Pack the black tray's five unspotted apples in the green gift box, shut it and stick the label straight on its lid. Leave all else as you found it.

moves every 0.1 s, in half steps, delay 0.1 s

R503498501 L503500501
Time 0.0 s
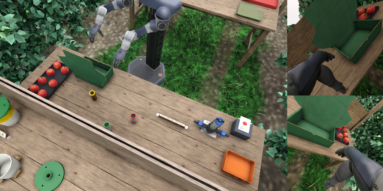C561 R409780551500600500429500430096t515488623i521606624m504606625r487607622l472604602e411769635 L463777482500600500571500570096t515512623i521394624m504394625r487393622l472396602e488775556

L504498499
L504494494498500501500
L504488488495500504500
L505480481491500506500e502504482
L508472476488498507500e504508473
L509466468486498508500e505508468
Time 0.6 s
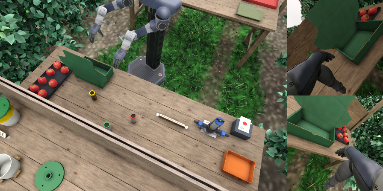C561 R409780551500600500429500430096t515488623i521606624m504606625r487607622l472604602e411769635 L463775479498600496571504570096t515512623i521394624m504394625r487393622l472396602e488775554

L511460461481500507500e505506464
L512452459478500509500e508508456
L515446456476500509500e511510451
L519440454473500508500e515508445
L521436455471502507500e520510443
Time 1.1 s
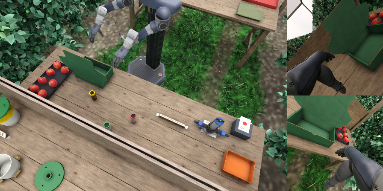C561 R409780551500600500429500430096t515488623i521606624m504606625r487607622l472604602e411769635 L465763468491597478570522568096t515512623i521394624m504394625r487393622l472396602e490777543

L522434457466504507500e524512441
L523432461465504505500e529514437
L524432467465504503500e536514434
L523434472464506501500e544514436
L522440479463510499500e551514437
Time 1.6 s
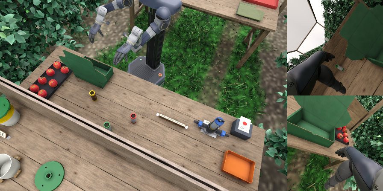C561 R409780551500600500429500430096t515488623i521606624m504606625r487607622l472604602e411769635 L470744456486585450570544556096t515512623i521394624m504394625r487393622l472396602e497780526

L520446486464512497500e557514437
L518454491465512494500e565514440
L513466495468512491500e571512444
L510478498474514489500e574510447
L511490500479514489500e576508453
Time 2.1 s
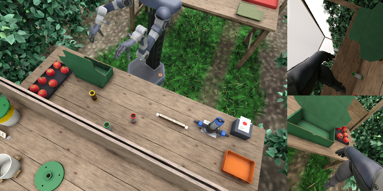C561 R409780551500600500429500430096t515488623i521606624m504606625r487607622l472604602e411769635 L475730451483566426577555531096t515512623i521394624m504394625r487393622l472396602e513783510

L513502499486514491500e581506460
L516510496493514492500e583504465
L520516492498514494500e585500469
L526524490504512494500e587498475
L531530490509510496500e587496481
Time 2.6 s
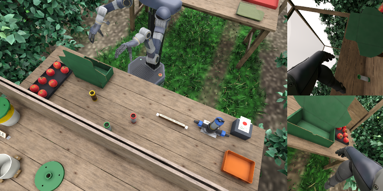C561 R409780551500600500429500430096t515488623i521606624m504606625r487607622l472604602e411769635 L478731450479558421585551514096t515512623i521394624m504394625r487393622l472396602e536785499

L535534491514508499500e588496489
L538538492516508498500e587496496
L540542493519506499500e585494503
L543546496522504500500e583494508
L545546500524502501500e579494514
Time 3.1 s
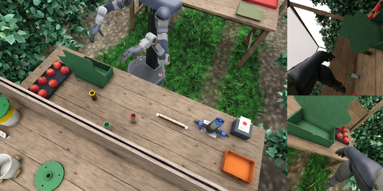C561 R409780551500600500429500430096t515488623i521606624m504606625r487607622l472604602e411769635 L488743447474570433587546515096t515512623i521394624m504394625r487393622l472396602e564783498

L546544503525502503500e575494520
L545544506527502502500e570494524
L546542508527500504500e564492526
L545538510526498505500e559494530
L541536512524496506500e553494531
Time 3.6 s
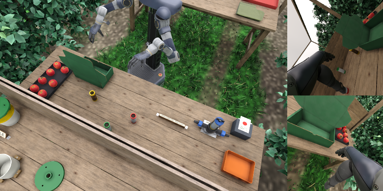C561 R409780551500600500429500430096t515488623i521606624m504606625r487607622l472604602e411769635 L499755449472582450587544524096t515512623i521394624m504394625r487393622l472396602e580782503

L539532513524496506500e547494531
L537528513524496506500e542494531
L533524513520496507500e537494528
L529522512518496508500e532496528
L526518511517496506500e525496525
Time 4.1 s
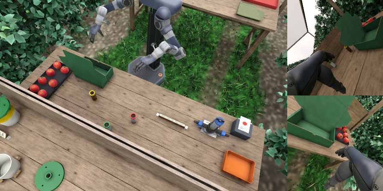C561 R409780551500600500429500430096t515488623i521606624m504606625r487607622l472604602e411769635 L509764453468589467583543536096t515512623i521394624m504394625r487393622l472396602e592781512

L523514510515496505500e519496521
L519510510511498506500e515496518
R501500502 L514508508509498505500e514496514
L509504505505498502500
L504502505
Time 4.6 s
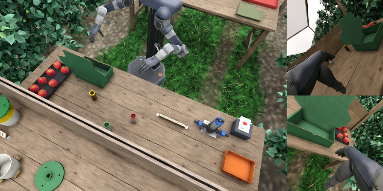C561 R409780551500600500429500430096t515488623i521606624m504606625r487607622l472604602e411769635 L514768455463590478579543544096t515512623i521394624m504394625r487393622l472396602e598780519

L501500504502500499500
hold
hold
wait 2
L501498504
hold
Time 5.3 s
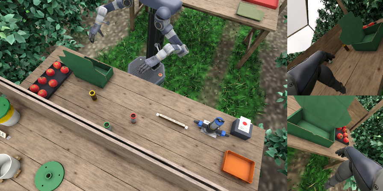C561 R409780551500600500429500430096t515488623i521606624m504606625r487607622l472604602e411769635 L515768456464591479579542545096t515512623i521394624m504394625r487393622l472396602e598780519

L501498504
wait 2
R501496502
R501480502 L501498502
R501462502
R501442502
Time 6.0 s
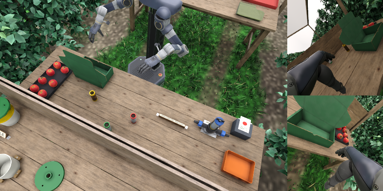C561 R409778551500600500429500430096t515488623i521606624m504606625r487607622l472604602e410768634 L515768456464591479579542545096t515512623i521394624m504394625r487393622l472396602e598780519

R501426502e470436484
R501422502e466410496
R501426502e472406505
R501444502e483420507
R501462504e491440510
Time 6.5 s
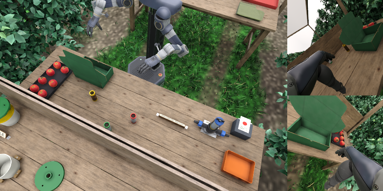C561 R409760550500600500429500430096t515488623i521606624m504606625r487607622l472604602e403750631 L515768456464591479579542545096t515512623i521394624m504394625r487393622l472396602e598780519

R501482504e497468508
R501494502
hold
hold
hold
hold
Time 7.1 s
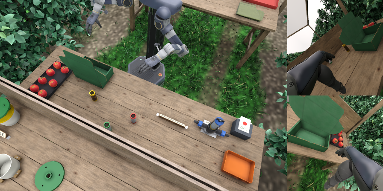C561 R409755551500600500429500430096t515488623i521606624m504606625r487607622l472604602e402741633 L515768456464591479579542545096t515512623i521394624m504394625r487393622l472396602e598780519

R501498504
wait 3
R501494502 L501494502
R501480502e500482500 L501480502e502482499
R501466504e500466500 L501466502e501466502
R501460504e501460502 L503460503e499460503
R501466504e500466500 L503464503e501466502
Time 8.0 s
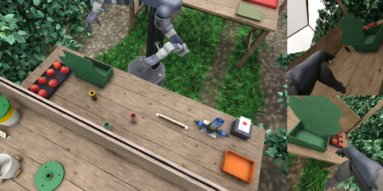C561 R409750551500600500429500430096t515488623i521606624m504606625r487607622l472604602e402737633 L515764456464591479579542545096t515512623i521394624m504394625r487393622l472396602e598776519

R501478502e500478500 L501476502e500478500
Le499492498
hold
hold
hold
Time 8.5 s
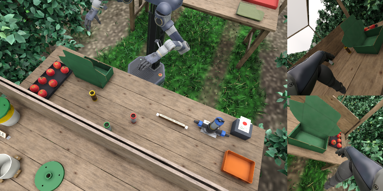C561 R409746551500600500429500430096t515488623i521606624m504606625r487607622l472604602e402733633 L515759456464591479579542545096t515512623i521394624m504394625r487393622l472396602e598771519

hold
B501498501
B505494505
B511487510
B517480515
B522473520
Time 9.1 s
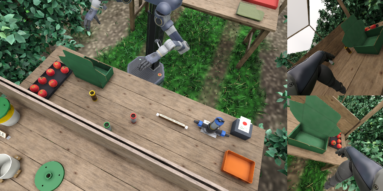C561 R407745549500600500430500429096t515488623i521606624m504606625r487607622l472604602e398733632 L515759456464591479578542546096t515512623i521394624m504394625r487393622l472396602e596771520

B527467525
B531462529
B535458532
B538454535
B541451537
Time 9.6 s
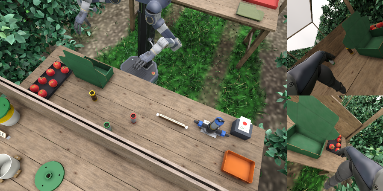C561 R386746538500600500438500421096t515488623i521606624m504606625r487607622l472604602e364733617 L503759457466591475572542555096t515512623i521394624m504394625r487393622l472396602e575771531

B543449539
B545448540
B545447541
B544447541
B543449539
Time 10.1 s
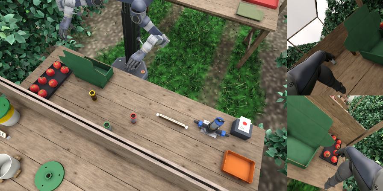C561 R362746521500600500450500414096t515488623i521606624m504606625r487607622l472604602e334733599 L489759457470591470564542564096t515512623i521394624m504394625r487393622l472396602e554771540

B541452537
B538455535
B535458533
B531462529
B527468524
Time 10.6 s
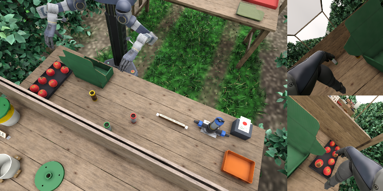C561 R341746501500600500462500407096t515488623i521606624m504606625r487607622l472604602e302732574 L476759455475591467555542572096t515512623i521394624m504394625r487393622l472396602e528771546

B522474520
B516480515
B510486510
B505494505
hold
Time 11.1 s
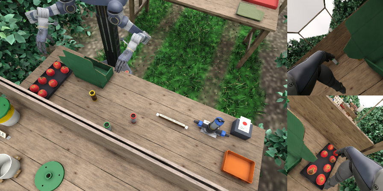C561 R331746490500600500469501405096t515488623i521606624m504606625r487607622l472604602e288732560 L469759453477591465550542576096t515512623i521394624m504394625r487393622l472396602e515771548

hold
hold
hold
hold
hold
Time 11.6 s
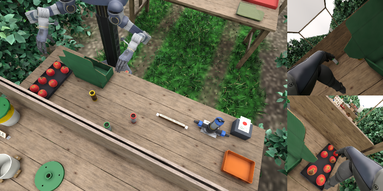C561 R332746489500600500469500405096t515488623i521606624m504606625r487607622l472604602e288732559 L470759453477591465549542576096t515512623i521394624m504394625r487393622l472396602e515771548

hold
hold
R491520499498492501500t500501500r500497500l500498501
R478546494496484501500t500511503i500495502m500497501
R466570490494476500500t500502501i500497501m500497500
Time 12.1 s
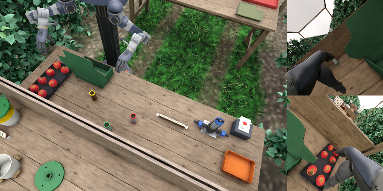C561 R331749489500600500473499404096t515489623i521605624m504606625r488605622l472603603e287737563 L470759453477591465549542576096t515512623i521394624m504394625r487393622l472396602e515771548

R458586486492470501500e502580570
R456594487486470501500i500501500e512586581
R454596488481474501500e525590585
R454596488477476502500e537590582
R454594488477476502500e541576572
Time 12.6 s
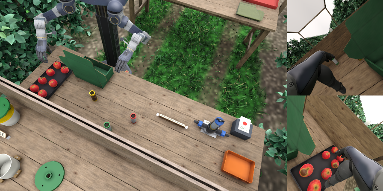C561 R319773484500599488498488401096t515491624i521602625m504603625r488604622l472602603e292761584 L469759453477591465549542576096t515512623i521394624m504394625r487393622l472396602e515771548

R458578486487472501500
R463558487497468499500
R467544487503466501500
R472534489505466502500
R482528492505476502500
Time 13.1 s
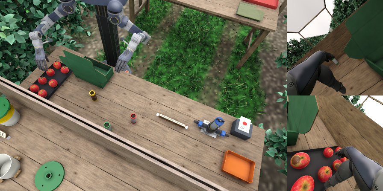C561 R310790480505598482523481405096t515490624i521602625m504603625r488604622l472602603e295765588 L469759453477591465549542576096t515512623i521394624m504394625r487393622l472396602e515771548

R492526497503486501500
R496516501
R499504503
hold
hold
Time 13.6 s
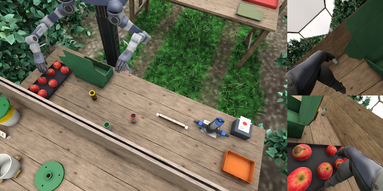C561 R307796479506599485535484408096t515490624i521602625m504603625r488604622l472602603e295765585 L469759453477591465549542576096t515512623i521394624m504394625r487393622l472396602e515771548

R505520502t500506501i500498500m500496500r500496500l500499501
R510542503t500514501i500490500m500488500r500488500l500493503e510514503
R507550502m500488500r500488500
R503548503t500509500i500493499m500488500r500488500l501494503
R503544501t500509499i500492499m500488500r500488500l501492503
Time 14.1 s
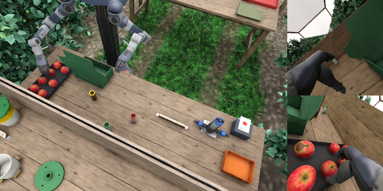C561 R308806479506599485535484408071t515504625i521591626m504590625r488590622l472596606e297769586 L469759453477591465549542576096t515512623i521394624m504394625r487393622l472396602e515771548

R501536502t500509500i500490500m500494500r500495500l500487503
R501520502t500497500i500496500m500495500r500495500l500491502
Ri500496500m500499500l500495500
Rt500504500i500499500r500495500l500497500
Rt500511500i500497500m500498500r500497500
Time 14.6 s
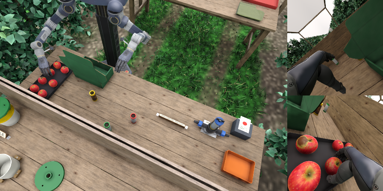C561 R308811479506599485535484408063t515505625i521583626m504583625r488581622l473583609e299771587 L469759453477591465549542576096t515512623i521394624m504394625r487393622l472396602e515771548

Rt501515499i500496500r500500499l500501500
R501494502t501512499m500497499r500499500l500499500
R501474502t500511499i500494499m500495499l500498500
R501448504i500492499m500494499r500498500
R508428510e477468501
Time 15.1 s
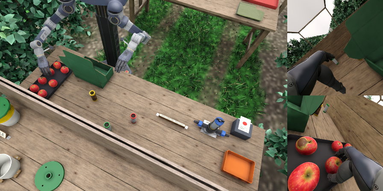C561 R309808479506599485535484408057t515510625i521583625m504583625r488579622l472580609e299771586 L469759453477591465549542576096t515512623i521394624m504394625r487393622l472396602e515771548

R521420520i500494500
R545438543503502501500
R568464564503504501500
R579478570503504501500e513514549
R583478569e512510541
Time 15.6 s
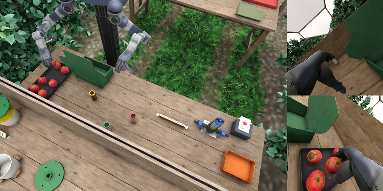C561 R320793489505599486533485407057t515510625i521582625m504583625r488578621l472580609e296767592 L469759453477591465549542576096t515512623i521394624m504394625r487393622l472396602e515771548

R585476563504502500500
R588474556506500500500
R593472545507498502500
R597472535505496502500
R602478514504494500500
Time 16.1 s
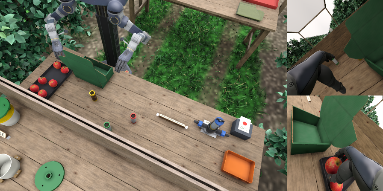C561 R347785505503599490534490406057t515510625i521582625m504583625r488578621l472580609e298769594 L469759453477591465549542576096t515512623i521394624m504394625r487393622l472396602e515771547

R604486496502492499500
R603494479499490498500e507500392
R602498469497490499500e517498390
R600500465497490499500e530500391
R600500465497488497500e539500397
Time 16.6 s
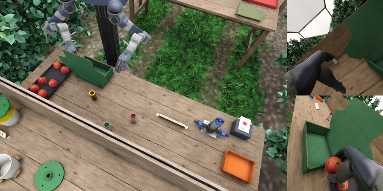C561 R372784500504599491540490409057t515510625i521582625m504583625r488578621l472580609e299769571 L469759453477591465549542576096t515512623i521394624m504394625r487393622l472396602e515771548

R599500463497488497500e546498403
R599500463495488498500e552494409 L499498503
R599502463495490498500e558490417
R600502465497490497500e561488425
R594500465497488497500e562486433
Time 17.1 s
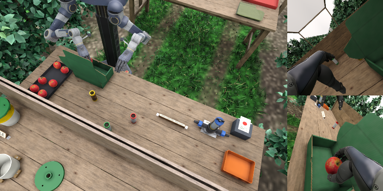C561 R399784490507599489549487414057t515510625i521582625m504583625r488578621l472580609e313768545 L469759453477591465549542576096t515512623i521394624m504394625r487393622l472396602e515771548

R586500468495490498500e557488443
R564506477495494498500e544492464
R538510487497496499500
R515506494
R503500501499498498500
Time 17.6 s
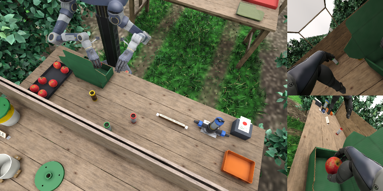C561 R418786483508599488555485418057t515510625i521582625m504583625r488578621l472580609e326765532 L470759453477591465549542576096t515512623i521394624m504394625r487393622l472396602e515771548

hold
hold
hold
hold
R499518503
R499540503
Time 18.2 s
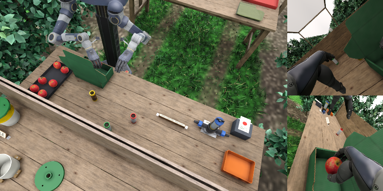C561 R418787483509599487555484418057t515510625i521582625m504583625r488578621l472580609e326765532 L469759453477591465549542576096t515512623i521394624m504394625r487393622l472396602e515771548

R497558503
R497568503
R499568503e498528527
R499562503498500501500e500520522
R499544503
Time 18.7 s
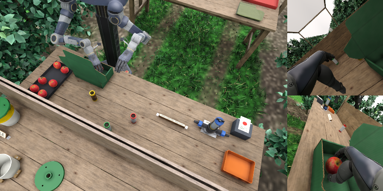C561 R418804483509599487555485418057t515510625i521582625m504583625r488578621l472580609e326772539 L469759453477591465549542576096t515512623i521394624m504394625r487393622l472396602e515771548

R499530503
R499520503
R499516503
R499508503
hold
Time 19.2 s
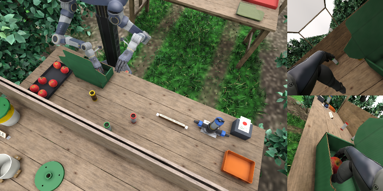C561 R418811483509599487555484418057t515510625i521582625m504583625r488578621l472580609e327776542 L469759453477591465549542576096t515512623i521394624m504394625r487393622l472396602e515771548

hold
Rt500506500i499497500m500497500
R499496503t500501500i500500501m500499500
R499492503t500498500i500501500m500502500r500502500l500502500
R499486503t500497500i500503500m500503500r500503500l500503500
R499470503t500497500i500504500m500504500r500505500l500504500
R499448503t500493500i500508500m500508500r500512500l500508499
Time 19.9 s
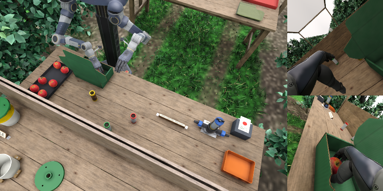C561 R417809483509599487555484418063t515507625i521585626m504585626r488580621l472582609e326775541 L469759453477591465549542576096t515512623i521394624m504394625r487393622l472396602e515771548

R499422503t500486500i500515500m500515500r500517500l500514496e498466467
R497406503t500485499m500515500r500518500l500514495e495456459
R478414511t500491499i500509499r500513500e485462474
R458434523503500501500r500506500
R430462534
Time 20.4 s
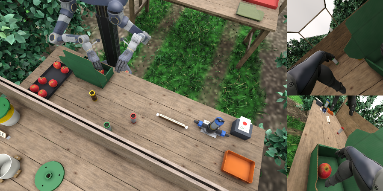C561 R416790484509599487555484418096t515491624i521602626m504602626r487602622l472599605e325767535 L470759453477591465549542576096t515512623i521394624m504394625r487393622l472396602e515771548

R407486543503500503500
R399496548505502502500e430506575
R401498549505502502500e431502583
R401498549505500502500e439500591
R401498548506500504500e444500599
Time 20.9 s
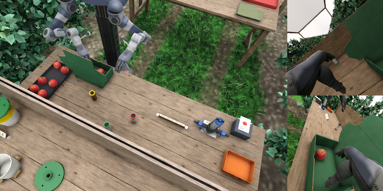C561 R390785496507599490555488417096t515491624i521602626m504603626r487603622l472600604e305768556 L469759453477591465549542576096t515512623i521394624m504394625r487393622l472396602e515771548

R401498548e453496604
R401498548505500502500e460492610
R398498546505500502500e469488613
R398498542503500503500e481484611
R396500530503500503500
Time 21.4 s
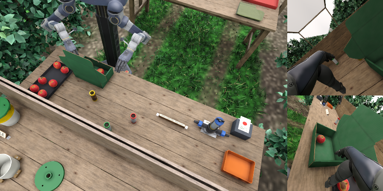C561 R365784507505600493555492417096t515491624i521602626m504603626r487603622l472600604e296767581 L469759453477591465549542576096t515512623i521394624m504394625r487393622l472396602e515771548

R393502516
R394508492503498501500
R398512471500496500500
R407514448497496499500
R416516434495496498500
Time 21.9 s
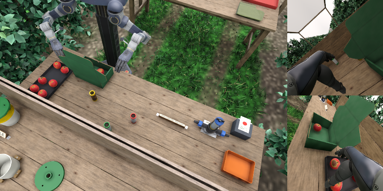C561 R337786508504600495556493418096t515491624i521602626m504603626r487603622l472600604e295764599 L469759453477591465549542576096t515512623i521394624m504394625r487393622l472396602e515771547

R427518423495498498500e487490451
R434516419493500498500e488488442
R435514416492504497500e494492440
R437512415492508497500e497492439
R439510415490514497500e498490441
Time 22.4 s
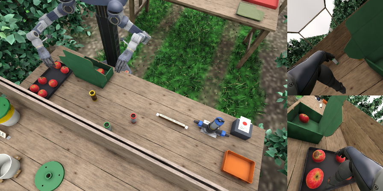C561 R315791484508599489556487418096t515491624i521602626m504603626r487603622l472600604e292761582 L469759453477591465549542576096t515512623i521394624m504394625r487393622l472396602e515771548

R440508412490518497500
R440506412490522497500
R442504411488526498500
R442502411488530498500e509486441
R444500412488532498500e510482438
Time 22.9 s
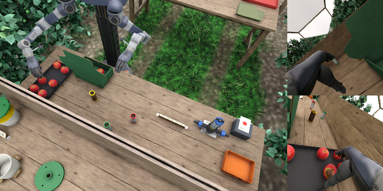C561 R298793459509597479539478411096t515491624i521602626m504603626r487603622l472600604e294758565 L469759453477591465549542576096t515512623i521394624m504394625r487393622l472396602e515771548

R447500413488530498500e518484435
R452502420490528497500e524486435
R465510443493522498500e522492453
R481520469494514500500e515500473
R492514490e508504488
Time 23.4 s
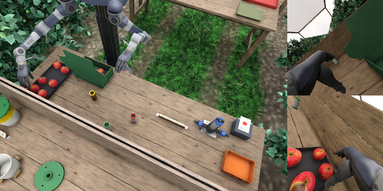C561 R286794439506596471517471406096t515491624i521602626m504603626r487603622l472600604e298755552 L469759453477591465549542576096t515512623i521394624m504394625r487393622l472396602e515771548

R498504501
hold
R501500502500500500500
hold
hold
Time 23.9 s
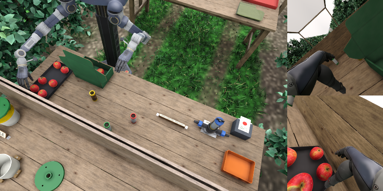C561 R285796438505595469515469406096t515491624i521602626m504603626r487603622l472600604e299755551 L469759453477591465549542576096t515512623i521394624m504394625r487393622l472396602e515771548

hold
hold
hold
R501496504
hold
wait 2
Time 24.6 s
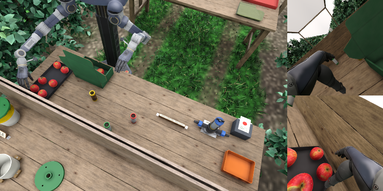C561 R285796438504595469515469406096t515491624i521602626m504603626r487603622l472600604e299755551 L469759453477591465549542576096t515512623i521394624m504394625r487393622l472396602e515771548

R507520497t500509501i500494500m500493500r500492500l501483505
R512540493t500513501i500491500m500489500r500488500
R511550496t500511500i500490500m500489500r500488500
R506546498t500508499i500491499m500489499r500488500
R504542500t500509500i500490500m500488500r500489500
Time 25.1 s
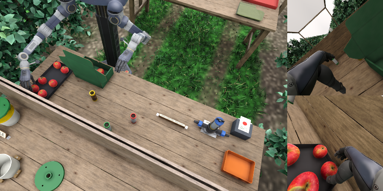C561 R287805436505595470515469406073t515504625i521591626m504592626r488591622l473583609e302758550 L469759453477591465549542576096t515512623i521394624m504394625r487393622l472396602e515771548

R503536501t500500499i500496500m500494500r500497500l500502500
R501522502t500505500m500499500r500497500l500501500
Rt500509500i500499500
Rt500513500i500496500m500498500r500497500l500498500
Rt500511499i500494499m500496499r500497500
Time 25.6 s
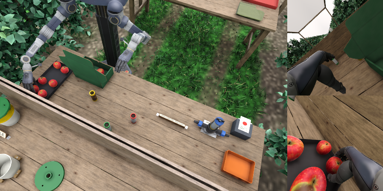C561 R288811436505595470515469406059t515511625i521585626m504586625r488582622l473584609e305761548 L469759453477591465549542576096t515512623i521394624m504394625r487393622l472396602e515771548

Rt500510499m500493499l500498500
R499492503i500493500r500498500l500498500
R500472504t500511499r500498500
R501448504
R506426510500498500500i500495500e470472516
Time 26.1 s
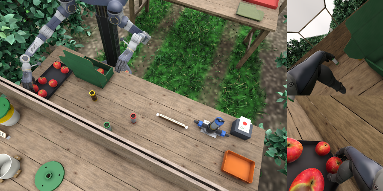C561 R287807436504595469515469406057t515512624i521583626m503584625r488579622l473581609e304761549 L469759453477591465549542576096t515512623i521394624m504394625r487393622l472396602e515771548

R516416524503492501500
R534434549507484502500
R552460572512476502500
R561474584512472504500e476500553
R561476585512472504500e477498552
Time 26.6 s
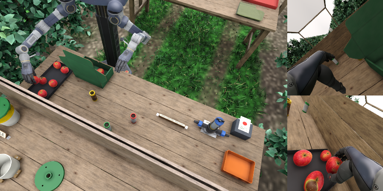C561 R296792448506597476528475407057t515512625i521583626m503584625r488579622l473581609e296756558 L469759453477591465549542576096t515512623i521394624m504394625r487393622l472396602e515771548

R562478587512476502500e482500552
R562480587510480503500e487504555
R564482587507486502500e491508559
R563486589506494500500e497514563
R563490589504500499500e503520568
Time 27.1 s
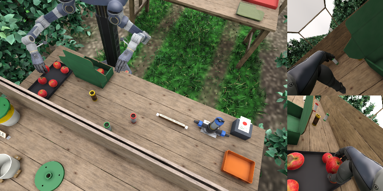C561 R313786472506599485545484412057t515512624i521583626m503584625r488579622l473580609e291757575 L469759453477591465549542576096t515512623i521394624m504394625r487393622l472396602e515771548

R563492589499504498500e509524572
R565494588499506498500e516526573
R568494585499508498500e520524567
R576494578499506498500
R584494566499504496500
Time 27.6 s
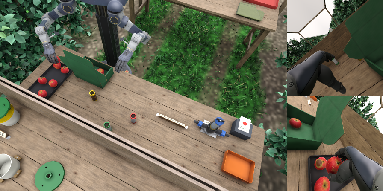C561 R333785497506599484539483410057t515512625i521583626m503584625r488579622l473580609e295765598 L469759453477591465549542576096t515512623i521394624m504394625r487393622l472396602e515771548

R593496550497500497500
R600496532495498498500
R604498513495494498500
R606498497494490496500
R605500483494488496500
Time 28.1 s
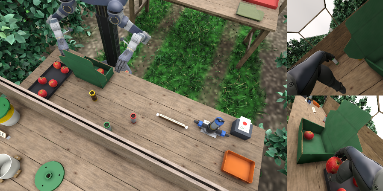C561 R360784504510597480542478412057t515512625i521583626m503584625r488579622l473580609e301774593 L469759453477591465549542576096t515512623i521394624m504394625r487393622l472396602e515771547

R602500475494488496500e519520411
R600500471494488496500e524518407
R600498469492488497500e533518410
R596498471492488497500e540514416
R589500474494490496500e538510427
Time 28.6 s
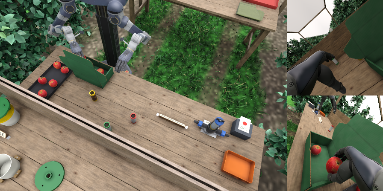C561 R388784496515596476551472418057t515512625i521583626m503584625r488579622l473580609e309779569 L469759453477591465549542576096t515512623i521394624m504394625r487393622l472396602e515771548

R566506483495492498500
R539510489
R516506496497498499500
hold
hold
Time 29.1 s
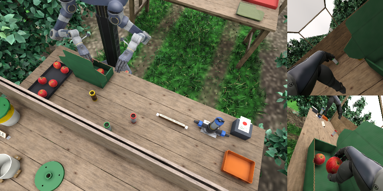C561 R398786492517595475553470421057t515512625i521583626m503584625r488579622l473580609e314780562 L469759453477591465549542576096t515512623i521394624m504394625r487393622l472396602e515771548

hold
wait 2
R499500503
R497500503
hold
hold
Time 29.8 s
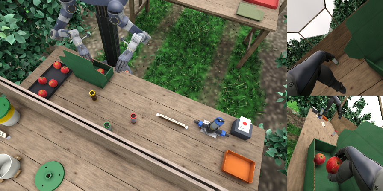C561 R398786492517595475553469421057t515512625i521583626m503584625r488579622l473580609e314780562 L469759453477591465549542576096t515512623i521394624m504394625r487393622l472396602e515771548

hold
R499518503
R499540503
R499558503
R499568503e506516543
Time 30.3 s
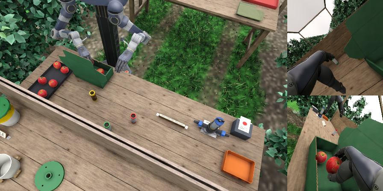C561 R398794493517595475553469421057t515512625i521583626m503584625r488579622l473580609e315783568 L469759453477591465549542576096t515512623i521394624m504394625r487393622l472396602e515771548

R499568503e505512539
R499562503e504510533
R499546503e502506523
R499530503e501504513
R499520503e501502508
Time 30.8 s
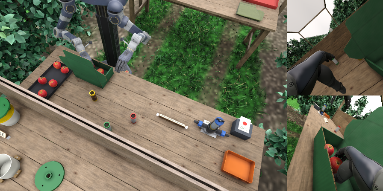C561 R398808493517595474553469421057t515512625i521583626m503584625r488579622l473580609e316786575 L469759453477591465549542576096t515512623i521394624m504394625r487393622l472396602e515771548

R499516503i499495500m501494500e500502506
R499508503e499502503
hold
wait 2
Rt500506500i500497500m500497500
R499496503t500501500i501500500m500499500r500500501
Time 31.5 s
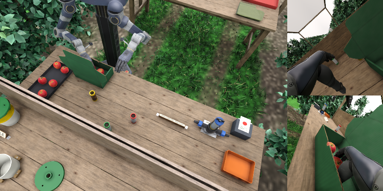C561 R398811493517595474553469421057t515512624i521583626m504585626r488579622l473580609e317786576 L469759453477591465549542576096t515512623i521394624m504394625r487393622l472396602e515771547

R499494503t500498500i500502500m500501500r500502500l500502500
R498488501t500498500i500503500m500503500r500503500l500503500
R500466500t500497500i499504500m500504500r500504499l500505500
R501444502t500492500i500508500m500508500r500512500l500511498
R499420503t500484500i500515500m500514500r500517500l500516495
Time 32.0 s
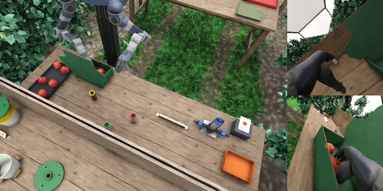C561 R398808492517595474553469421063t515509625i521586626m504588626r487582622l473584609e316786575 L469759453477591465549542576096t515512623i521394624m504394625r487393622l472396602e515771547

R495404504500502500500t500484499i500514499m500514499r500518500l500515494
R477414511502506499500
R452434521504514500500l500503499e476480494
R424460530505522502500e474488532
R403480538508528503500e475498561
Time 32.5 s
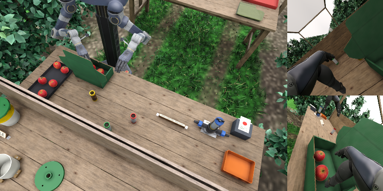C561 R391785495515596475548471417096t515491624i521599626m504604625r487603622l472602603e312781570 L470759453477591465549542576096t515512623i521394624m504394625r487393622l472396602e515771548

R396490541510530503500l499500500e480500575
R396492541510530503500e482494576
R398494540510532503500l500501500e484490573
R397492538510532503500
R395492533510530505500
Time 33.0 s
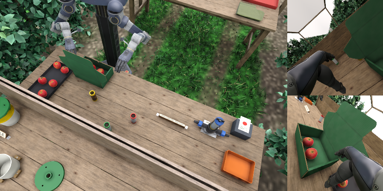C561 R362783506507598480522479405096t515490624i521599626m504604625r487603622l472603603e307780591 L469759453477591465549542576096t515512623i521394624m504394625r487393622l472396602e515771548

R394494520512530504500
R398496491512530504500
R406500457513528501500e467470466
R424504427513522501500e460464432
R444504406511518500500e466464412
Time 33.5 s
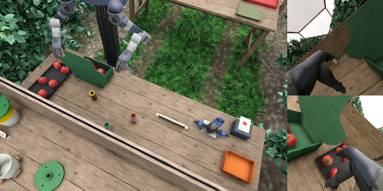C561 R337782505501599489498489401096t515490624i521599626m504604625r487603622l473601604e303775593 L469759453477591465549542576096t515512623i521394624m504394625r487393622l472396602e515771547

R458504398507514502500e476464406
R465504395503512501500e486466411
R472502395498514501500e496470418
R476500395494516502500e504474423
R480502394489516504500e513480428
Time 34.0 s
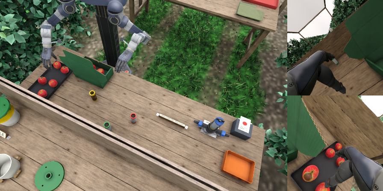C561 R325783475500600496482496402096t515490624i521599626m504604625r487603622l473601604e297764565 L469759453477591465549542576096t515512623i521394624m504394625r487393622l472396602e515771548

R483508395485516506500e520488436
R487532413484514504500e525504454
R491554433488512503500
R496560463493506503500
R499550487
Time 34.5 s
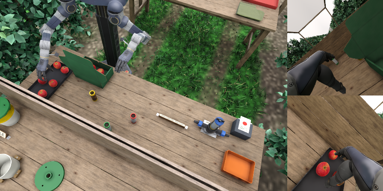C561 R321789452496599487470487406096t515490624i521599626m504604625r487603622l473601604e302763554 L469759453477591465549542576096t515512623i521394624m504394625r487393622l472396602e515771548

R500530500
R501510502498500501500
hold
hold
R503520503t500507501i500501499m500495500r500497500l500496502
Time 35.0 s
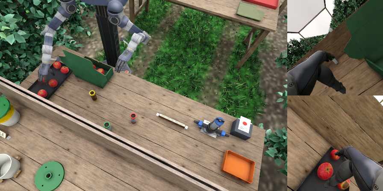C561 R321796450495599485470484406096t515490624i521599626m504604625r487603622l473601604e304767555 L469759453477591465549542576096t515512623i521394624m504394625r487393622l472396602e515771548

R507542502t500514501i500493499m500487500r500489500l500490505
R507550502t500513500m500487500r500489500l500489504
R503546503t500510499i500494498m500487500r500489500l500489503e509514507
R501544504t500511499i500492499m500488500r500489500l500493501e507510506
R499536503t500507500i500489500m500495500r500490500l500495500
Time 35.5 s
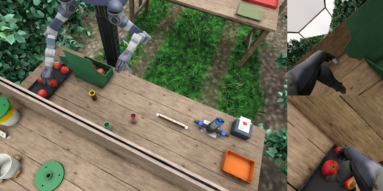C561 R322807450495599485470484406067t515507624i521590625m504587625r487589622l473587609e307771557 L469759453477591465549542576096t515512623i521394624m504394625r487393622l472396602e515771548

R501522502t500501500i500494500m500495500r500496500
Rt500501500i501500500m500499500r500496500l500498500
Rt500506500i500499500m500498500r500497500l500498500
Rt500511500i500497500
R499500503t501513500i500494500m501496500
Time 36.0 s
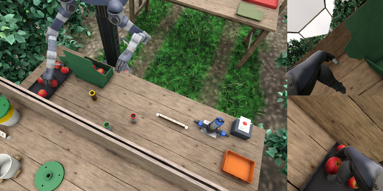C561 R322811449495599485470484406059t515510624i521584625m504585625r488580622l473581609e308772557 L469759453477591465549542576096t515512623i521394624m504394625r487393622l472396602e515771548

R499496503
R499476503i500493500m500494499r500498500l500499500
R498448501
R498418501t500511499
R501400502e478458476
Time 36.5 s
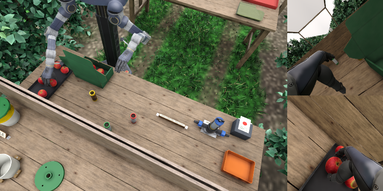C561 R322806449495599485470484406058t516511625i521583625m504585625r488578622l473580609e307771556 L469759453477591465549542576096t515512623i521394624m504394625r487393622l472396602e515771548

R501390502e476448473
R500388504500502500500e478448472
R498394518502506499500e480452478
R497404536503510497500e482458488
R496432566505520496500e482478509
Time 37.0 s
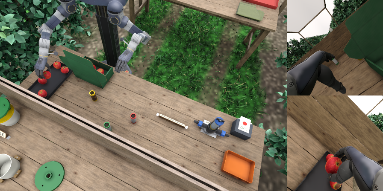C561 R322775452495599486467485407058t516511625i521583625m503585625r488578622l473580609e300756550 L469759453477591465549542576096t515512623i521394624m504394625r487393622l472396602e515771548

R492468594507530497500e484500526
R493502604507532497500e490520536
R499522606509530494500e495530543
R514530602509522494500e500534543
R532530597509510496500e505534539
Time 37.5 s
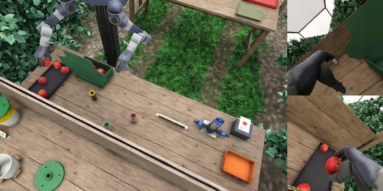C561 R321771474496600492446491417058t516511625i521583625m503585625r488578622l473580609e298759558 L469759453477591465549542576096t515512623i521394624m504394625r487393622l472396602e515771548

R556528588507496497500e510532531
R572524575506484498500e512528521
R586520561504474499500e514522508
R597516550504466499500e516518496
R599516545504462499500e516514487
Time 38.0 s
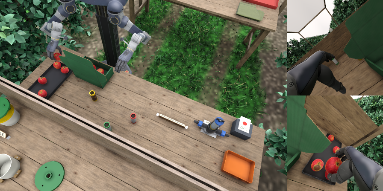C561 R336777496498600497451496413058t516511625i521583625m503585625r488578622l473580609e300768565 L469759453477591465549542576096t515512623i521394624m504394625r487393622l472396602e515771548

R599514543504462499500e518512480
R601514540502464499500e522510470
R603512533500466500500e530506456
R604512519500472500500e540504437
R605512504500478500500e551500422
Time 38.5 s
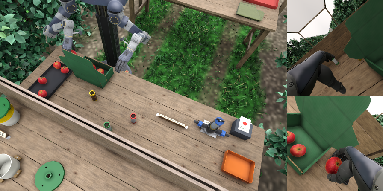C561 R364781507499600498483498401058t516511625i521583625m503585625r488578622l473580609e306770558 L469759453477591465549542576096t515512623i521394624m504394625r487393622l472396602e515771548

R603510483497488499500e564496417
R601508467496496500500e575492417
R592506449494504500500e580486424
R582502436494512500500e581482432
R574500426491520499500e582478440
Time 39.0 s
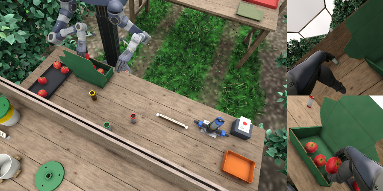C561 R394785498498600495491495401058t516511625i521583625m503585625r488578622l473580609e329767533 L469759453477591465549542576096t515512623i521394624m504394625r487393622l472396602e515771548

R567500418491524499500e580474447
R563500413491526499500e581470455
R560498412491528499500e583468461
R557498415492528501500t499512499m501495500e584466467
R552498424492524501500e580466475
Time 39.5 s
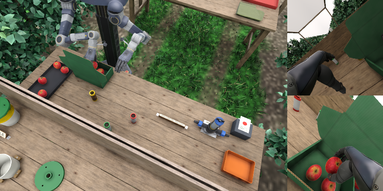C561 R412785475495599489468488406058t516511625i521583625m503585625r488578622l473580609e352759521 L469759453477591465549542576096t515512623i521394624m504394625r487393622l472396602e515771548

R538500442492518501500
R523504461493512498500
R508504482
hold
R496498501
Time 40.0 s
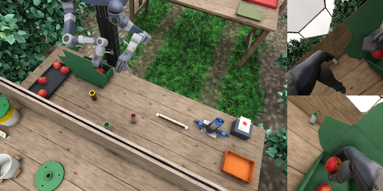C561 R420786464493599486457484411058t515511625i521583625m504585626r488578622l473580609e362756519 L470759453477591465549542576096t515512623i521394624m504394625r487393622l472396602e515771548

hold
R499500503
R499516503
R499538503
R496556501
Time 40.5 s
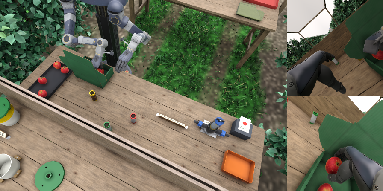C561 R420791463493599486457484411058t515511625i521583625m504585626r488578622l473580609e361758520 L470759453477591465549542576096t515512623i521394624m504394625r487393622l472396602e515771548

R496568501
R499568503e501522513
R499560503
R499544503
R500530504t501512499i499494500
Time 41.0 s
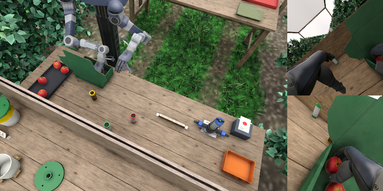C561 R420807463493599486457484411058t515511625i521583625m504585626r488578622l473580609e361763523 L469759453477591465549542576096t515512623i521394624m504394625r487393622l472396602e515771548

R499520503
R499516503
R499508503
hold
hold
Rt500506500i500497500m500497500
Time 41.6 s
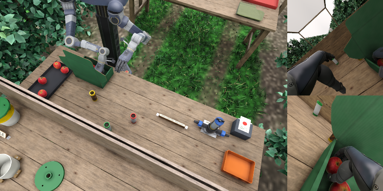C561 R420811463493599485457484411058t515511625i521584626m504585626r488578622l473580609e362765524 L469759453477591465549542576096t515512623i521394624m504394625r487393622l472396602e515771548

R499500503t500499500i500499500m500499500
R497496503t500498500i500502500m500502500r500502500l500502500
R498488505t500498500i500503500m500503500r500503500l500503500
R500468506t500497500i500504500m500504500r500505500l500504500
R504446509t500492500i500507500m500507500r500512500l500511499
R508422520t500484500i500515500m500515500r500520500l500517495e506470483
R510406531t500484499i500514499l500515494e507464480
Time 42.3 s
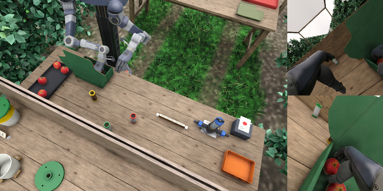C561 R421803465493599486457484411073t515504625i521591626m504592626r487588622l472591609e362762522 L469759453477591465549542576096t515512623i521394624m504394625r487393622l472396602e515771548

R496412538503496501500r500511499l500508496e493472483
R476428542504490500500t500497499l499506497
R442454549506482500500
R415480557510476498500r500501500
R404492561512472497500e389528535
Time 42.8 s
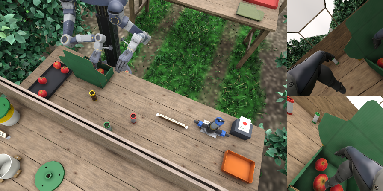C561 R416784474494599488464486408095t515491624i521599626m504603626r487603622l472601604e354759521 L470759453477591465549542576096t515512623i521394624m504394625r487393622l472396602e515771548

R404494561512472497500e390522543
R404494561511474500500e396522554
R406494561511474500500e402522567
R405496559509478501500e408522577
R402500558506484500500e415522589
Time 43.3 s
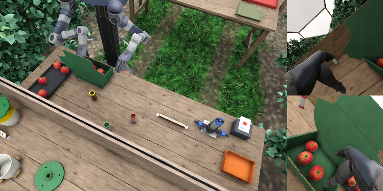C561 R387782492498600497490497401095t515491624i521599626m504603626r487604622l472601604e320768539 L469759453477591465549542576096t515512623i521394624m504394625r487393622l472396602e515771548

R399506555504492500500e424522601
R399510550499500503500e435522614
R399514544493510505500e450522625
R401520537489520504500e466522632
R414524527485528506500e483518616
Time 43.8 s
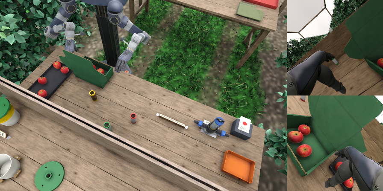C561 R363784504497600496493496400095t515491624i521599626m504603626r487604622l472601604e305773564 L469759453477591465549542576096t515512623i521394624m504394625r487393622l472396602e515771548

R430524519483532507500e497514596
R440524513483534507500e503508578
R446524510483534505500e503502568
R448524510483534505500e502500555
R447522508485536506500
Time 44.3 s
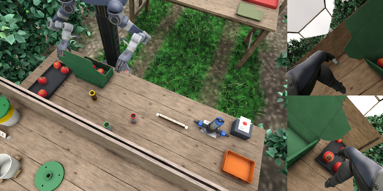C561 R344791508489598483465480408095t515491624i521599626m504603626r487604622l472601604e304776590 L469759453477591465549542576096t515512623i521394624m504394625r487393622l472396602e515771548

R450518504487536505500
R452514499489536504500
R457510495491536504500
R460504490493538503500
R464498484496538500500
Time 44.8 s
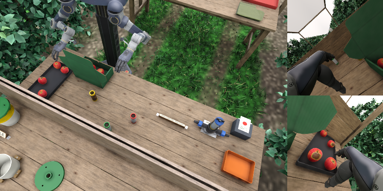C561 R330795508478595477438468428095t515491624i521599626m504603626r487604622l472601604e307779595 L469759453477591465549542576096t515512623i521394624m504394625r487393622l472396602e515771547

R467494481497538499500
R470492478500538500500
R472492477502538499500
R474492478502536499500
R475492480501534497500
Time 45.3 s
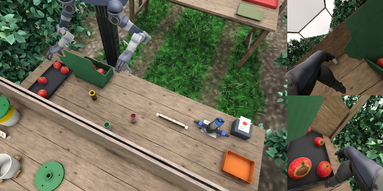C561 R321794502472595485417468455095t515491624i521599626m504603626r487604622l472601604e319788582 L469759453477591465549542576096t515512623i521394624m504394625r487393622l472396602e515771547

R482502486499524498500
R488516492500514500500e522508489
R493514498e522512502
hold
R501498502498500501500
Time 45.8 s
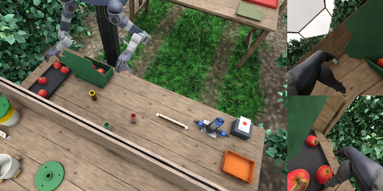C561 R317796499470595492409469472095t515491624i521599626m504603626r487604622l472601604e323789573 L469759453477591465549542576096t515512623i521394624m504394625r487393622l472396602e515771548

hold
R501504502t500507501i500501499m500497500r500496500l500496502
R503522501t500515501i500494499m500489500r500488500l500490505e520512514
R504540500i500494499m500489500r500488500l500489504e539520523
R504548500t500510500i500494499m500489500r500488500l500489503e536520527
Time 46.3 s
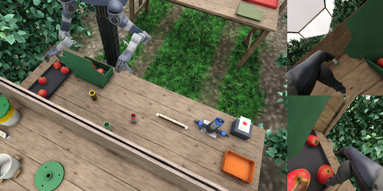C561 R317798499470595491409469472084t515498625i521596627m504598626r487598622l472596607e325791575 L469759453477591465549542576096t515512623i521394624m504394625r487393622l472396602e515771548

R503546501t500510500i500492499m500488500r500488500l500492501e527514524
R500542500t500504500i500490500m500489500r500495500l500495500
R500536500t500497500i500491500m500495500r500495500
R499522503i500496500r500497500l500499500
Rt500503500i500500499m500497500r500494500l500497500
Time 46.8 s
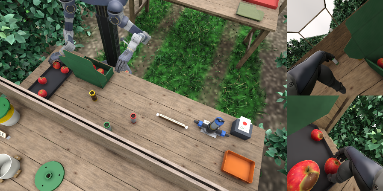C561 R318809498470595491409468472059t515509625i521583626m504584626r487584622l472583609e333794581 L469759453477591465549542576096t515512623i521394624m504394625r487393622l472396602e515771548

Rt500510499i500499499m500496499r500496500
Rt500512499i500498500
Rt500512499i500496500m500494499
R499494503t500512499i500494500m500493499r500498500l500499500
R499474503m501492499l500498500
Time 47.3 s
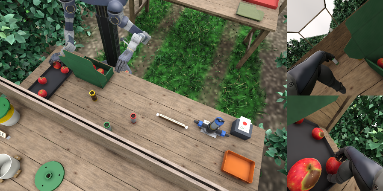C561 R318811498470595491409469472058t516509624i521582625m504584626r487579622l472580609e333795582 L469759453477591465549542576096t515512623i521394624m504394625r487393622l472396602e515771548

R501450502t499512499
R506432504500494500500
R514424509500488500500e496496480
R526446518499478503500e539514517
R537476524498470505500e571526554
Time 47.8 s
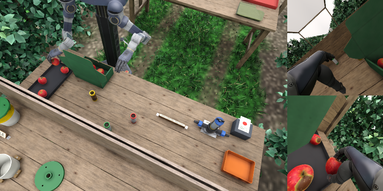C561 R319797499471595490410469468058t515509624i521581625m504583626r487578622l472578609e331793577 L469759453477591465549542576096t515512623i521394624m504394625r487393622l472396602e515771548

R534488521497474503500e564520554
R527492513499482503500
R522496506499484503500
R524498506498484501500e603510539
R529492508498482501500e652500542
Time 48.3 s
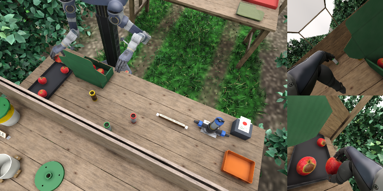C561 R328794502471594482420466450058t515509624i521581625m504583626r487578622l472578609e347798589 L469759453477591465549542576096t515512623i521394624m504394625r487393622l472396602e515771548

R550484508498476501500e638486538
R573480506499468503500e581484537
R587478498501464502500e527492524
R593476491502464499500
R599476489501464497500
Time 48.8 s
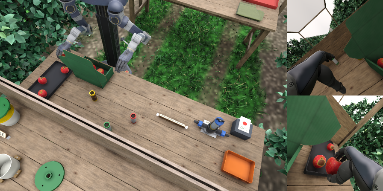C561 R344789503475594475436465432058t515509624i521581625m504583626r487578622l472578609e373796598 L470759453477591465549542576096t515512623i521394624m504394625r487393622l472396602e515771547

R601478488501464497500
R603476488501466497500
R600476482501468497500
R598484470502472499500
R592492455502480499500
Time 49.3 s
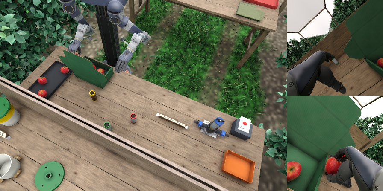C561 R372783498486594470461467414058t515509624i521581625m504583626r487578622l472578609e381794596 L469759453477591465549542576096t515512623i521394624m504394625r487393622l472396602e515771547

R582500440
R574506430499498498500e568464458
R565510425501504497500e556464452
R554512429501506497500
R540514448499506498500
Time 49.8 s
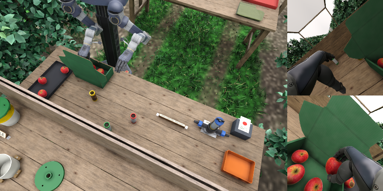C561 R396784479488595471467469411058t515509624i521581625m504583626r487578622l472578609e405781584 L469759453477591465549542576096t515512623i521394624m504394625r487393622l472396602e515771547

R525516471
R509510490
R500502500
hold
hold
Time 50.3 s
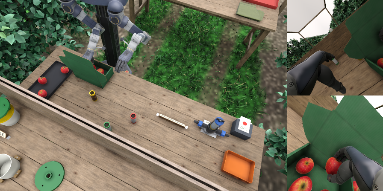C561 R401786473488595471465469412058t515509624i521581625m504583626r487578622l472578609e406780582 L469759453477591465549542576096t515512623i521394624m504394625r487393622l472396602e515771548

hold
R499502503
R499518503
R499538503
R499556503
R499568503e468526511
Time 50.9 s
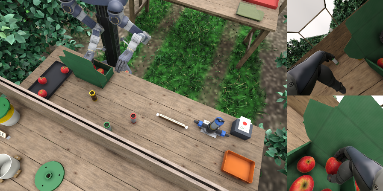C561 R401791473488595471465469412058t515509624i521581625m504583626r487578622l472578609e405781583 L469759453477591465549542576096t515512623i521394624m504394625r487393622l472396602e515771548

R500570504t500513500m500494499r501498499e468526511
R500560504e473518508
R499544503e483512505
R497530503e490506502
R499520503e494504500
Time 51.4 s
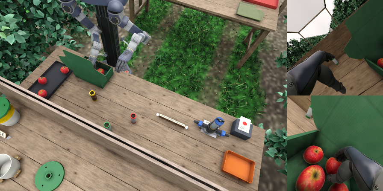C561 R401808473488595471465469412058t515509625i521581625m504583626r488578621l472578609e397788586 L469759453477591465549542576096t515512623i521394624m504394625r487393622l472396602e515771547

R499516503
R499508503
R499502503
hold
hold
R499500503t500507500i500498500m500497500r500499500
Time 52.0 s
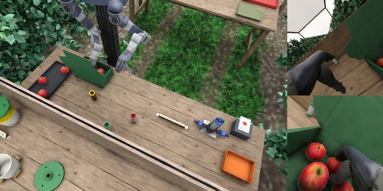C561 R401811473488595471465468412058t515509625i521581625m504583626r488578621l472578609e396788586 L469759453477591465549542576096t515512623i521394624m504394625r487393622l472396602e515771547

R499498503t500501500i500499500m500499500r500500501
R499496503t500498500i500502500m500501500r500502500l500502500
R499490503t500497500i500503500m500503500r500503500l500503500
R500472504t500497500i500504500m500504500r500504499l500505500
R503450507t500493500i500510500m500508500r500512500l500510500
R507426519t500486499i500517500m500515499r500517500l500519495
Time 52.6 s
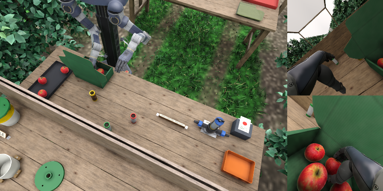C561 R401808473488595471465469412065t515506625i521584625m504586626r488581621l472582609e397787586 L469759453477591465549542576096t515512623i521394624m504394625r487393622l472396602e515771547

R510410531t500487499i500515500m500515500r500519500l500517494e527482502
R500414539496500501500
R482430541491498504500i500502500m500504500
R450460552481498507500
R424488558476498509500
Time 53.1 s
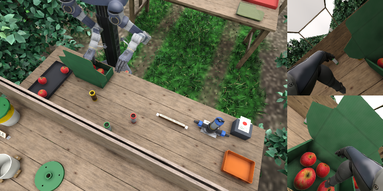C561 R401788481487594468466465413096t515491624i521602625m504603626r488603621l472602603e401785589 L470759453477591465549542576096t515512623i521394624m504394625r487393622l472396602e515771547

R433496543480496508500
R455498526487498505500
R468502521491500504500
R472502522493500503500
R471498520493498503500
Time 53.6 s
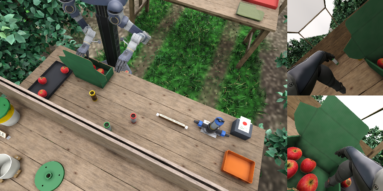C561 R386786491483586452470449419096t515490624i521601626m504604626r488603621l472603603e367798596 L469759453477591465549542576096t515512623i521394624m504394625r487393622l472396602e515771547

R468498521491498504500
R462496524488498503500e323484415
R454496525486500503500e348464441
R447502529489500504500e381456480
R446502532490498506500e396452504
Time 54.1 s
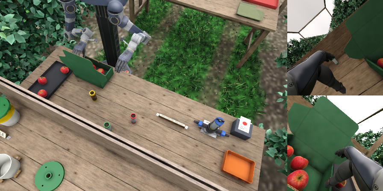C561 R377785495481580443473440425096t515490624i521601626m504604626r488603621l472603603e333794581 L469759453477591465549542576096t515512623i521394624m504394625r487393622l472396602e515771547

R428498535490500506500e386436517
R407496532489500504500e375410527
R395494522493500503500e386398545
R390492511498502501500e409396559
R392488499504504499500e432402563
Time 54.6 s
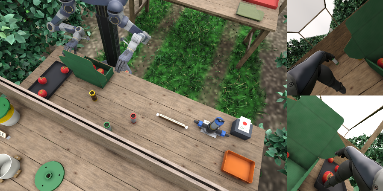C561 R355784502478573435476432431096t515490624i521601626m504604626r488603621l472603603e301774586 L469759453477591465549542576096t515512623i521394624m504394625r487393622l472396602e515771548

R395484485509506496500e452412558
R397482472515506494500e464416540
R397482463520508492500e468418517
R401484455522508491500e470416495
R407484448522506491500e472412479
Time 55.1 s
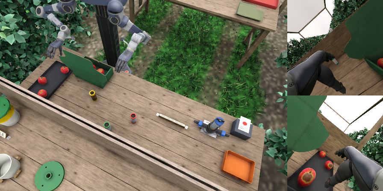C561 R326781497479581445470441425096t515490624i521601626m504604626r488603621l472603603e287749599 L469759453477591465549542576096t515512623i521394624m504394625r487393622l472396602e515771548

R414488439522506491500e476414460
R421492430520504492500e484420444
R436500418519500493500e491432428
R451508408517498493500e499452415
R472514401511496496500e506474405
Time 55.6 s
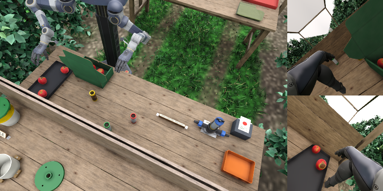C561 R304779479484592463463460416096t515490624i521601626m504604626r488603621l472603603e282726586 L469759453477591465549542576096t515512623i521394624m504394625r487393622l472396602e515771547

R488522399507492497500e513490402 Le498498501
R502532400506490498500e522506403
R513532401504490499500e527514405
R520534402503490501500e537518402
R520538404503488501500e544518403
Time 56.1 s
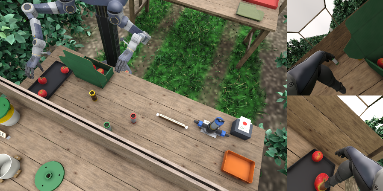C561 R302785448490595469469468411096t515490624i521601626m504604626r488603621l472603603e289723556 L469759453477591465549542576096t515512623i521394624m504394625r487393622l472396602e515771548

R519538407503488501500e549520412
R518536414502490499500e554520419
R513538441500492500500e544522442
R508540471
R502530495
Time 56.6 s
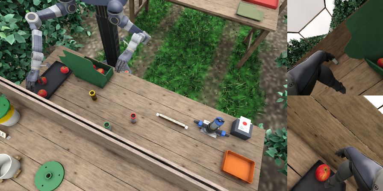C561 R306792426493595469477469408096t515490624i521601626m504604626r488603621l472603603e299726539 L469759453477591465549542576096t515512623i521394624m504394625r487393622l472396602e515771548

hold
R500504504
hold
R501504502t500505501i499500500m500497500r500496500l500498501
R501520502t500514501i500491500m500489500r500487500l500491504
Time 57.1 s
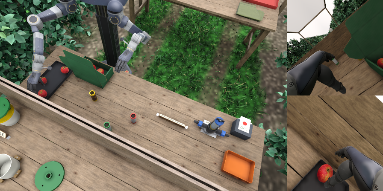C561 R307796425493595469477469408096t515491624i521601626m504604626r488603621l472602603e301729537 L469759453477591465549542576096t515512623i521394624m504394625r487393622l472396602e515771548

R500540500m500489500r500487500
R500548500t500510500i500491499m500489500r500487500
R500548500t499508499i500492499m500488500r500489500l501491502
R501542502t499509500i500490500m500489500r500495500l501489502
R501536504t499500500i500501500m500502500r500501500l500496501
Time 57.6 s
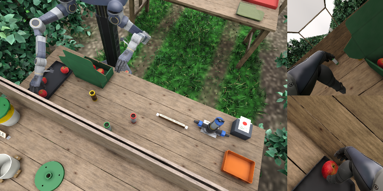C561 R307807424493595470477469408063t515508625i521587625m504585626r488583621l473589608e304738536 L469759453477591465549542576096t515512623i521394624m504394625r487393622l472396602e515771548

R499522503t501506500i500498500m500500499r500498500l500496501
Rl500498500e507500491
Rt501507500i500496500
Rt500508499i500496500m500495500l500499500
Rt499510499i500495500
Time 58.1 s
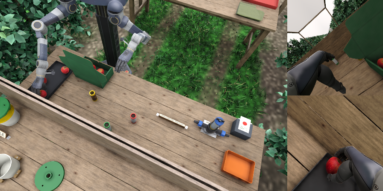C561 R307811424493595469478468408061t516510625i521586625m504587625r488581621l473583609e305739535 L469759453477591465549542576096t515512623i521394624m504394625r487393622l472396602e515771548

R500498504t499511499i500494500m500494500r500499500l500499500
R500478504r500498500l500499500
R499452503
R500422504500500500500
R501404514502502499500e479432512
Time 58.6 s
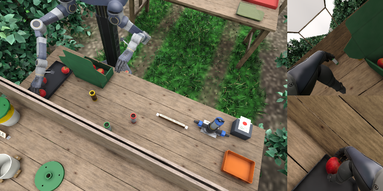C561 R307804424493595470477469408060t515511624i521585626m504587625r488580621l473582609e302733536 L469759453477591465549542576096t515512623i521394624m504394625r487393622l472396602e515771548

R503420546507510495500e470438527
R504450582512520493500e464450544
R506472603516526492500e464462551
R506476607516528492500e468464551
R506480607515528490500e475466546
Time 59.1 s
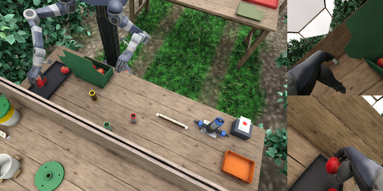C561 R308789442493598480462479410060t515511624i521585626m504587625r488580621l473582609e292719549 L469759453477591465549542576096t515512623i521394624m504394625r487393622l472396602e515771548

R507480607515528490500e481462544
R514482606516526492500e484464543
R522482605514524492500e486468542
R535484600510520494500e492472533
R548488595509516496500
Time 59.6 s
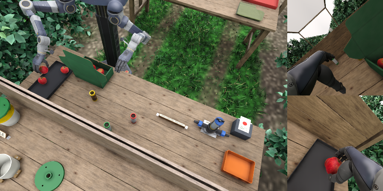C561 R312784471498600493440493420060t515511624i521585626m504587625r488580621l473582609e288710561 L469759453477591465549542576096t515512623i521394624m504394625r487393622l472396602e515771548

R563492589506512500500
R574494580501508502500
R586496567497502503500
R595500557493496505500
R601502549492492507500
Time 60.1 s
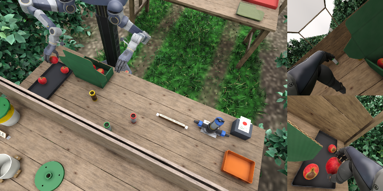C561 R328782491496600495434494425060t515511624i521585626m504587625r488580621l473582609e288709560 L469759453477591465549542576096t515512623i521394624m504394625r487393622l472396602e515771548

R605504543490490508500e547520406
R608506539488488509500e565526393
R607506537488486509500e587532388
R607506531488486509500e606520387
R604506519488484509500e631492397
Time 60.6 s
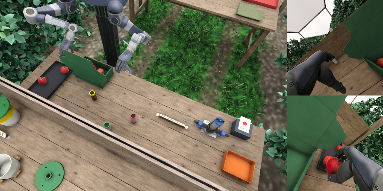C561 R356783502489598484443481420060t515511624i521585626m504587625r488580621l473582609e303716535 L469759453477591465549542576096t515512623i521394624m504394625r487393622l472396602e515771547

R591506486490478508500e609484432
R576504449491474506500e564484466
R552502424494472502500e523480493
R531502415496472501500e490490506
R515504430498478501500e480502510
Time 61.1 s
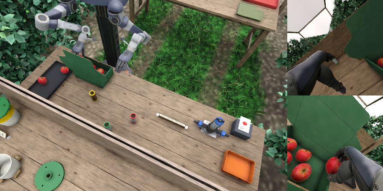C561 R379785494488595473462470413060t515510624i521585626m504587625r488580621l473582609e326713519 L470759453477591465549542576096t515512623i521394624m504394625r487393622l472396602e515771548

R510506453499486498500
R504504477
hold
R499498503
hold
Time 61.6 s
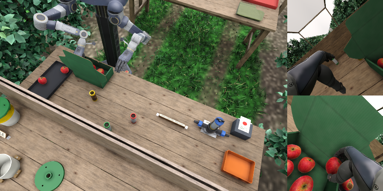C561 R382786483491595471472469409060t515510624i521585626m504587625r488580621l473582609e323713520 L470759453477591465549542576096t515512623i521394624m504394625r487393622l472396602e515771548

R499500503
R499516503
R499536503
R499556503e513536490
R498568501498500501500e519540488
R499568503e515544490
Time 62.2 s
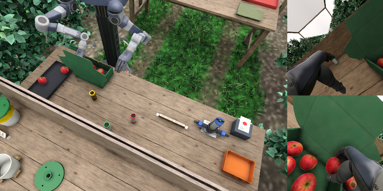C561 R382796482491595471472469409060t515511624i521585626m504587625r488580621l473582609e326721518 L469759453477591465549542576096t515512623i521394624m504394625r487393622l472396602e515771548

R500562504e513542495 Le499500498
R499546503e507532497
R499530503e506520498
R499522503
R499518503
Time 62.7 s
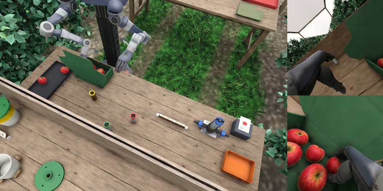C561 R382809482491595470472469409060t515511624i521585626m504587625r488580621l473582609e328728517 L469759453477591465549542576096t515512623i521394624m504394625r487393622l472396602e515771548

R499508503
hold
hold
Rt500509500i499495500m501495500
R497500503t500503500i500498500m500498500
R497496503t500499500i500501500m500501500r500501500l500501500
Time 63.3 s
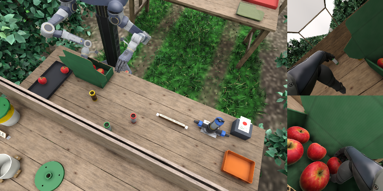C561 R382811482491595470472468409060t515510624i521585626m504587625r488580621l473582609e329730517 L469759453477591465549542576096t515512623i521394624m504394625r487393622l472396602e515771547

R499490503t500498500i500502500m500502500r500502500l500502500
R500470504t500497500i500504500m500503500r500504500l500504500
R502446510t500496500i500504500m500504500r500505500l501502500e492462501
R508424520t500488500i500511500m500511500r500515500l500511498e494450502 Le498498501
R515408533t500484500i500514500m500515500r500517500l500515495e496446501
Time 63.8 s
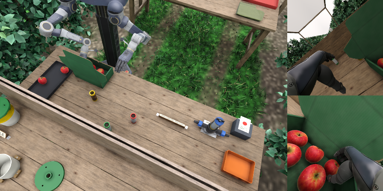C561 R382805483491595470472469409068t515507625i521589626m504590625r488584621l473586609e327726518 L469759453477591465549542576096t515512623i521394624m504394625r487393622l472396602e515771548

R519406542m500510499e501456502
R522412545r500508500l500507496e506462500
R516434537e508468499
R510456526l499504498e508476499
R504476516m500500501
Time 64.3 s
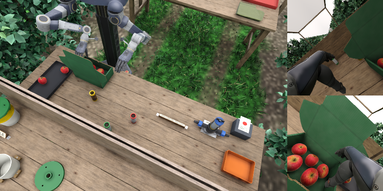C561 R387782493491595470472469409096t514491624i521603625m504603625r488603622l473599605e328714518 L469759453477591465549542576096t515512623i521394624m504394625r487393622l472396602e515771548

hold
hold
hold
hold
hold
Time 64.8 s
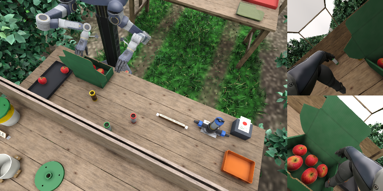C561 R388779495491595470472469409096t515491624i521603625m504603626r488604622l472601604e329712518 L469759453477591465549542576096t515512623i521394624m504394625r487393622l472396602e515771548

B495504498
B486512494
B476521488
B468529484
B460536482
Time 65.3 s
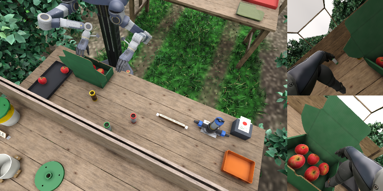C561 R391779498491595471470469410096t515491624i521603625m504603626r488604622l472601604e334712523 L472759455477591466551541575096t515512623i521394624m504394625r487393622l472396602e520771550

B456540480
R502500499 B454541478
B455540478
B458538480
B464533483
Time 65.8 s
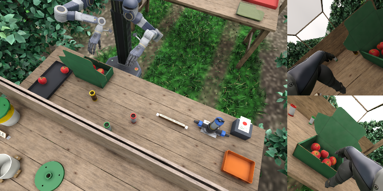C561 R413779516488595471463469412096t515491624i521603625m504603626r488604622l472601604e357712545 L491759467474591467556542571096t515512623i521394624m504394625r487393622l472396602e544771557

B471526486
B479518490
B489509495
hold
hold
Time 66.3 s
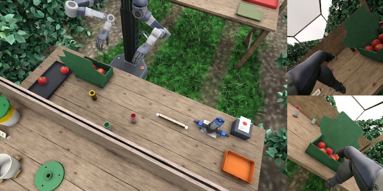C561 R427779526486595472459468414096t515491624i521603625m504603626r488604622l472601604e371712557 L502759473472591468560542568096t515512623i521394624m504394625r487393622l472396602e559771560

hold
hold
hold
hold
hold
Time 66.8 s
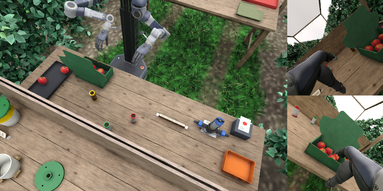C561 R426779525487595472459469414096t515491624i521603625m504603626r488604622l472601604e371712557 L501759473472591468560542568096t515512623i521394624m504394625r487393622l472396602e559771560

hold
hold
R496498501t500501501i500499500l500499501 L495498504t500499500i500501500m500501500r500501500
R478496500494504496500t500512501i500490500m500492500r500491500l500492504 L480492504496498501500t500491501i500509501m500509500r500509500l500507504e485514489
R455492496487508490500t500514501i500488500m500489500r500488500l500491504 L459486505493498505500t500488501i500513501m500512500r500512500l500509505e470526479
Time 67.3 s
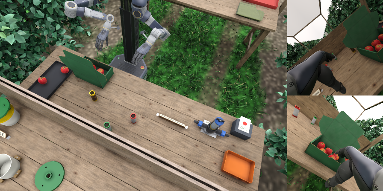C561 R426779525487595472459469414096t515491624i521602625m504603626r488604622l472601604e371712557 L501759473472591468560542568096t515512623i521395624m504394625r487393622l472396602e559771560

R432490490483512483500t500511500i500489500m500489500r500489500l500491504 L436482506491496506500t500485501i500513501m500512500r500512500l501509504e469524476
R416488488479516480500t500507500i500496500m500489500r500490500l500497501 L420480505490494506500t500488500i500511500m500512500r500512500l501510504e475516473
R409486488477518479500i500495500m500495500r500495500l500496501 L413478508488494507500t500494500i500502500m500502500r500507500l500505502e475512469
R409486486475518480500t500503500m500496500r500496500 L413476508487494510500t501480499i500511500m500506500r500505500l500505501e473510463
R409486486475518480500t500503500i500499500m500500499 L412474506487494510500t500496500i500501500m500501500e466510457
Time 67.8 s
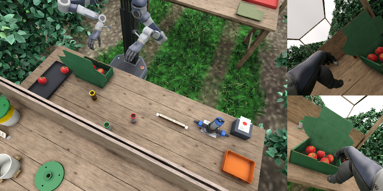C561 R408776521496591458444463426065t515507625i521588626m504587626r488587622l472590609e353711571 L483755473469586460554550567067t515493624i521412626m504411625r488412622l472409609e552776553

R407486487475518480500t500500499i500499500m500498500 L412476506488494509500t501482498i500510499m500507499
R406488485475518480500t500501500i500498500m500499500e450506593 L412476506488494507500t499508500i500497500m500502500r500501500
R408488485474518478500t500506500i500495500m500497500 L412478506486494508500i500497500l499496499
R409488486476518477500t500499500i499500500m500499500e463542598 L412478505486494508500l499496499
R409488486477518479500t500498500i500502500e470558598 L412476506487494510500l499496499
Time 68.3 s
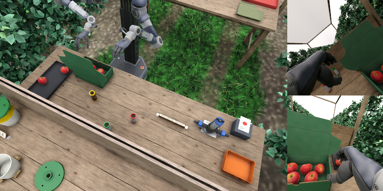C561 R380772515505577436424462448057t515512625i521583626m504585625r488586622l472588609e336716602 L456747474465577447545563563059t515489624i521415626m504415625r488414622l473414610e537779537

R409486486475518480500m500501500e480566592 L414476506487494510500l499497499
R410486484475518480500i500501500e492582585 L415476503486494508500
R410486484475518480500e502582572 L417476502486494508500
R412488483474518478500e511580556 L420478504488494507500
R418490476474518478500e516584537 L422480498488494509500
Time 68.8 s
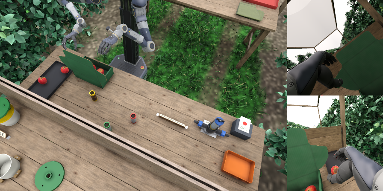C561 R357769510507561421411468468061t515509625i521585626m504585625r488586622l472588609e334731621 L435741474463569438538573557062t515491624i521415626m504415625r488414622l472412610e522778527

R423492468475518480500e524594517 L425482491487494510500
R429496457475518480500e531598492 L432484479486494508500
R435498450477518479500e536592471 L437486471486496508500
R445500442477518479500e540586450 L443488464488496509500
R453502435477518481500e545578435 L450490460488494509500
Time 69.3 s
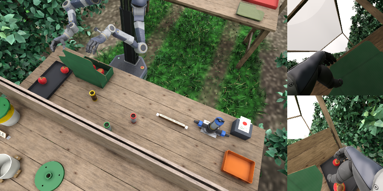C561 R336766500503540408402483489062t515509625i521585626m504585625r488586622l472588609e341755624 L414736470462558428529581550062t515491624i521415626m504415625r488414622l472412610e506775520

R464504430478516483500e550568425 L458490454488494509500
R471506432481514484500e549554423 L467492453490496506500
R483506445485512489500e543538434 L475496458491498506500
R494502462490508491500e534524450 L483496468493498505500
R501498480494504496500 L492496484
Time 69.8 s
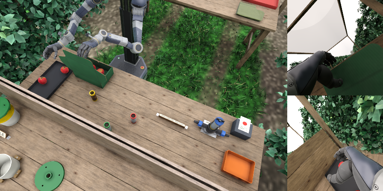C561 R325768482495523403400498505062t515509625i521585626m504585625r488586622l472588609e353772606 L402735457462549422522587544062t515491624i521415626m504415625r488414622l472412610e497771517

R502496495
L503498503
hold
hold
hold
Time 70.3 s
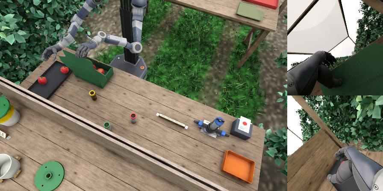C561 R324768479493521402400500507062t515509625i521585626m504585625r488586622l472588609e355773603 L401734455462547421521588542062t515491624i521415626m504415625r488414622l472412610e496770516

R504496500 L504500500
R504496500
R504496500
L503498501
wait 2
L503514501496500501500
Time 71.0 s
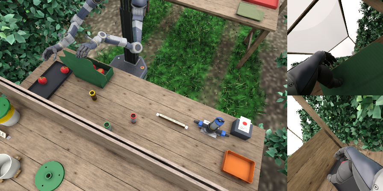C561 R325768479493521402400500507062t515509625i521585626m504585625r488586622l472588609e355773603 L401734454462547421521588542062t515491624i521415626m504415625r488414622l472412610e496770516

L503528501493500505500
L503536501493500505500
L503532501491500506500
L505520502486500508500
L507510506478500511500
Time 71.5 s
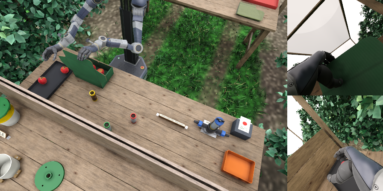C561 R325768479493521402400500507062t515509625i521585626m504585625r488586622l472588609e355773603 L401742454460540418517592536062t515491624i521415626m504415625r488414622l472412610e498776521

L506508509471498514500e509518518
L506508510467498515500l500499500
L507508512468500517500
L507512512468500517500t501501500l500499499
L508514514469500514500
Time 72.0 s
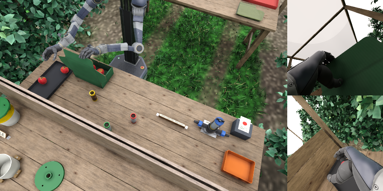C561 R325767479493521402400500507062t515509625i521585626m504585625r488586622l472588609e355773603 L403743457457508410503600507062t514491624i521413625m504415625r488413622l472411609e500781526

L508518516475502512500i500502500
L511530523486502508500i500503500l500502500
L515542528i500505500r500503500
L515556528504498499500t501503500i500508500r500505500l500504501
L511566523509498496500t500501500i500511501r500508500l500504501
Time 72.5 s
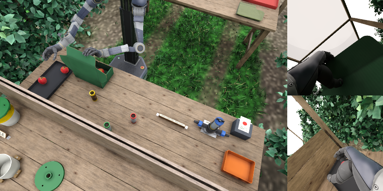C561 R325767480493521402400500507062t515509625i521585626m504585625r488586622l472588609e355773603 L406747464456494410498600494067t515492624i521407625m504413625r487409621l472407607e503782528

L509562518515500494500t499500500i500512501r500508500l500505501
L509550518519500493500i500510500r500506500l500505501
L511538517525500488500r501505500l501507502
L510530513533500485500l501503501
L507526508535500484500l500499500
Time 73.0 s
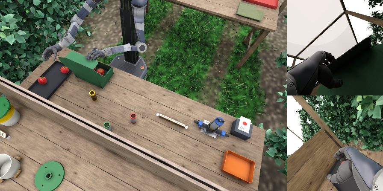C561 R325767479493521402400500507062t515509625i521585626m504585625r488586622l472588609e355773603 L408761468457513411506599512062t515492624i521416625m504414625r488416621l473416609e507789538

L504526505534500482500r500501500l500497500
L502524499534500482500i500504500
L501522497533500485500r500498500l500499500
L501518497525500488500i499503500r500497500
L501512497516500492500
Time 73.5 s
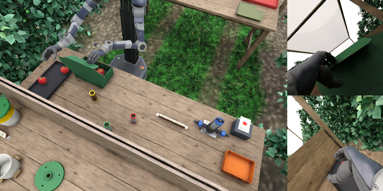C561 R325768479493521402400500507062t515509625i521585626m504585625r488586622l472588609e355773603 L409768470460544419519590540063t515492624i521416625m504413625r488416621l473413609e507792545

L504496499503500497500m500503500
L507478502491500504500i500502501
L514462503482500509500m500503500
L520452503478498511500e511500500
L531446492482498509500i500501500m500500499
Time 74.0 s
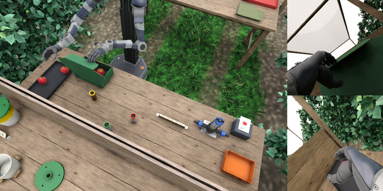C561 R325768479493521402400500507062t515509625i521585626m504585625r488586622l472588609e355773603 L411762470459538417517592534061t515492624i521417626m504415625r488415621l473413609e507792545

L542444481486500508500m500499500
L561452474491500506500i500499500
L576464470495500504500i500498499
L586478468501500508500
L588490466508500514500i500498500e525506531
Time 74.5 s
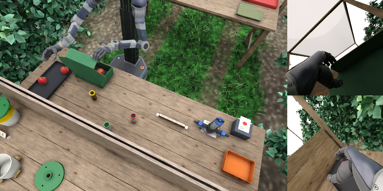C561 R325767479493521402400500507062t515509625i521585626m504585625r488586622l472588609e355773603 L425750463458528414511596526062t515492624i521416625m504414625r488415621l473413609e513793548

L569502469515498522500
L549512477520498529500
L537518479521498531500
L535518480521498531500
L538516481522498530500
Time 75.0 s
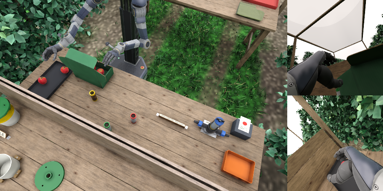C561 R325768479493521402400500507062t515509625i521585626m504585625r488586622l472588609e355773603 L441753456452531418489591540063t515492624i521414626m504414625r488415621l473413609e515795556

L540516480522498530500
L540516480521496531500
L537516479521496531500
L535516480522498530500
L537516479522498528500e511496496
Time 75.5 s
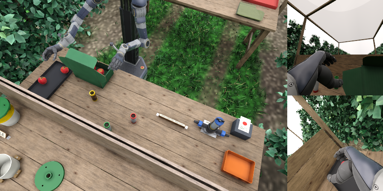C561 R325767479493521402400500507062t515509625i521585626m504585625r488586622l472588609e355773603 L450757450444532423463574557063t515492624i521414626m504415625r488415621l473413609e514796558

L538518481520498529500e513496495
L537518479521498531500e510498494
L534518476522498530500
L527516470522498530500
L516514464521498531500
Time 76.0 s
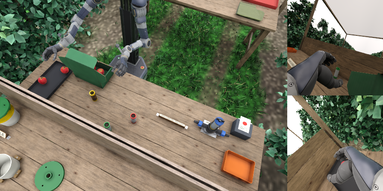C561 R325767479493521402400500507062t515509625i521585626m504585625r488586622l472588609e355773603 L460763443436529429443544570063t515492624i521414626m504415625r488415621l473413609e517795556

L506514455521498531500
L493514445520498529500
L481514436520498529500
L472512434519498527500e492466424
L466508436518498525500
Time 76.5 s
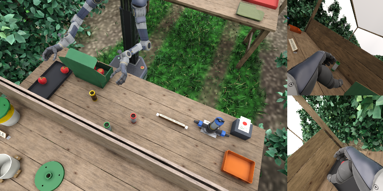C561 R325768479493521402400500507062t515509625i521585626m504585625r488586622l472588609e355773603 L457767429430524433435516574063t515492624i521414626m504415625r488415621l473413609e517791544

L471504447514498520500
L476502462510500513500
L486500482
hold
hold
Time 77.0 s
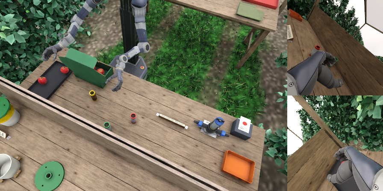C561 R325768479493521402400500507062t515509625i521585626m504585625r488586622l472588609e355773603 L451768417427521435433500575063t515492624i521414626m504415625r488415621l473413609e513784531

hold
L501500502
hold
R510500494 L491500504
R526500483 L471500509
R538500487496502501500 L468500523498498501500
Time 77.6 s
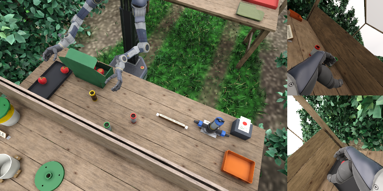C561 R327768477493521402400500507062t515509625i521585626m504585625r488586622l472588609e356773601 L448768418427521435433501575063t515492624i521414626m504415625r488415621l473413609e511784531

R543500511493504503500e534532499 L484500541493496505500
R545498532493504503500e541542516 L500496554493496505500
R548496539496504501500 L501496562496496501500t500501500
R557498531500502500500t500494500 L491498564500498500500t501505500e501520534
R564500520504500499500t501491499 L477500561504500499500t502509500
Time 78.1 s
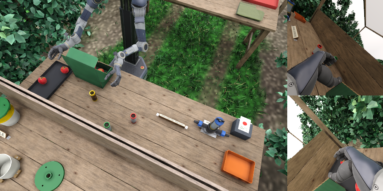C561 R336767483489517402401499511055t514515625i521585626m504585625r488586622l472588609e363781604 L448768429429517431430501572056t514485624i521414626m504415625r488415621l473413609e510789539

R560500511506498498500t501491499 L474500553506502498500t501509500
R557496503506492498500 L468494549503508497500t501507500
R554492500504484499500t501496500 L467490543501516497500
R549488498502476499500t501497500e490496513 L467488537502524499500t501503499
R539488495500468500500e479488519 L473490525500530500500
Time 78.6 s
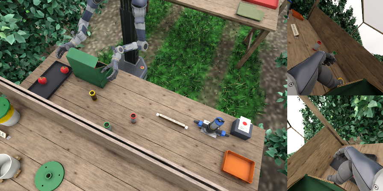C561 R351767485498521402400501502063t515507624i521585626m504585625r488586622l472588609e367784606 L440767442424521438437500578064t515493625i521414626m504415625r488415621l473413609e510792545

R522492491498464501500t501498500e469482525 L479492512500536500500
R513496489498462501500 L483496505500540500500
R510498487500460500500 L486496501500540500500e562464456
R513498489500460500500t502494500 L484496502500538500500e573448446
R511498489500462500500 L484498502500538500500
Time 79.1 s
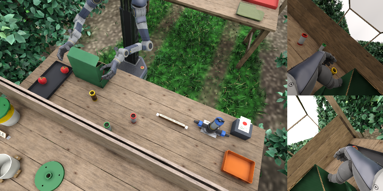C561 R357766482532521407405500468059t514511624i521585626m504585625r488586622l472588609e358778612 L434766445408521468467500594060t514489624i521414626m504415625r488415621l473413609e521788540

R512498491500464500500t503492500 L486498503501538502500t503507501
R509496494500468500500 L491498504501534502500t503508501
R509498496501470502500 L491500506500530500500
R507498497499474503500t501494500 L491502506500524500500
R506498498498478501500t501496500 L496502501500520500500t501502500
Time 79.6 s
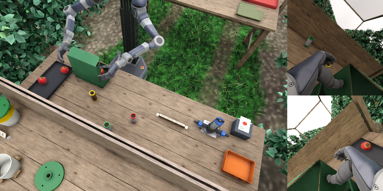C561 R361766481559521422420499440064t516506624i521585626m504585625r488586622l472588609e342758614 L430766447402521498499502600066t516495625i521414626m504415625r488415621l473413609e542759521

R506498498500480500500 L496498501500520500500t500501500e475342441
R505498496500478500500t500499500 L496496500500522500500t500500499
R507498495500472500500t500500499 L491498504500528500500t500499500
R510498494499466503500t499501500 L489498504498534501500t500499500
R512498491499462503500t499501500e503446443 L485496506498538501500t499499500
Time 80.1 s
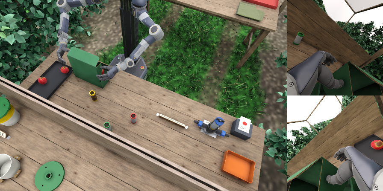C561 R363766480576521438437499423065t516505624i521585626m504585625r488586622l472588609e336739608 L429766447404521520521502598065t516494624i521414626m504415625r488415621l473413609e536722507

R512498493499462503500t499501500 L486498508497540499500t499499500e440498478
R512498493500462500500t500502500 L486498508497538499500e452526482
R514498492498462501500 L486498508500538500500t500499500e451540485
R514498492498462501500 L485500506500538500500
R516502498497466503500t500501500 L488502509496534501500e435550489
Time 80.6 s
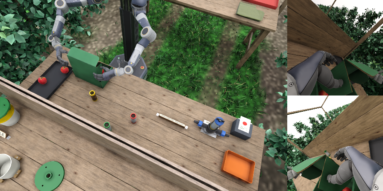C561 R366766478594521472472497404063t515507624i521585626m504585625r488586622l472588609e341730588 L425766449420522556558503581063t515493624i521414626m504415625r488415621l473413609e517724501

R520504514485478510500 L498504522483522507500t500499500e480544497
R524508529474488515500 L510508537473510513500
R524508538465496516500t500501501 L517508543466502518500t500499500
R522512539463500516500 L517512543464500518500t500499500
R519518538465502516500 L516518537465500516500
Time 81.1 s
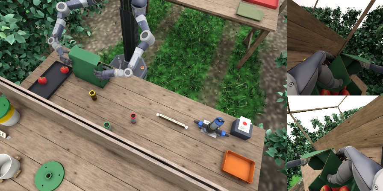C561 R371769485593528477485471405062t515508625i521586626m504585625r488586622l472588609e341736591 L427769458424528559565529571063t515492624i521414626m504415625r488415621l473413609e522731503

R518522534466500518500t500501500 L516520535465500516500
R518524534466500518500t500503500i500498500m500499500r500495500l500495500 L516524535466500518500i500502500
R517526532465500516500t500507500i500496500m500498500 L515526533466500518500
R516528530467500515500t500511499i500493500m500497500l500496500 L512528532468500517500
R514526525469500514500 L511526528469500514500
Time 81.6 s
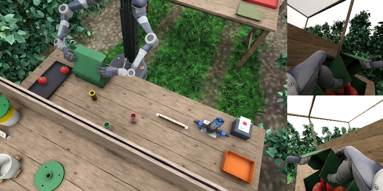C561 R375775492589532467490444418059t515511625i521586625m504584625r488582622l472583609e340746599 L431775465420533549559556558063t515492624i521413626m504415625r488415621l473413609e529739506

R510522520477500511500m500496499r500497500l500497500 L508522520477500511500i500503500
R507516512484500508500t501503500i500494500m500495500r500495500l500495500 L505514513484500508500t499499500i500503499
R505508507t500501500m500496500 L503508507
R501502504t500499500i500496500m500498500
Rr500499500 L501498502500500500500
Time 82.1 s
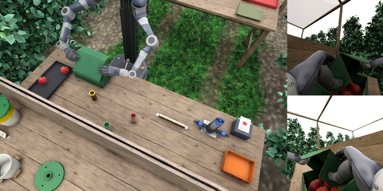C561 R377779495586534462495431428051t515515624i521583626m504581625r488578622l472578609e342754602 L432780468417534544554569548062t515492624i521415625m504415625r488415621l473413609e530747509

Rt501499500i499498500
Li500501501
Rt501499500
L499498503t501498500
hold
Rt500499500
Ri500499500
hold
Li500499500m500499500r500499500l500499500
R501502504t501498500m500501500r500501500l500502500 L507486508501500497500t501501500i500496500m500497500r500496500
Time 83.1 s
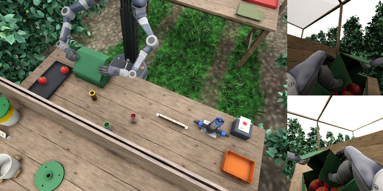C561 R377779495586534462495431428053t515513624i521583626m504581625r488578622l472578609e342754602 L432780468417534544554569548062t515492624i521416626m504415625r488415621l473413609e530747509

R502504506500500500500t501496500i500502500m500504500r500505500l501504501 L518466514502500493500t501502501
R506504509498500501500t500493500i500505500m500506500r500509500l500510500 L531448520503500490500r500498500l500498500e548442507
R506504510499498503500t500494500m500506500r500509500l500510499 L540438525504500488500t502501500e554428511
R506504509t500495501i500502500m500504500 L543432526504498488500
R505502507501498502500t501496501m500502500l500503499 L540434525503496486500t500500499l500499500
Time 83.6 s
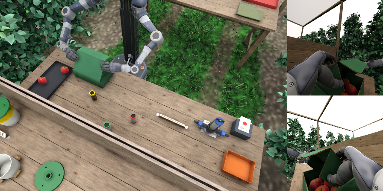C561 R377780496586534462496430428066t514507624i521589626m504587625r488586622l472588609e342754603 L438770472419539545559564550068t515495625i521412626m504412625r488411621l473410609e540735511

R504500505501496504500t501497500 L523446525504490483500t499500500
R501498504502494506500t501501500i500499500r500497500l500498500 L499464524505480481500
R499498503503492507500t500507500i500497500m500498500r500496500l500496501 L475482529503474481500
R498496501504490509500t501512500i500494501m500497500 L456494536499474481500
R498496501504490509500t501512500m500496500 L441502542496476480500
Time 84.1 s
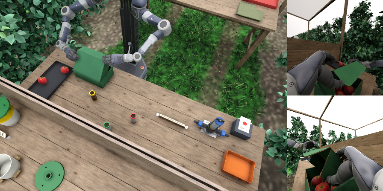C561 R377781497586538466502431427070t515505625i521591625m504590625r488586622l472588609e342752601 L441759478421550536560552561068t515495625i521412626m504412625r488411621l473409609e552718518

R498496501504492509500t501510499i500492500m500496499r500498500 L436506545495478483500
R499496503504492509500t500505500m500496500r500497500l500497500 L443520540496482484500
R499498503504490509500t500501500m500496500r500496500l500496500 L456538526497486488500
R499498503502490510500t500498500i500496500 L466550513499492492500
R498498501502492510500t500498500i500497500m500498500 L474556504500494496500
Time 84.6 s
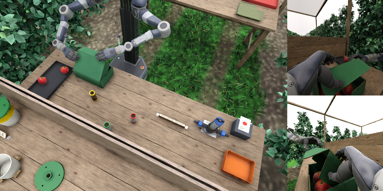C561 R376781498585548476516435426056t515515625i521587625m504585625r488582622l472583610e341746596 L425765488425563519555544570068t515495625i521412626m504412625r488411621l473409609e550728516

R499498503500492511500t500500499i500496500m500497500r500498500l500499500 L478554494500494496500
R498500505498492512500t500492500i500501500m500503500r500507500l500506500 L483548483501496497500
R498502505497490514500t500491500i500504500m500505500r500508500l501507500 L488544479502498499500
R498508507495488519500 L490540480502498499500t499498500l500503501
R501512508489486526500t500497500l500503499 L495536487t500491500i500503500m500502500l500505500
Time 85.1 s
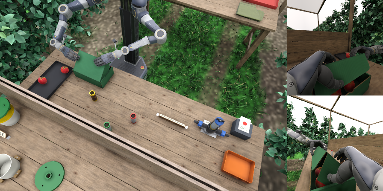C561 R375781498581556482528436428063t515508624i521586625m504586625r488586622l472588610e341743593 L420777485426565518554542573070t516497624i521412626m504411625r488410621l473409609e545738514

R502514510486486531500 L499532496498502501500t500484500i500507500m500504500r500502500
R503516512486486531500 L501528504496504501500t500480499i500509500m500505499r499503500l499500500
R503518512483488528500 L504526509496502501500t499487500i500504500m500503500l498503501
R502518510483492524500 L504524509498502501500t499491499i500503500m500506500l498503501
R501516508487496516500 L503518507500502500500t499495499l499502501
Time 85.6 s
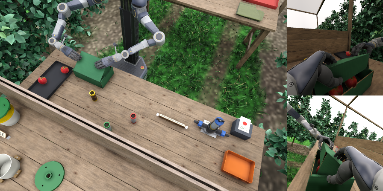C561 R375786501566573483553439441068t515505624i521588625m504588625r488588622l472590609e341738591 L420785484426565517555545570056t516487625i521419626m504413625r488410621l473412609e544745515

R502508506493498509500 L502512506t500497500i500501500r500502501
R501502504497500503500 L501508504t500498500i500499500m500504500l499501500
Lt500499500m500503500r500501500l499500500
Li500498500
Lt499498500r499501500l499501500
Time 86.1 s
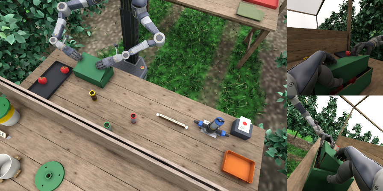C561 R375789502560577479559440446068t515505624i521588625m504588625r488588622l472590609e340738593 L420787485425564517555546570058t516490625i521420626m504415625r488410621l473411609e544747517

hold
R501500502 L499502503502502499500m499502500
Ll499502501
R499502503 L500502500i500499500
Lt499496500
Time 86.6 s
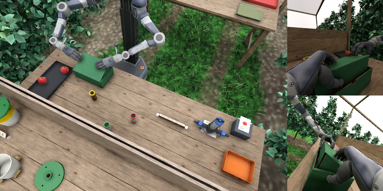C561 R375789502560577479559440446068t515505624i521588625m504588625r488588622l472590609e340738593 L420787485426564517556546569061t516492625i521419626m504414625r488410621l473411609e544747516

Ll500501500
hold
R501500502498500501500 L501500504t499496500
R503510503491500506500 L511490511
R505520507484500508500 L520478518m500503500
R504528511477500511500 L531466518r500501500
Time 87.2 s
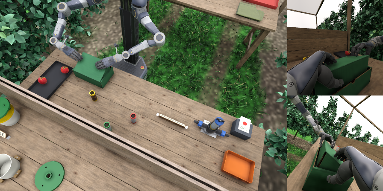C561 R375790502558578476560439449069t515505624i521590625m504588625r488588622l472590609e340740595 L421786487426565518556545569061t516493625i521418626m504415626r487410621l473412609e547745517

R506536510472500515500 L536460516t499503500i500494500m500496500l500499500
R505534507474500515500i501497500 L532464511t500505500
R504530505477500511500 L527470504
R501528504480500510500i501497500 L523476499
R501524504483500511500 L521478498
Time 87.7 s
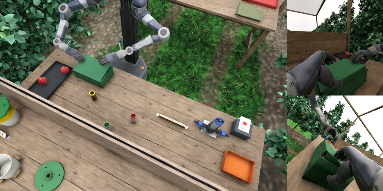C561 R375798503551576459566435462069t515505624i521590625m504588625r488588622l472590609e340746600 L429778489426565518556545570067t515494625i521412626m504412626r487411621l473411609e553737520

R501518502485500510500i501497501 L517482500
R501516502488500507500i500496501 L513486501
L507492502
L503496501
hold
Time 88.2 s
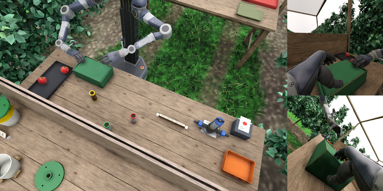C561 R375802502546573450570436470068t515505624i521589626m504588625r488588622l472590609e341751602 L433774489426565518556545570067t515494625i521412626m504412625r487411621l473411609e555731522

hold
R501500502
Re507516502
Re514532508
Ri501497500e516540509
Re520542507
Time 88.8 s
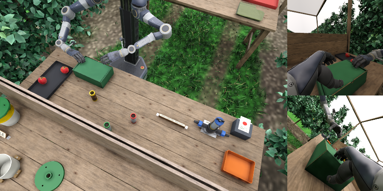C561 R375802502546573450570436470068t515505624i521588626m504588625r488588622l472590609e343756604 L433774489426565518556545570067t515494625i521412626m504412625r487411621l473411609e555731522

Re521542505
Re524540501
Re526540501
Ri500496500e527538498
Re528536495
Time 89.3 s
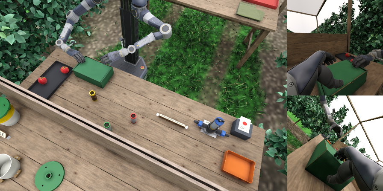C561 R375802502546573450570436470068t515505624i521589625m504588625r488588622l472590609e348765605 L433774489426565518556545570067t515494625i521412626m504412625r487411621l473411609e555731521

Re529534493
Re531532490
Re532530488
Re532528488
Re533526485
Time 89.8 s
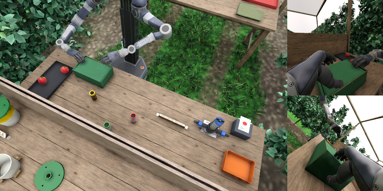C561 R375802502546573450570436470068t515505624i521588625m504588625r488588622l472590609e356775604 L433774489426565518556545570067t515494625i521412626m504412625r487411621l473411609e555731522

R501498502t500498500i500499500m500503500r500503500l500502499e532524483 L501498502t500498500i500502500m500503500r500503500l500501500
R497482508t500490500i500508501m500511500r500511500l500508496e517512493 L509494501t500496500i500504500m500505500r500506500l500506500
R491462514t500483499i500518499m500518500r500518499l500514494e498502507 L520488496498498501500t500496500i500504500m500505500
R479446530503506501500l499513494e491500525 L534488487493494498500t500496500i500504500m500505500r500505500l500504500
R470442548507512502500 L544494474488492496500t500496500i500504500m500504500r500504500
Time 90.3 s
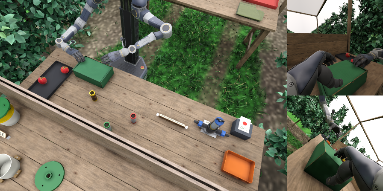C561 R373797504545574450570436469096t515492624i521603625m504603626r488603622l473598605e362780605 L436773488425565516555546570059t515491625i521416626m504417626r487416621l473417609e558729524

R462452562512518502500i500501500r500502500l499504498 L554500457483486496500t500496500i500504500
R459468570516522502500 L565508442478482494500t500498500i500501500
R457472577519526503500 L568510437477482492500t500487498i500507499m500504499
R453468583520528503500 L563510441478482494500t500498500i500502500m500501500
R453464587520528503500 L558510445478482494500t500502500i500499500m500499500
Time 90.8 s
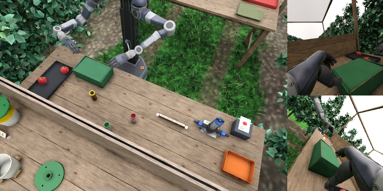C561 R363788520534581452564442450096t515488623i521606624m504607625r488607621l472604602e362783619 L450774475428570497549554568048t515484624i521421625m504421625r487419621l473417609e564731531

R455462588520528503500 L557510448480482493500i500497500
R457460588521528505500 L553508454483484494500i500499500
R457458588521528505500 L548508458483486496500
R457458588520528503500 L542506460485488495500
R459460587520528503500 L542508460485488495500
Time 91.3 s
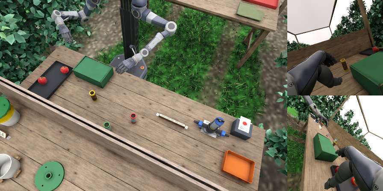C561 R348776547518591462547459422096t515488623i521606624m504607625r488607621l472604602e363781637 L467777458435570471541564564050t515486624i521421625m504420625r487419621l473417609e567741540

R465464576519524503500 L549508455483488494500
R473472562514520503500 L557510448478486494500
R484480547512516502500e498492518 L564512438476484492500
R495486536509512501500 L571514434476484492500
R501490530504510500500 L571514434476486492500
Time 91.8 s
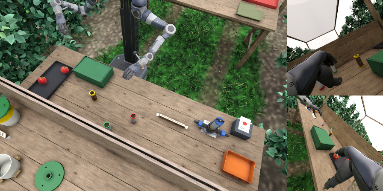C561 R341769563509596472531471410096t515488623i521606624m504607625r488607621l472604602e362778643 L480779445443568453538572557050t515486624i521421625m504420625r487419621l473417609e566750543

R506494526503510501500 L566512438476488492500
R507498519503508501500 L554510451481490495500
R507498512503506501500 L538508466488492496500
R506500509 L519502482492494497500
L507498495
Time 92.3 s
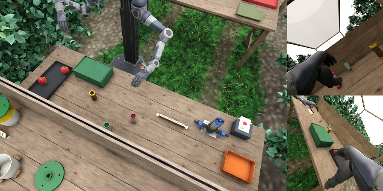C561 R342768569506597475523474406096t515488623i521606624m504607625r488607621l472604602e365779646 L496782429453560436537580547050t515486624i521421625m504420625r487419621l473417609e561759542

hold
hold
hold
B500502501
B500507501
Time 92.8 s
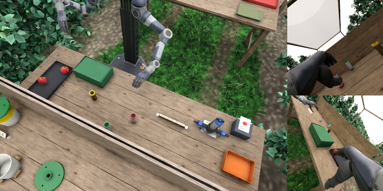C561 R342768569506597475523474406096t515488623i521606624m504607625r488607621l472604602e365779646 L498782428454560434538580546050t515486624i521421625m504420625r487419621l473417609e561760543

B500514502
R504496500500500500500 B499520503
B499525505
B499531506
B499536507
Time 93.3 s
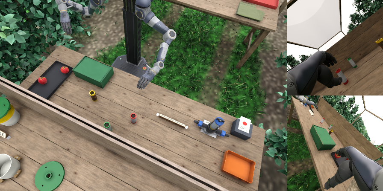C561 R351768564507597475524474407096t515488623i521606624m504607625r488607621l472604602e372779642 L509782424455560433537580547050t515486624i521421625m504420625r487419621l473417609e569760540

B498541507
B498546508
B498551509
R504498500 B498555511
B498558511
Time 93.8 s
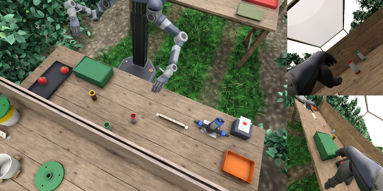C561 R376768551507597475527474407096t515488623i521606624m504607625r488607621l472604602e393779630 L537782416457560432536580548050t515486624i521421625m504420625r487419621l473417609e592760534

B498561511
B497564512
B497567513
B497569513
B497570512
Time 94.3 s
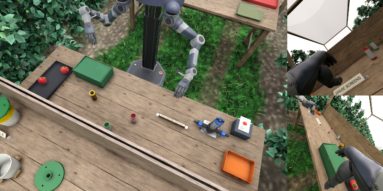C561 R411768533508597475532474409096t515488623i521606624m504607625r488607621l472604602e424779613 L579782406460560430533580550050t515486624i521421625m504420625r487419621l473417609e627760526

B497571513
B497571513
B497571513
B497570513
B497569513
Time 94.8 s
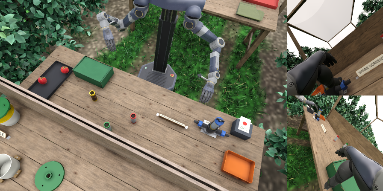C561 R451768515510597476536474410096t515488623i521606624m504607625r488607621l472604602e460779596 L625782396464560428531580551050t515486624i521421625m504420625r487419621l473417609e667760519

B497567512
B498565512
B498563512
B498560511
B497556510
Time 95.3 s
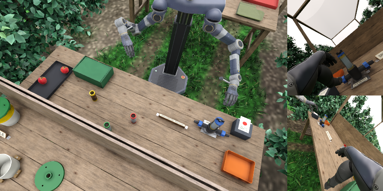C561 R493768499511597477541474412096t515488623i521606624m504607625r488607621l472604602e501779579 L672783389467560427528580553050t515486624i521421625m504420625r487419621l473417609e712760514

B498552509
B498548509
B498543508
B498538507
B499532506
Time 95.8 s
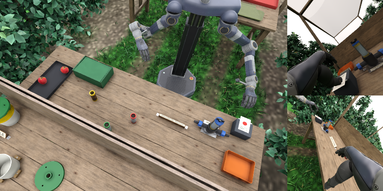C561 R518768491511597477543474414096t515488623i521606624m504607625r488607621l472604602e521779572 L700783387470560426526580554050t515486624i521421625m504420625r487419621l473417609e735760512

B500527505
B500521504
B499516503
B499510502
hold
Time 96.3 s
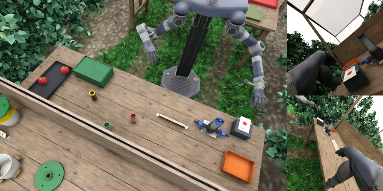C561 R531768486512597477545474414096t515488623i521606624m504607625r488607621l472604602e536779567 L716783385471560425526580554050t515486624i521421625m504420625r487419621l473417609e750760512

hold
hold
hold
hold
hold
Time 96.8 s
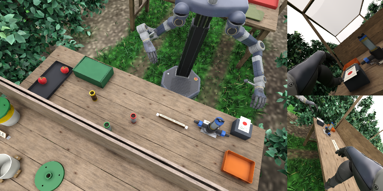C561 R531768486512597477544474414096t515488623i521606624m504607625r488607621l472604602e536779567 L715782385471560425526580554050t515486624i521421625m504420625r487419621l473417609e750760512

hold
hold
hold
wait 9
L499502503
L496516501
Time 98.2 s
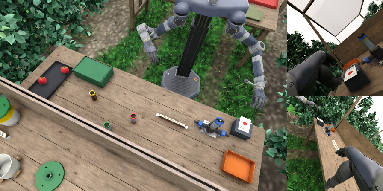C561 R531768486512597477545474414096t515488623i521606624m504607625r488607621l472604602e536779567 L715782385471560425526580554050t515486624i521421625m504420625r487419621l473417609e750760512

L493532498
L486542491
L483546483
L485536478
L490522480
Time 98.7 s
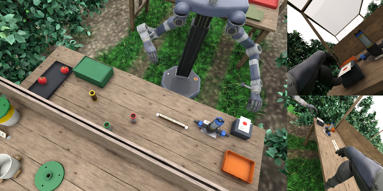C561 R531768486512597477545474414096t515488623i521606624m504607625r488607621l472604602e536779567 L712792382471560425526580554050t515486624i521421625m504420625r487419621l473417609e745765509

L494510490
hold
hold
hold
hold
L496514491t500496500i500503500m500503500r500503500l499504500
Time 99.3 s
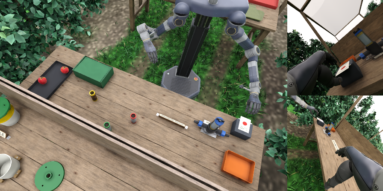C561 R531768486512597477545474414096t515488623i521606624m504607625r488607621l472604602e536779567 L711795380471560425526580554050t515486624i521421625m504420625r487419621l473417609e743767505

L493528481t500495500i500505500m500505500r500505500l499505500
L486530475t500495500i500505500m500505500r500505500l500505500
L486522471t500496500i500505500m500505500r500505500l500506500
L486510471t500496500i500505500m500505500r500505500l500506500
L487502473t500496500i500505500m500505500r500505500l500505500
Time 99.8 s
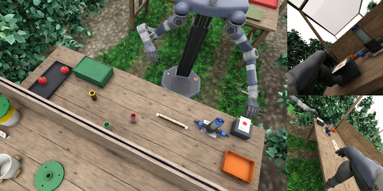C561 R531768486512597477545474414096t515488623i521606624m504607625r488607621l472604602e536779567 L709801374471560425526580554039t515481624i521427625m504426625r487425621l473424609e738769499

L490500474500500500500t500496500i500505500m500505500r500505500l500505500
L491498478t500496500i500505500m500505500r500505500l500505500
L495498487t500496500i500505500m500505500r500505500l500505500
Lt500496500i500505500m500505500r500505500l500505500
Lt499495500i500505500m500505500r500505500l500505500
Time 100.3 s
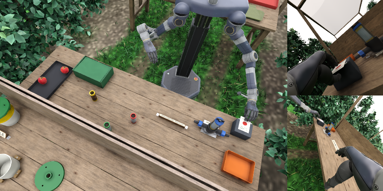C561 R531768486512597477544474414096t515488623i521606624m504607625r488607621l472604602e536779567 L706801368471560425526580554025t516475624i521435625m504434625r487433621l472433609e734768492

Lt499495500i500505500m500505500r500505500l500505500
L499498503t500495500i500506500m500505500r500505500l500505500
Lt500495500i500506500m500505500r500505500l500505500
Lt500495500i500506500m500505500r500505500l500505500
L501498502t500495500i500506500m500506500r500505500l500505500
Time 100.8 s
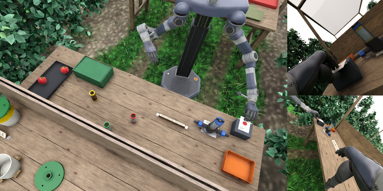C561 R531768486512597477545474414096t515488623i521606624m504607625r488607621l472604602e536779567 L706801368471560425526580554010t515467624i521443626m504442625r487441621l472441609e734768492

Lt500495500i500503500m500506500r500505500l500505500
Lt500497499i500503498m500500499r500507500l500506500
Lt501493497i500505497m501501498
Lt501489496i499507497m501502498
Lr501502499
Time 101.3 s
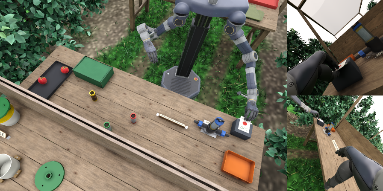C561 R531768486512597477544474414096t515488623i521606624m504607625r488607621l472604602e536779567 L706801368471560425526580554002t515463624i521446625m504446625r487450622l472449609e734768492

Li499507498m500503499r501503499
Lr501504498
Li500508497
hold
Lr501503499
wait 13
Lt501493498r500504498
hold
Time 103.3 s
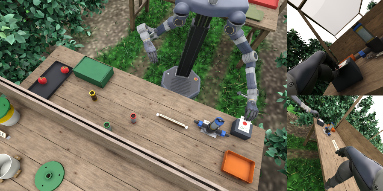C561 R531768486512597477544474414096t515488623i521606624m504607625r488607621l472604602e536779567 L706801368471559425526580553000t515461624i521447625m504447625r488450622l473450609e734768492

hold
hold
R502500495500498500500 L501492504
R501500487500496500500 L503480507
R503500480500494500500 L504468511
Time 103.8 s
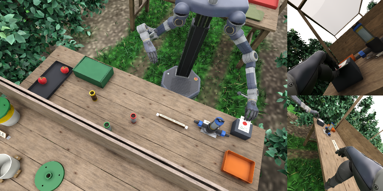C561 R531768486512597477545474415096t515488623i521606624m504607625r488607621l472604602e535779566 L706800368471559425526580554000t515462624i521448625m504447625r487450622l473450609e734768492

R502498478500492500500 L507458517t501492498i499506498l500501500
R502498473503492501500 L507450519
R504500466503490501500 L507444519m500502499r500499501
R504502460500488500500 L504438516t501492497i500506498m500503499l500501500
R503502458500488500500 L500430511
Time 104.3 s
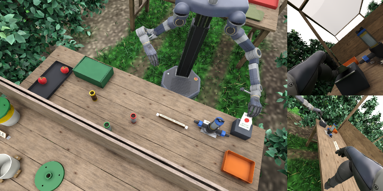C561 R532768478513597480551476418096t515488623i521606624m504607625r488607621l472604602e530775561 L708789371471560425526580554000t515460624i521449625m504448625r488453620l473451609e741763497

R503500458502488499500 L487426511
R505500457502488499500 L474424515502500499500
R505502457501488502500 L450424522506498498500
R505504457501488502500 L434426528507496497500
R505504457502490499500 L424428532507496497500
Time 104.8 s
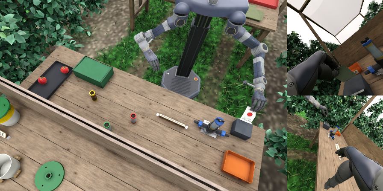C561 R533769465516597483562477425096t515488623i521606624m504607625r488607621l472604602e524769549 L700767376472562427526578557000t515461624i522450625m504448625r488452621l473451609e750751500

R507504458502492499500 L423430533507494497500
R509506458500492500500 L417438535507494497500
R509508458501492502500 L414448538506496498500
R510510460501492502500 L411460541504496499500
R511510461500494500500 L408474545502496499500
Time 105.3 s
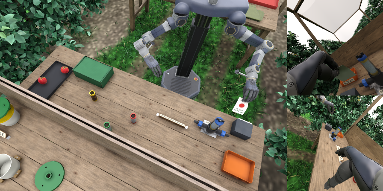C561 R535771453517598487568479430096t515488623i521606624m504607625r488607621l472604602e522764539 L678751385477568430525574563000t515461624i522450625m504448625r488452621l473451609e749744493

R513512461502496499500 L404488546500494500500
R514514460503496501500 L405502548500494500500e448544456
R515514462503496501500 L407514547497496499500e443544458
R516514464 L407520547496496500500e436552463
R516516464500498500500 L407524547494496502500e429554466
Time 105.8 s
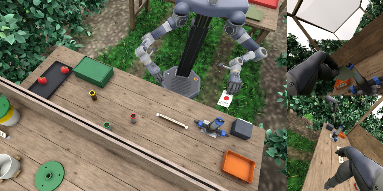C561 R539775443517598490571480432096t515488623i521606624m504607625r488607621l472604602e523762531 L654751396481568429523573564000t515461624i522450625m504448625r488452621l473451609e739754485

R516516464500498500500 L407524547493498503500e427552473
R518516465 L408526545491500504500e425548478
R518516465503500501500 L408528545489500504500e425544484
R517518466503498501500 L407528543485502506500e425542491
R514516469500496500500 L407528541483506507500e427538494
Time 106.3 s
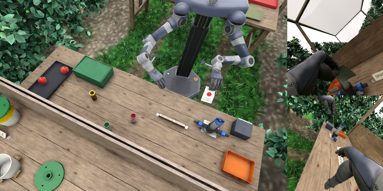C561 R543779432518598491572481433096t515488623i521606624m504607625r488607621l472604602e525760523 L628757408480562424519579559000t515461624i522450625m504448625r488452621l473451609e719767478

R505508481500494500500 L406530539481508507500e432532497
R498498494502492499500 L408528538478508509500e433524498
R494494507502490499500 L411528535476510509500e437516497
R494492511500492500500 L418528532476510509500e442510495
R494494511501494502500 L439522524481508507500
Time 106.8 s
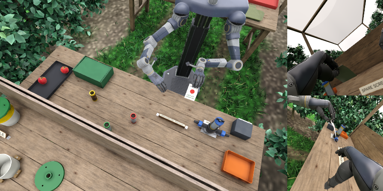C561 R544781428519598494576482438096t515488623i521606624m504607625r488607621l472604602e526756517 L602765417471545415517589542000t515461624i522450625m504448625r488452621l473451609e700775477

R495496510501496502500 L459514516487506505500
R500496506 L481506507493504503500
L497500503
hold
hold
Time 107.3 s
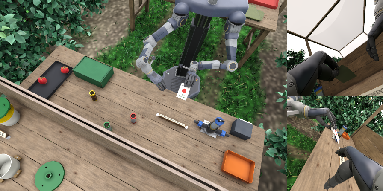C561 R542781430518598495578483440096t515488623i521606624m504607625r488607621l472604602e526756517 L591768421465534413515594531000t515461624i522450625m504448625r488452621l473451609e692776476

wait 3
L504500500
hold
hold
L503498501
hold
hold
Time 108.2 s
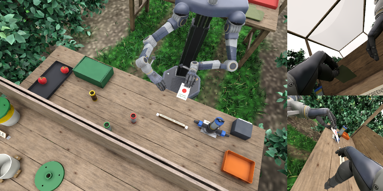C561 R542781430518598495578483440096t515488623i521606624m504607625r488607621l472604602e526756517 L591768421465534413515594531000t515461624i522450625m504448625r488452621l473451609e693776476

B500498500
B499494500
B498489500
B498483500
B498478500
B497473500
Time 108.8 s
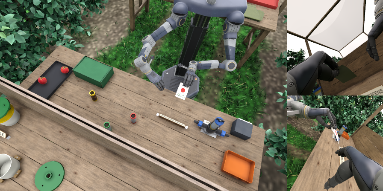C561 R539781431518598495578483440096t515488623i521606624m504607625r488607621l472604602e521756519 L588768422465534413515594531000t515461624i522450625m504448625r488452621l473451609e689776478

B496468500
B495463500
B495459499
B494455499
B494451500
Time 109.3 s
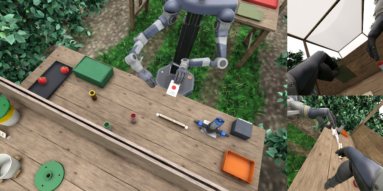C561 R521781437518598495578483440096t515488623i521606624m504607625r488607621l472604602e504756525 L570768428465534413515594531000t515461624i522450625m504448625r488452621l473451609e671776484

B493448500
B493445499
B493441499
B493438500
B492436500
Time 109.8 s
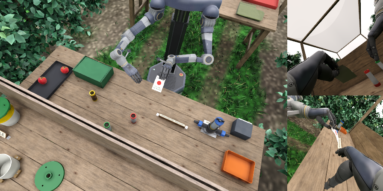C561 R493781448518598495578483440096t515488623i521606624m504607625r488607621l472604602e476756535 L542768438465534413515594531000t515461624i522450625m504448625r488452621l473451609e643776494

B491435499
B491434499
L503498503 B492433500
B492432500
B492432499
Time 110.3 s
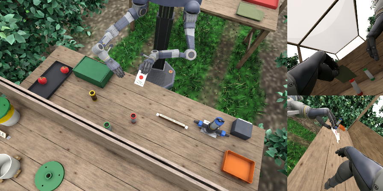C561 R455781462518598495578483440096t515488623i521606624m504607625r488607621l472604602e435756550 L504768452465534413515594531000t515461624i522450625m504448625r488452621l473451609e602776509

B491432499
B491432500
B492434500
B492436499
B492438499
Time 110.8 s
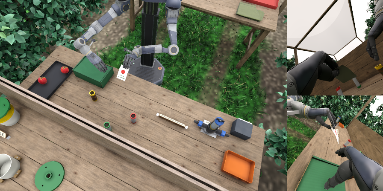C561 R423781473518598495578483440096t515488623i521606624m504607625r488607621l472604602e407756561 L472768464465534413515594531000t515461624i522450625m504448625r488452621l473451609e574776519

B493439500
B493442500
B493446500
B493449499
B494453499
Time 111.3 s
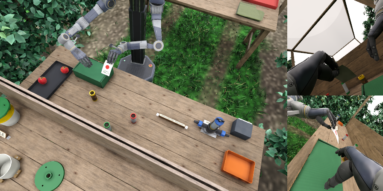C561 R391781485518598495578483439096t515488623i521606624m504607625r488607621l472604602e376756572 L441768475465534413515594531000t515461624i522450625m504448625r488452621l473451609e543776530

B495457500
B496461500
B496465500
B496470500
B497476500
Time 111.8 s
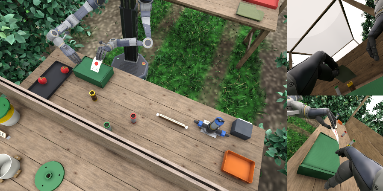C561 R369781492518598495577483439096t515488623i521606624m504607625r488607621l472604602e354756580 L419768483464534413515594531000t515461624i522450625m504448625r488452621l473451609e521776538

B497481500
B498486500
B499491500
B500496500
hold
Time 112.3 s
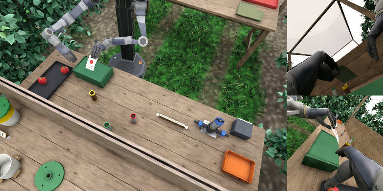C561 R360781496518598495577483439096t515488623i521606624m504607625r488607621l472604602e345756584 L410768487464534413515594531000t515461624i522450625m504448625r488452621l473451609e512776541

hold
hold
hold
hold
hold
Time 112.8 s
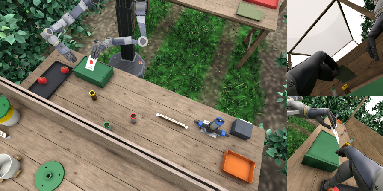C561 R360781496518598495578483439096t515488623i521606624m504607625r488607621l472604602e345756584 L410768486464534413515594531000t515461624i522450625m504448625r488452621l473451609e511776541

hold
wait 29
Rt507504502i500503499
Rt535525501i501511495m500509499r499503499l500501500
Rt557555488i503526485m501526493r498512496l497504497
Rt550580468i505531477m501533487r496528485l494509493
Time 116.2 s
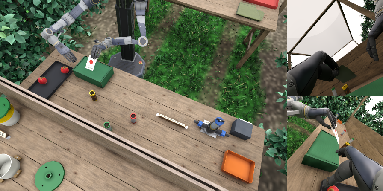C561 R360781496518598495578483439096t528495625i522610623m504609625r488608621l472604602e345756584 L410768486464534413515594531000t515461624i522450625m504448625r488452621l473451609e511776541

Rt511586454i504523482m501529484r496531480l490517485
Rt484562464m500518488l491516485
Ri501505495m500512489r498510490
Rt490510493i500500499r499504495
Rt493504498i500500499m500500499
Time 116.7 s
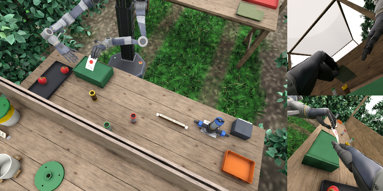C561 R360781496518598495578483439030t561601576i526641601m504651605r482643599l461620589e345756584 L410768486464534413515594531000t515461624i522450625m504448625r488452621l473451609e511776541

R505512502i500503496m500499500l499502497 L499510503
R509536501m500504495 L493526503501500502500
R510554498t499501500 L486540503501500504500
R512562497 L484546502502498506500
R516550496500502500500 L488542503
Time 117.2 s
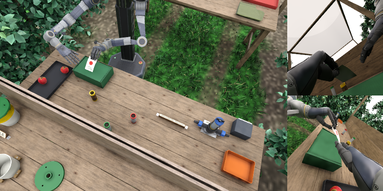C561 R361788496518598495578483439028t556604575i526643597m504650606r482645597l461620588e346759584 L408774487464534413514594531000t515461624i522450625m504448625r488452621l473451609e509777542

R519524495m500503496 L495534504501500502500
R527506492t501500500m500499500 L504526505
R534500489 L507524508
R543502483t499500500m500504495 L509524512
R550504480t497501500 L507524512
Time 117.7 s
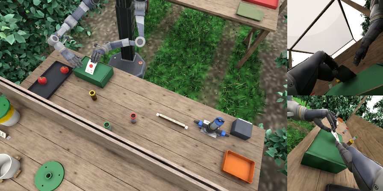C561 R367795493518598495577483439027t557603574i526643597m504648609r482645597l460620588e349762584 L406783487464534413512594532000t515461624i522450625m504448625r488452621l473451609e506780544

R553506481 L506522510
R554510483t499501500 L506520509
R542520492t501500500m500499500 L505516507
R526530505m500503496 L503508503
R513532510t501500500 L503502501
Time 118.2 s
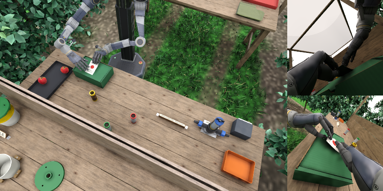C561 R380798488518598495577483439027t555604574i526643597m504650607r482645597l460620588e353764580 L407789490464534413512594532000t515461624i522450625m504448625r488452621l473451609e506781547

R506526509t502499500 L501500502
R503524507t499500500
R503524507 L503500501
R504520505t499500500m500502497
hold
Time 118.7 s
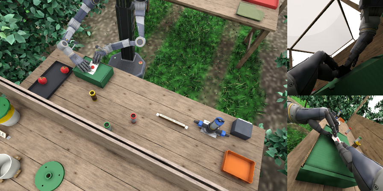C561 R381805490519598494577482439029t555604574i526643597m504654602r482645597l460621588e354768583 L407790490464534413512594532000t515461624i522450625m504448625r488452621l473451609e506781547

hold
Ri501499501m500496503r500499502
Rm500499500
R503510503m500496503
R503514503m500499499r501496504
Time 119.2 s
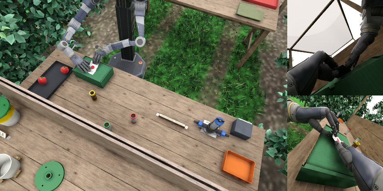C561 R382806490520598493576480439030t555604574i527644596m504654601r482646596l460621588e354769583 L407790490464534413512594532000t515461624i522450625m504448625r488452621l473451609e506782547

R503514503m500496502
Rm500499498r501497503
R503512503r500498502
Ri500498502m500499499r500497503
Ri500498503m500499501r500496504 Lt501496499i499504499m500499500r500499500l500499500
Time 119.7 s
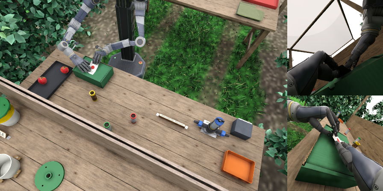C561 R382807490520598492576479439031t555604574i527645595m505655598r483647595l460621588e355769584 L407790490464534413512594532000t516461624i522450625m504448625r488452621l473451609e506782547

Rm500499502l500502497 Lt500499500i500498500m500497500r500497500l500498500
Ri500497504m500498503 Lt500499500
Ri501498503m499498504l500502497 Lt500499500i499498501m501497500r500497500l499497501
Rl499502496 Li499498501r500497500l499497501
Ri500498502m499497504l499502496 Li499498501m500497500l499497501
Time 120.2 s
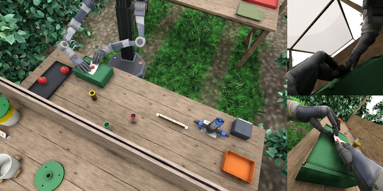C561 R382807490520598492576479439031t555604574i527645596m505655598r483647595l461622587e355769584 L407790490464534413512594532001t516461624i521446626m505445625r488449621l472448610e506781547

Ri500497504m499497505r500496505l499502496 Li500498501r501497500l500498500
Ri500497503m500496505l499502495 Li501498501m500497500l500498500
Ri501498502r500495506l500502497 Li501498501m500497500r501497500l500497500
Li500498500l499497501
Ri500497503r500495507 Lm500497500r500498500l499496501
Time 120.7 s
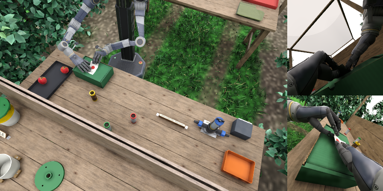C561 R382807490520598492576479439031t555604574i527644596m504655599r482646595l460622586e355769584 L407790490464534413512594532004t516462624i521444627m505441625r489445621l472445610e506781547

Ri500496503m499494507r500494507 Li500498500m500497500r500498500l500497500
Li500498500m500497500r500498500l500498500
Ri500497503m499496505r500493507 Li500498500m500496500r500497500l500497500
Ri500497503m500496506r500494506 L501498504i500498500m500496500r500497500l500496500
L504498505i500498500m500496501r500497500e500496496
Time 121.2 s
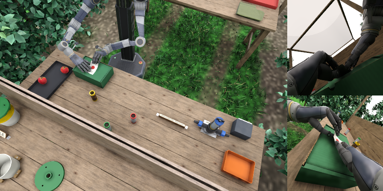C561 R382807490520598492576479439030t555604574i527642597m504654600r482645597l461622587e355769584 L407790490464534413512594532008t516461624i521442627m504436625r489442621l471440611e506781547

Ri500497504m500495506 L505500507i500498500m500495501r500497500l500496500
Rr500494506 L506498509i500498500m500495501r500496501l500495500
Rm499496505 L506498509i501498500r500496501l500495500
Ri501498503m499496504r500494506 L506498509i501498500m499496501r500496501l500495500
Rr500494507 L506498510i500497500m499496500r500497500l500495500
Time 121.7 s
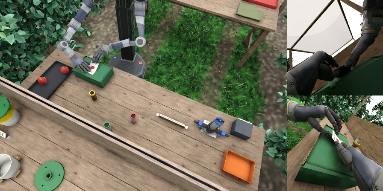C561 R382807490521597491576478439030t555604574i527643597m504655601r482645597l461622587e355769584 L408790491464534413512594532015t516464625i521438627m504429626r489435622l472432611e507781547

Ri501498502m499495506 L507498512i500496500m500496500r500497500l500495500
Rm499494506 L505496513i500496501m500496500r500497500l500495500
Ri500499501m499496504 L505496513i501495501m500496501r500496500l501496500
Rm499496503 L505496513i501495500m500496500r500496500l501496499
Rm499495504r499494506 L507496512i500497500m500496500r499496500
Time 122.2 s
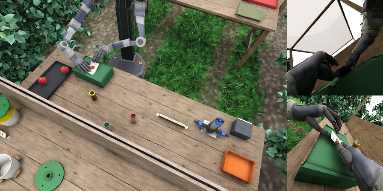C561 R382806490521597491576478439030t555604574i527643598m505654601r483645598l461622587e355769584 L409790492464534413512594532021t516464625i522433628m504423626r489431622l472425611e508782547

Ri500500499m499494505 L506500504i499497500m500497500r499496500l501497499
Li499497500m500496500r500496500l500496499
Ri500501499m499492507 Li499497500r500496500l500495499
Rm499493507 Lm500497500r500496500
Li499498500m500497500r500496500
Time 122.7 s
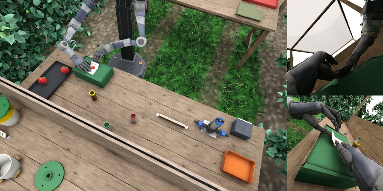C561 R382807490520598491576479439029t555604574i527643597m504653600r482645597l461622587e355769584 L410790494464534413512594532023t516460624i521427628m504417626r488424622l473419609e509782548

Rm499494507 Li499498500m500497500r500496500
L500500500i500498500m500497500r500496500
Rm499493508 Li500498499m500497499r500496500
Rm499492509 L500500500i500498500m500497499r499496500
Rm499493508 Li500498499m500497499r499496500
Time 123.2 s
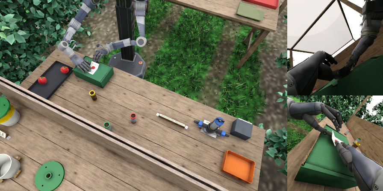C561 R382807490520598491576479439030t555604574i527643597m504654601r482645597l461622587e355769584 L409790494464534413512594532027t516460624i520424627m504412626r488417622l473417609e508782548

Li500497500r500496499
Rm499493508
R501508504 L503498503t499518501i501504499m500516500r500511500l499506500
R501490504 L511496517t499528500i501496498m500508500r500504500l499498500
R505474507 L522492534t500532500i500488499m500497500r500494500l500492500
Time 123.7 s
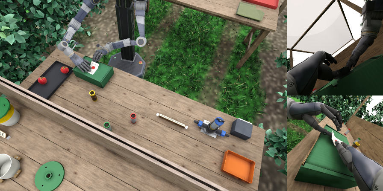C561 R382806490520598491576479439030t555604574i527643597m504654602r482645598l461622586e355769584 L409790494464534413512594532031t515464624i521423627m504414625r488416622l473419609e508782548

R515472526 L537482550
R524482544m500497503r500501500l499501499 L553478554t501515500e554508522
R521500541m501504496r500505495 L575484544t500511499e571498517
R515516526m501506494l500501498 L589490530t500502500l500499500e583484510
R509528512m501505494r500502497l500502497 L589492519t500499500
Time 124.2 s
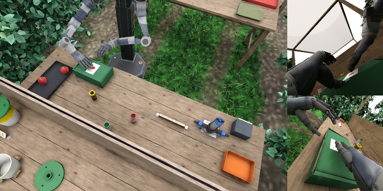C561 R386803498518598494577482439027t555604574i527643597m504649606r482642601l460623586e353772590 L423786506464534413512594532073t515498624i521411626m504411625r488410622l473411609e526783554

R503528503m500503497r500503496l500501498 L581494515t500497500l500498500
R501520502r500502497 L563498512
L542498509
Rr500500499 L520500503
Rr499500499 L506500500
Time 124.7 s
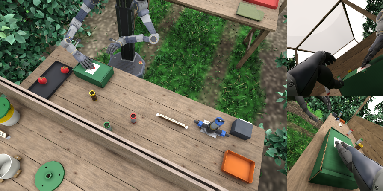C561 R386806498519598493576480439030t555604574i527643597m505655600r483645597l461622587e354774591 L439785510464534413512594532070t515496624i521411626m504411625r488410622l473410609e538777554

Rm499498502r499500499
R503502501m499497502r499496503
R503484501r499499499
R507468508r499499498e496492491
R518472529r499502495
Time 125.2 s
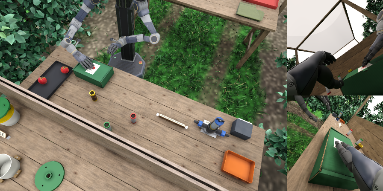C561 R386804499519598494577481439029t555604574i527643597m504653602r482643600l461622587e354773591 L440785509464534413512594532070t515496624i521411626m504411625r488410622l473410609e539777554

R525486546r500501498
R519506542r500500501
R510520526
R504528511r500500501
R503528503
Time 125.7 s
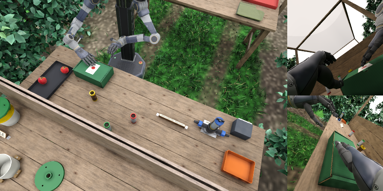C561 R390804507518598495577483439029t555604574i527643597m504652602r482644598l460622587e355777597 L440785510464534413512594532070t515496624i521411626m504411625r488410622l473410609e539777554

R503516501m501499502
R503510501m500499502r500500499
Rm500499502r500499501 L503500501
Rm500498503r500498502
Rr500497504
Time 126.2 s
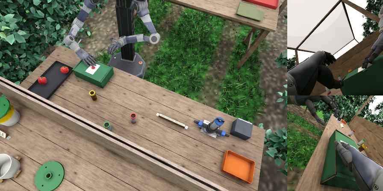C561 R390807507519598493577481439031t555604574i527643597m505656598r482648594l460622587e356779598 L440785509464534413512594532070t515496624i521411626m504411625r488410622l473410609e539777554

R501498502m500496505r500496505
R501478502m500495506r501495505
R497454503m500495506r501495505
R480432508r500499502
R455424516m500501499r500502499
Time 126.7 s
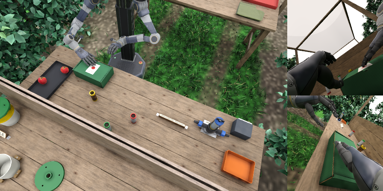C561 R390803507518598494577482439029t555604574i527643597m505652604r483643599l460622587e355777597 L440785509464534413512594532070t515496624i521411626m504411625r488410622l473410609e539777554

R430434525r500502498
R415448529m500502498r500502498
R413458530
R420462527r499500500
R440470522r499500500
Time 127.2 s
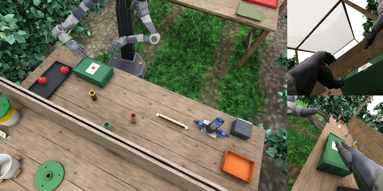C561 R371787513518598494577482439030t555604574i527643597m505654602r483646597l460622586e346769600 L440785509464534413512594532070t515496624i521411626m504411625r488410622l473410609e539777554

R461478515l500501499
R481488507r500500499l500502498
Rr501499501
Rl499502498
hold
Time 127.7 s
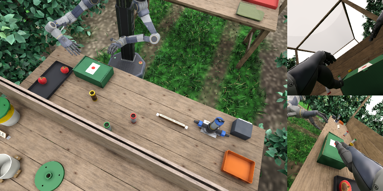C561 R361782516518598495577482439030t555604574i527643597m505654602r482645597l460624585e343765601 L440785509464534413512594532070t515496624i521411626m504411625r488410622l473410609e539777554

hold
Rl500499501
hold
L501498504
hold
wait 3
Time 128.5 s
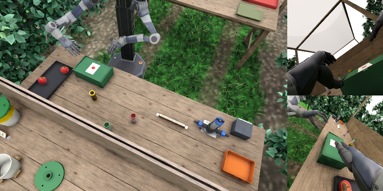C561 R361782516518598495577483439030t555604574i527643597m505654602r483645598l460623585e343765601 L440785510464534413512594532070t515496624i521411626m504411625r488410622l473410609e539777554

hold
hold
hold
hold
hold
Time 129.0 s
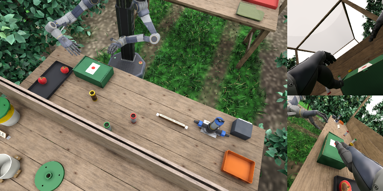C561 R361782516518598495577483439030t555604574i527643597m505654602r483645598l460623585e343765601 L440785510464534413512594532070t515496624i521411626m504411625r488410622l473410609e539777554

done
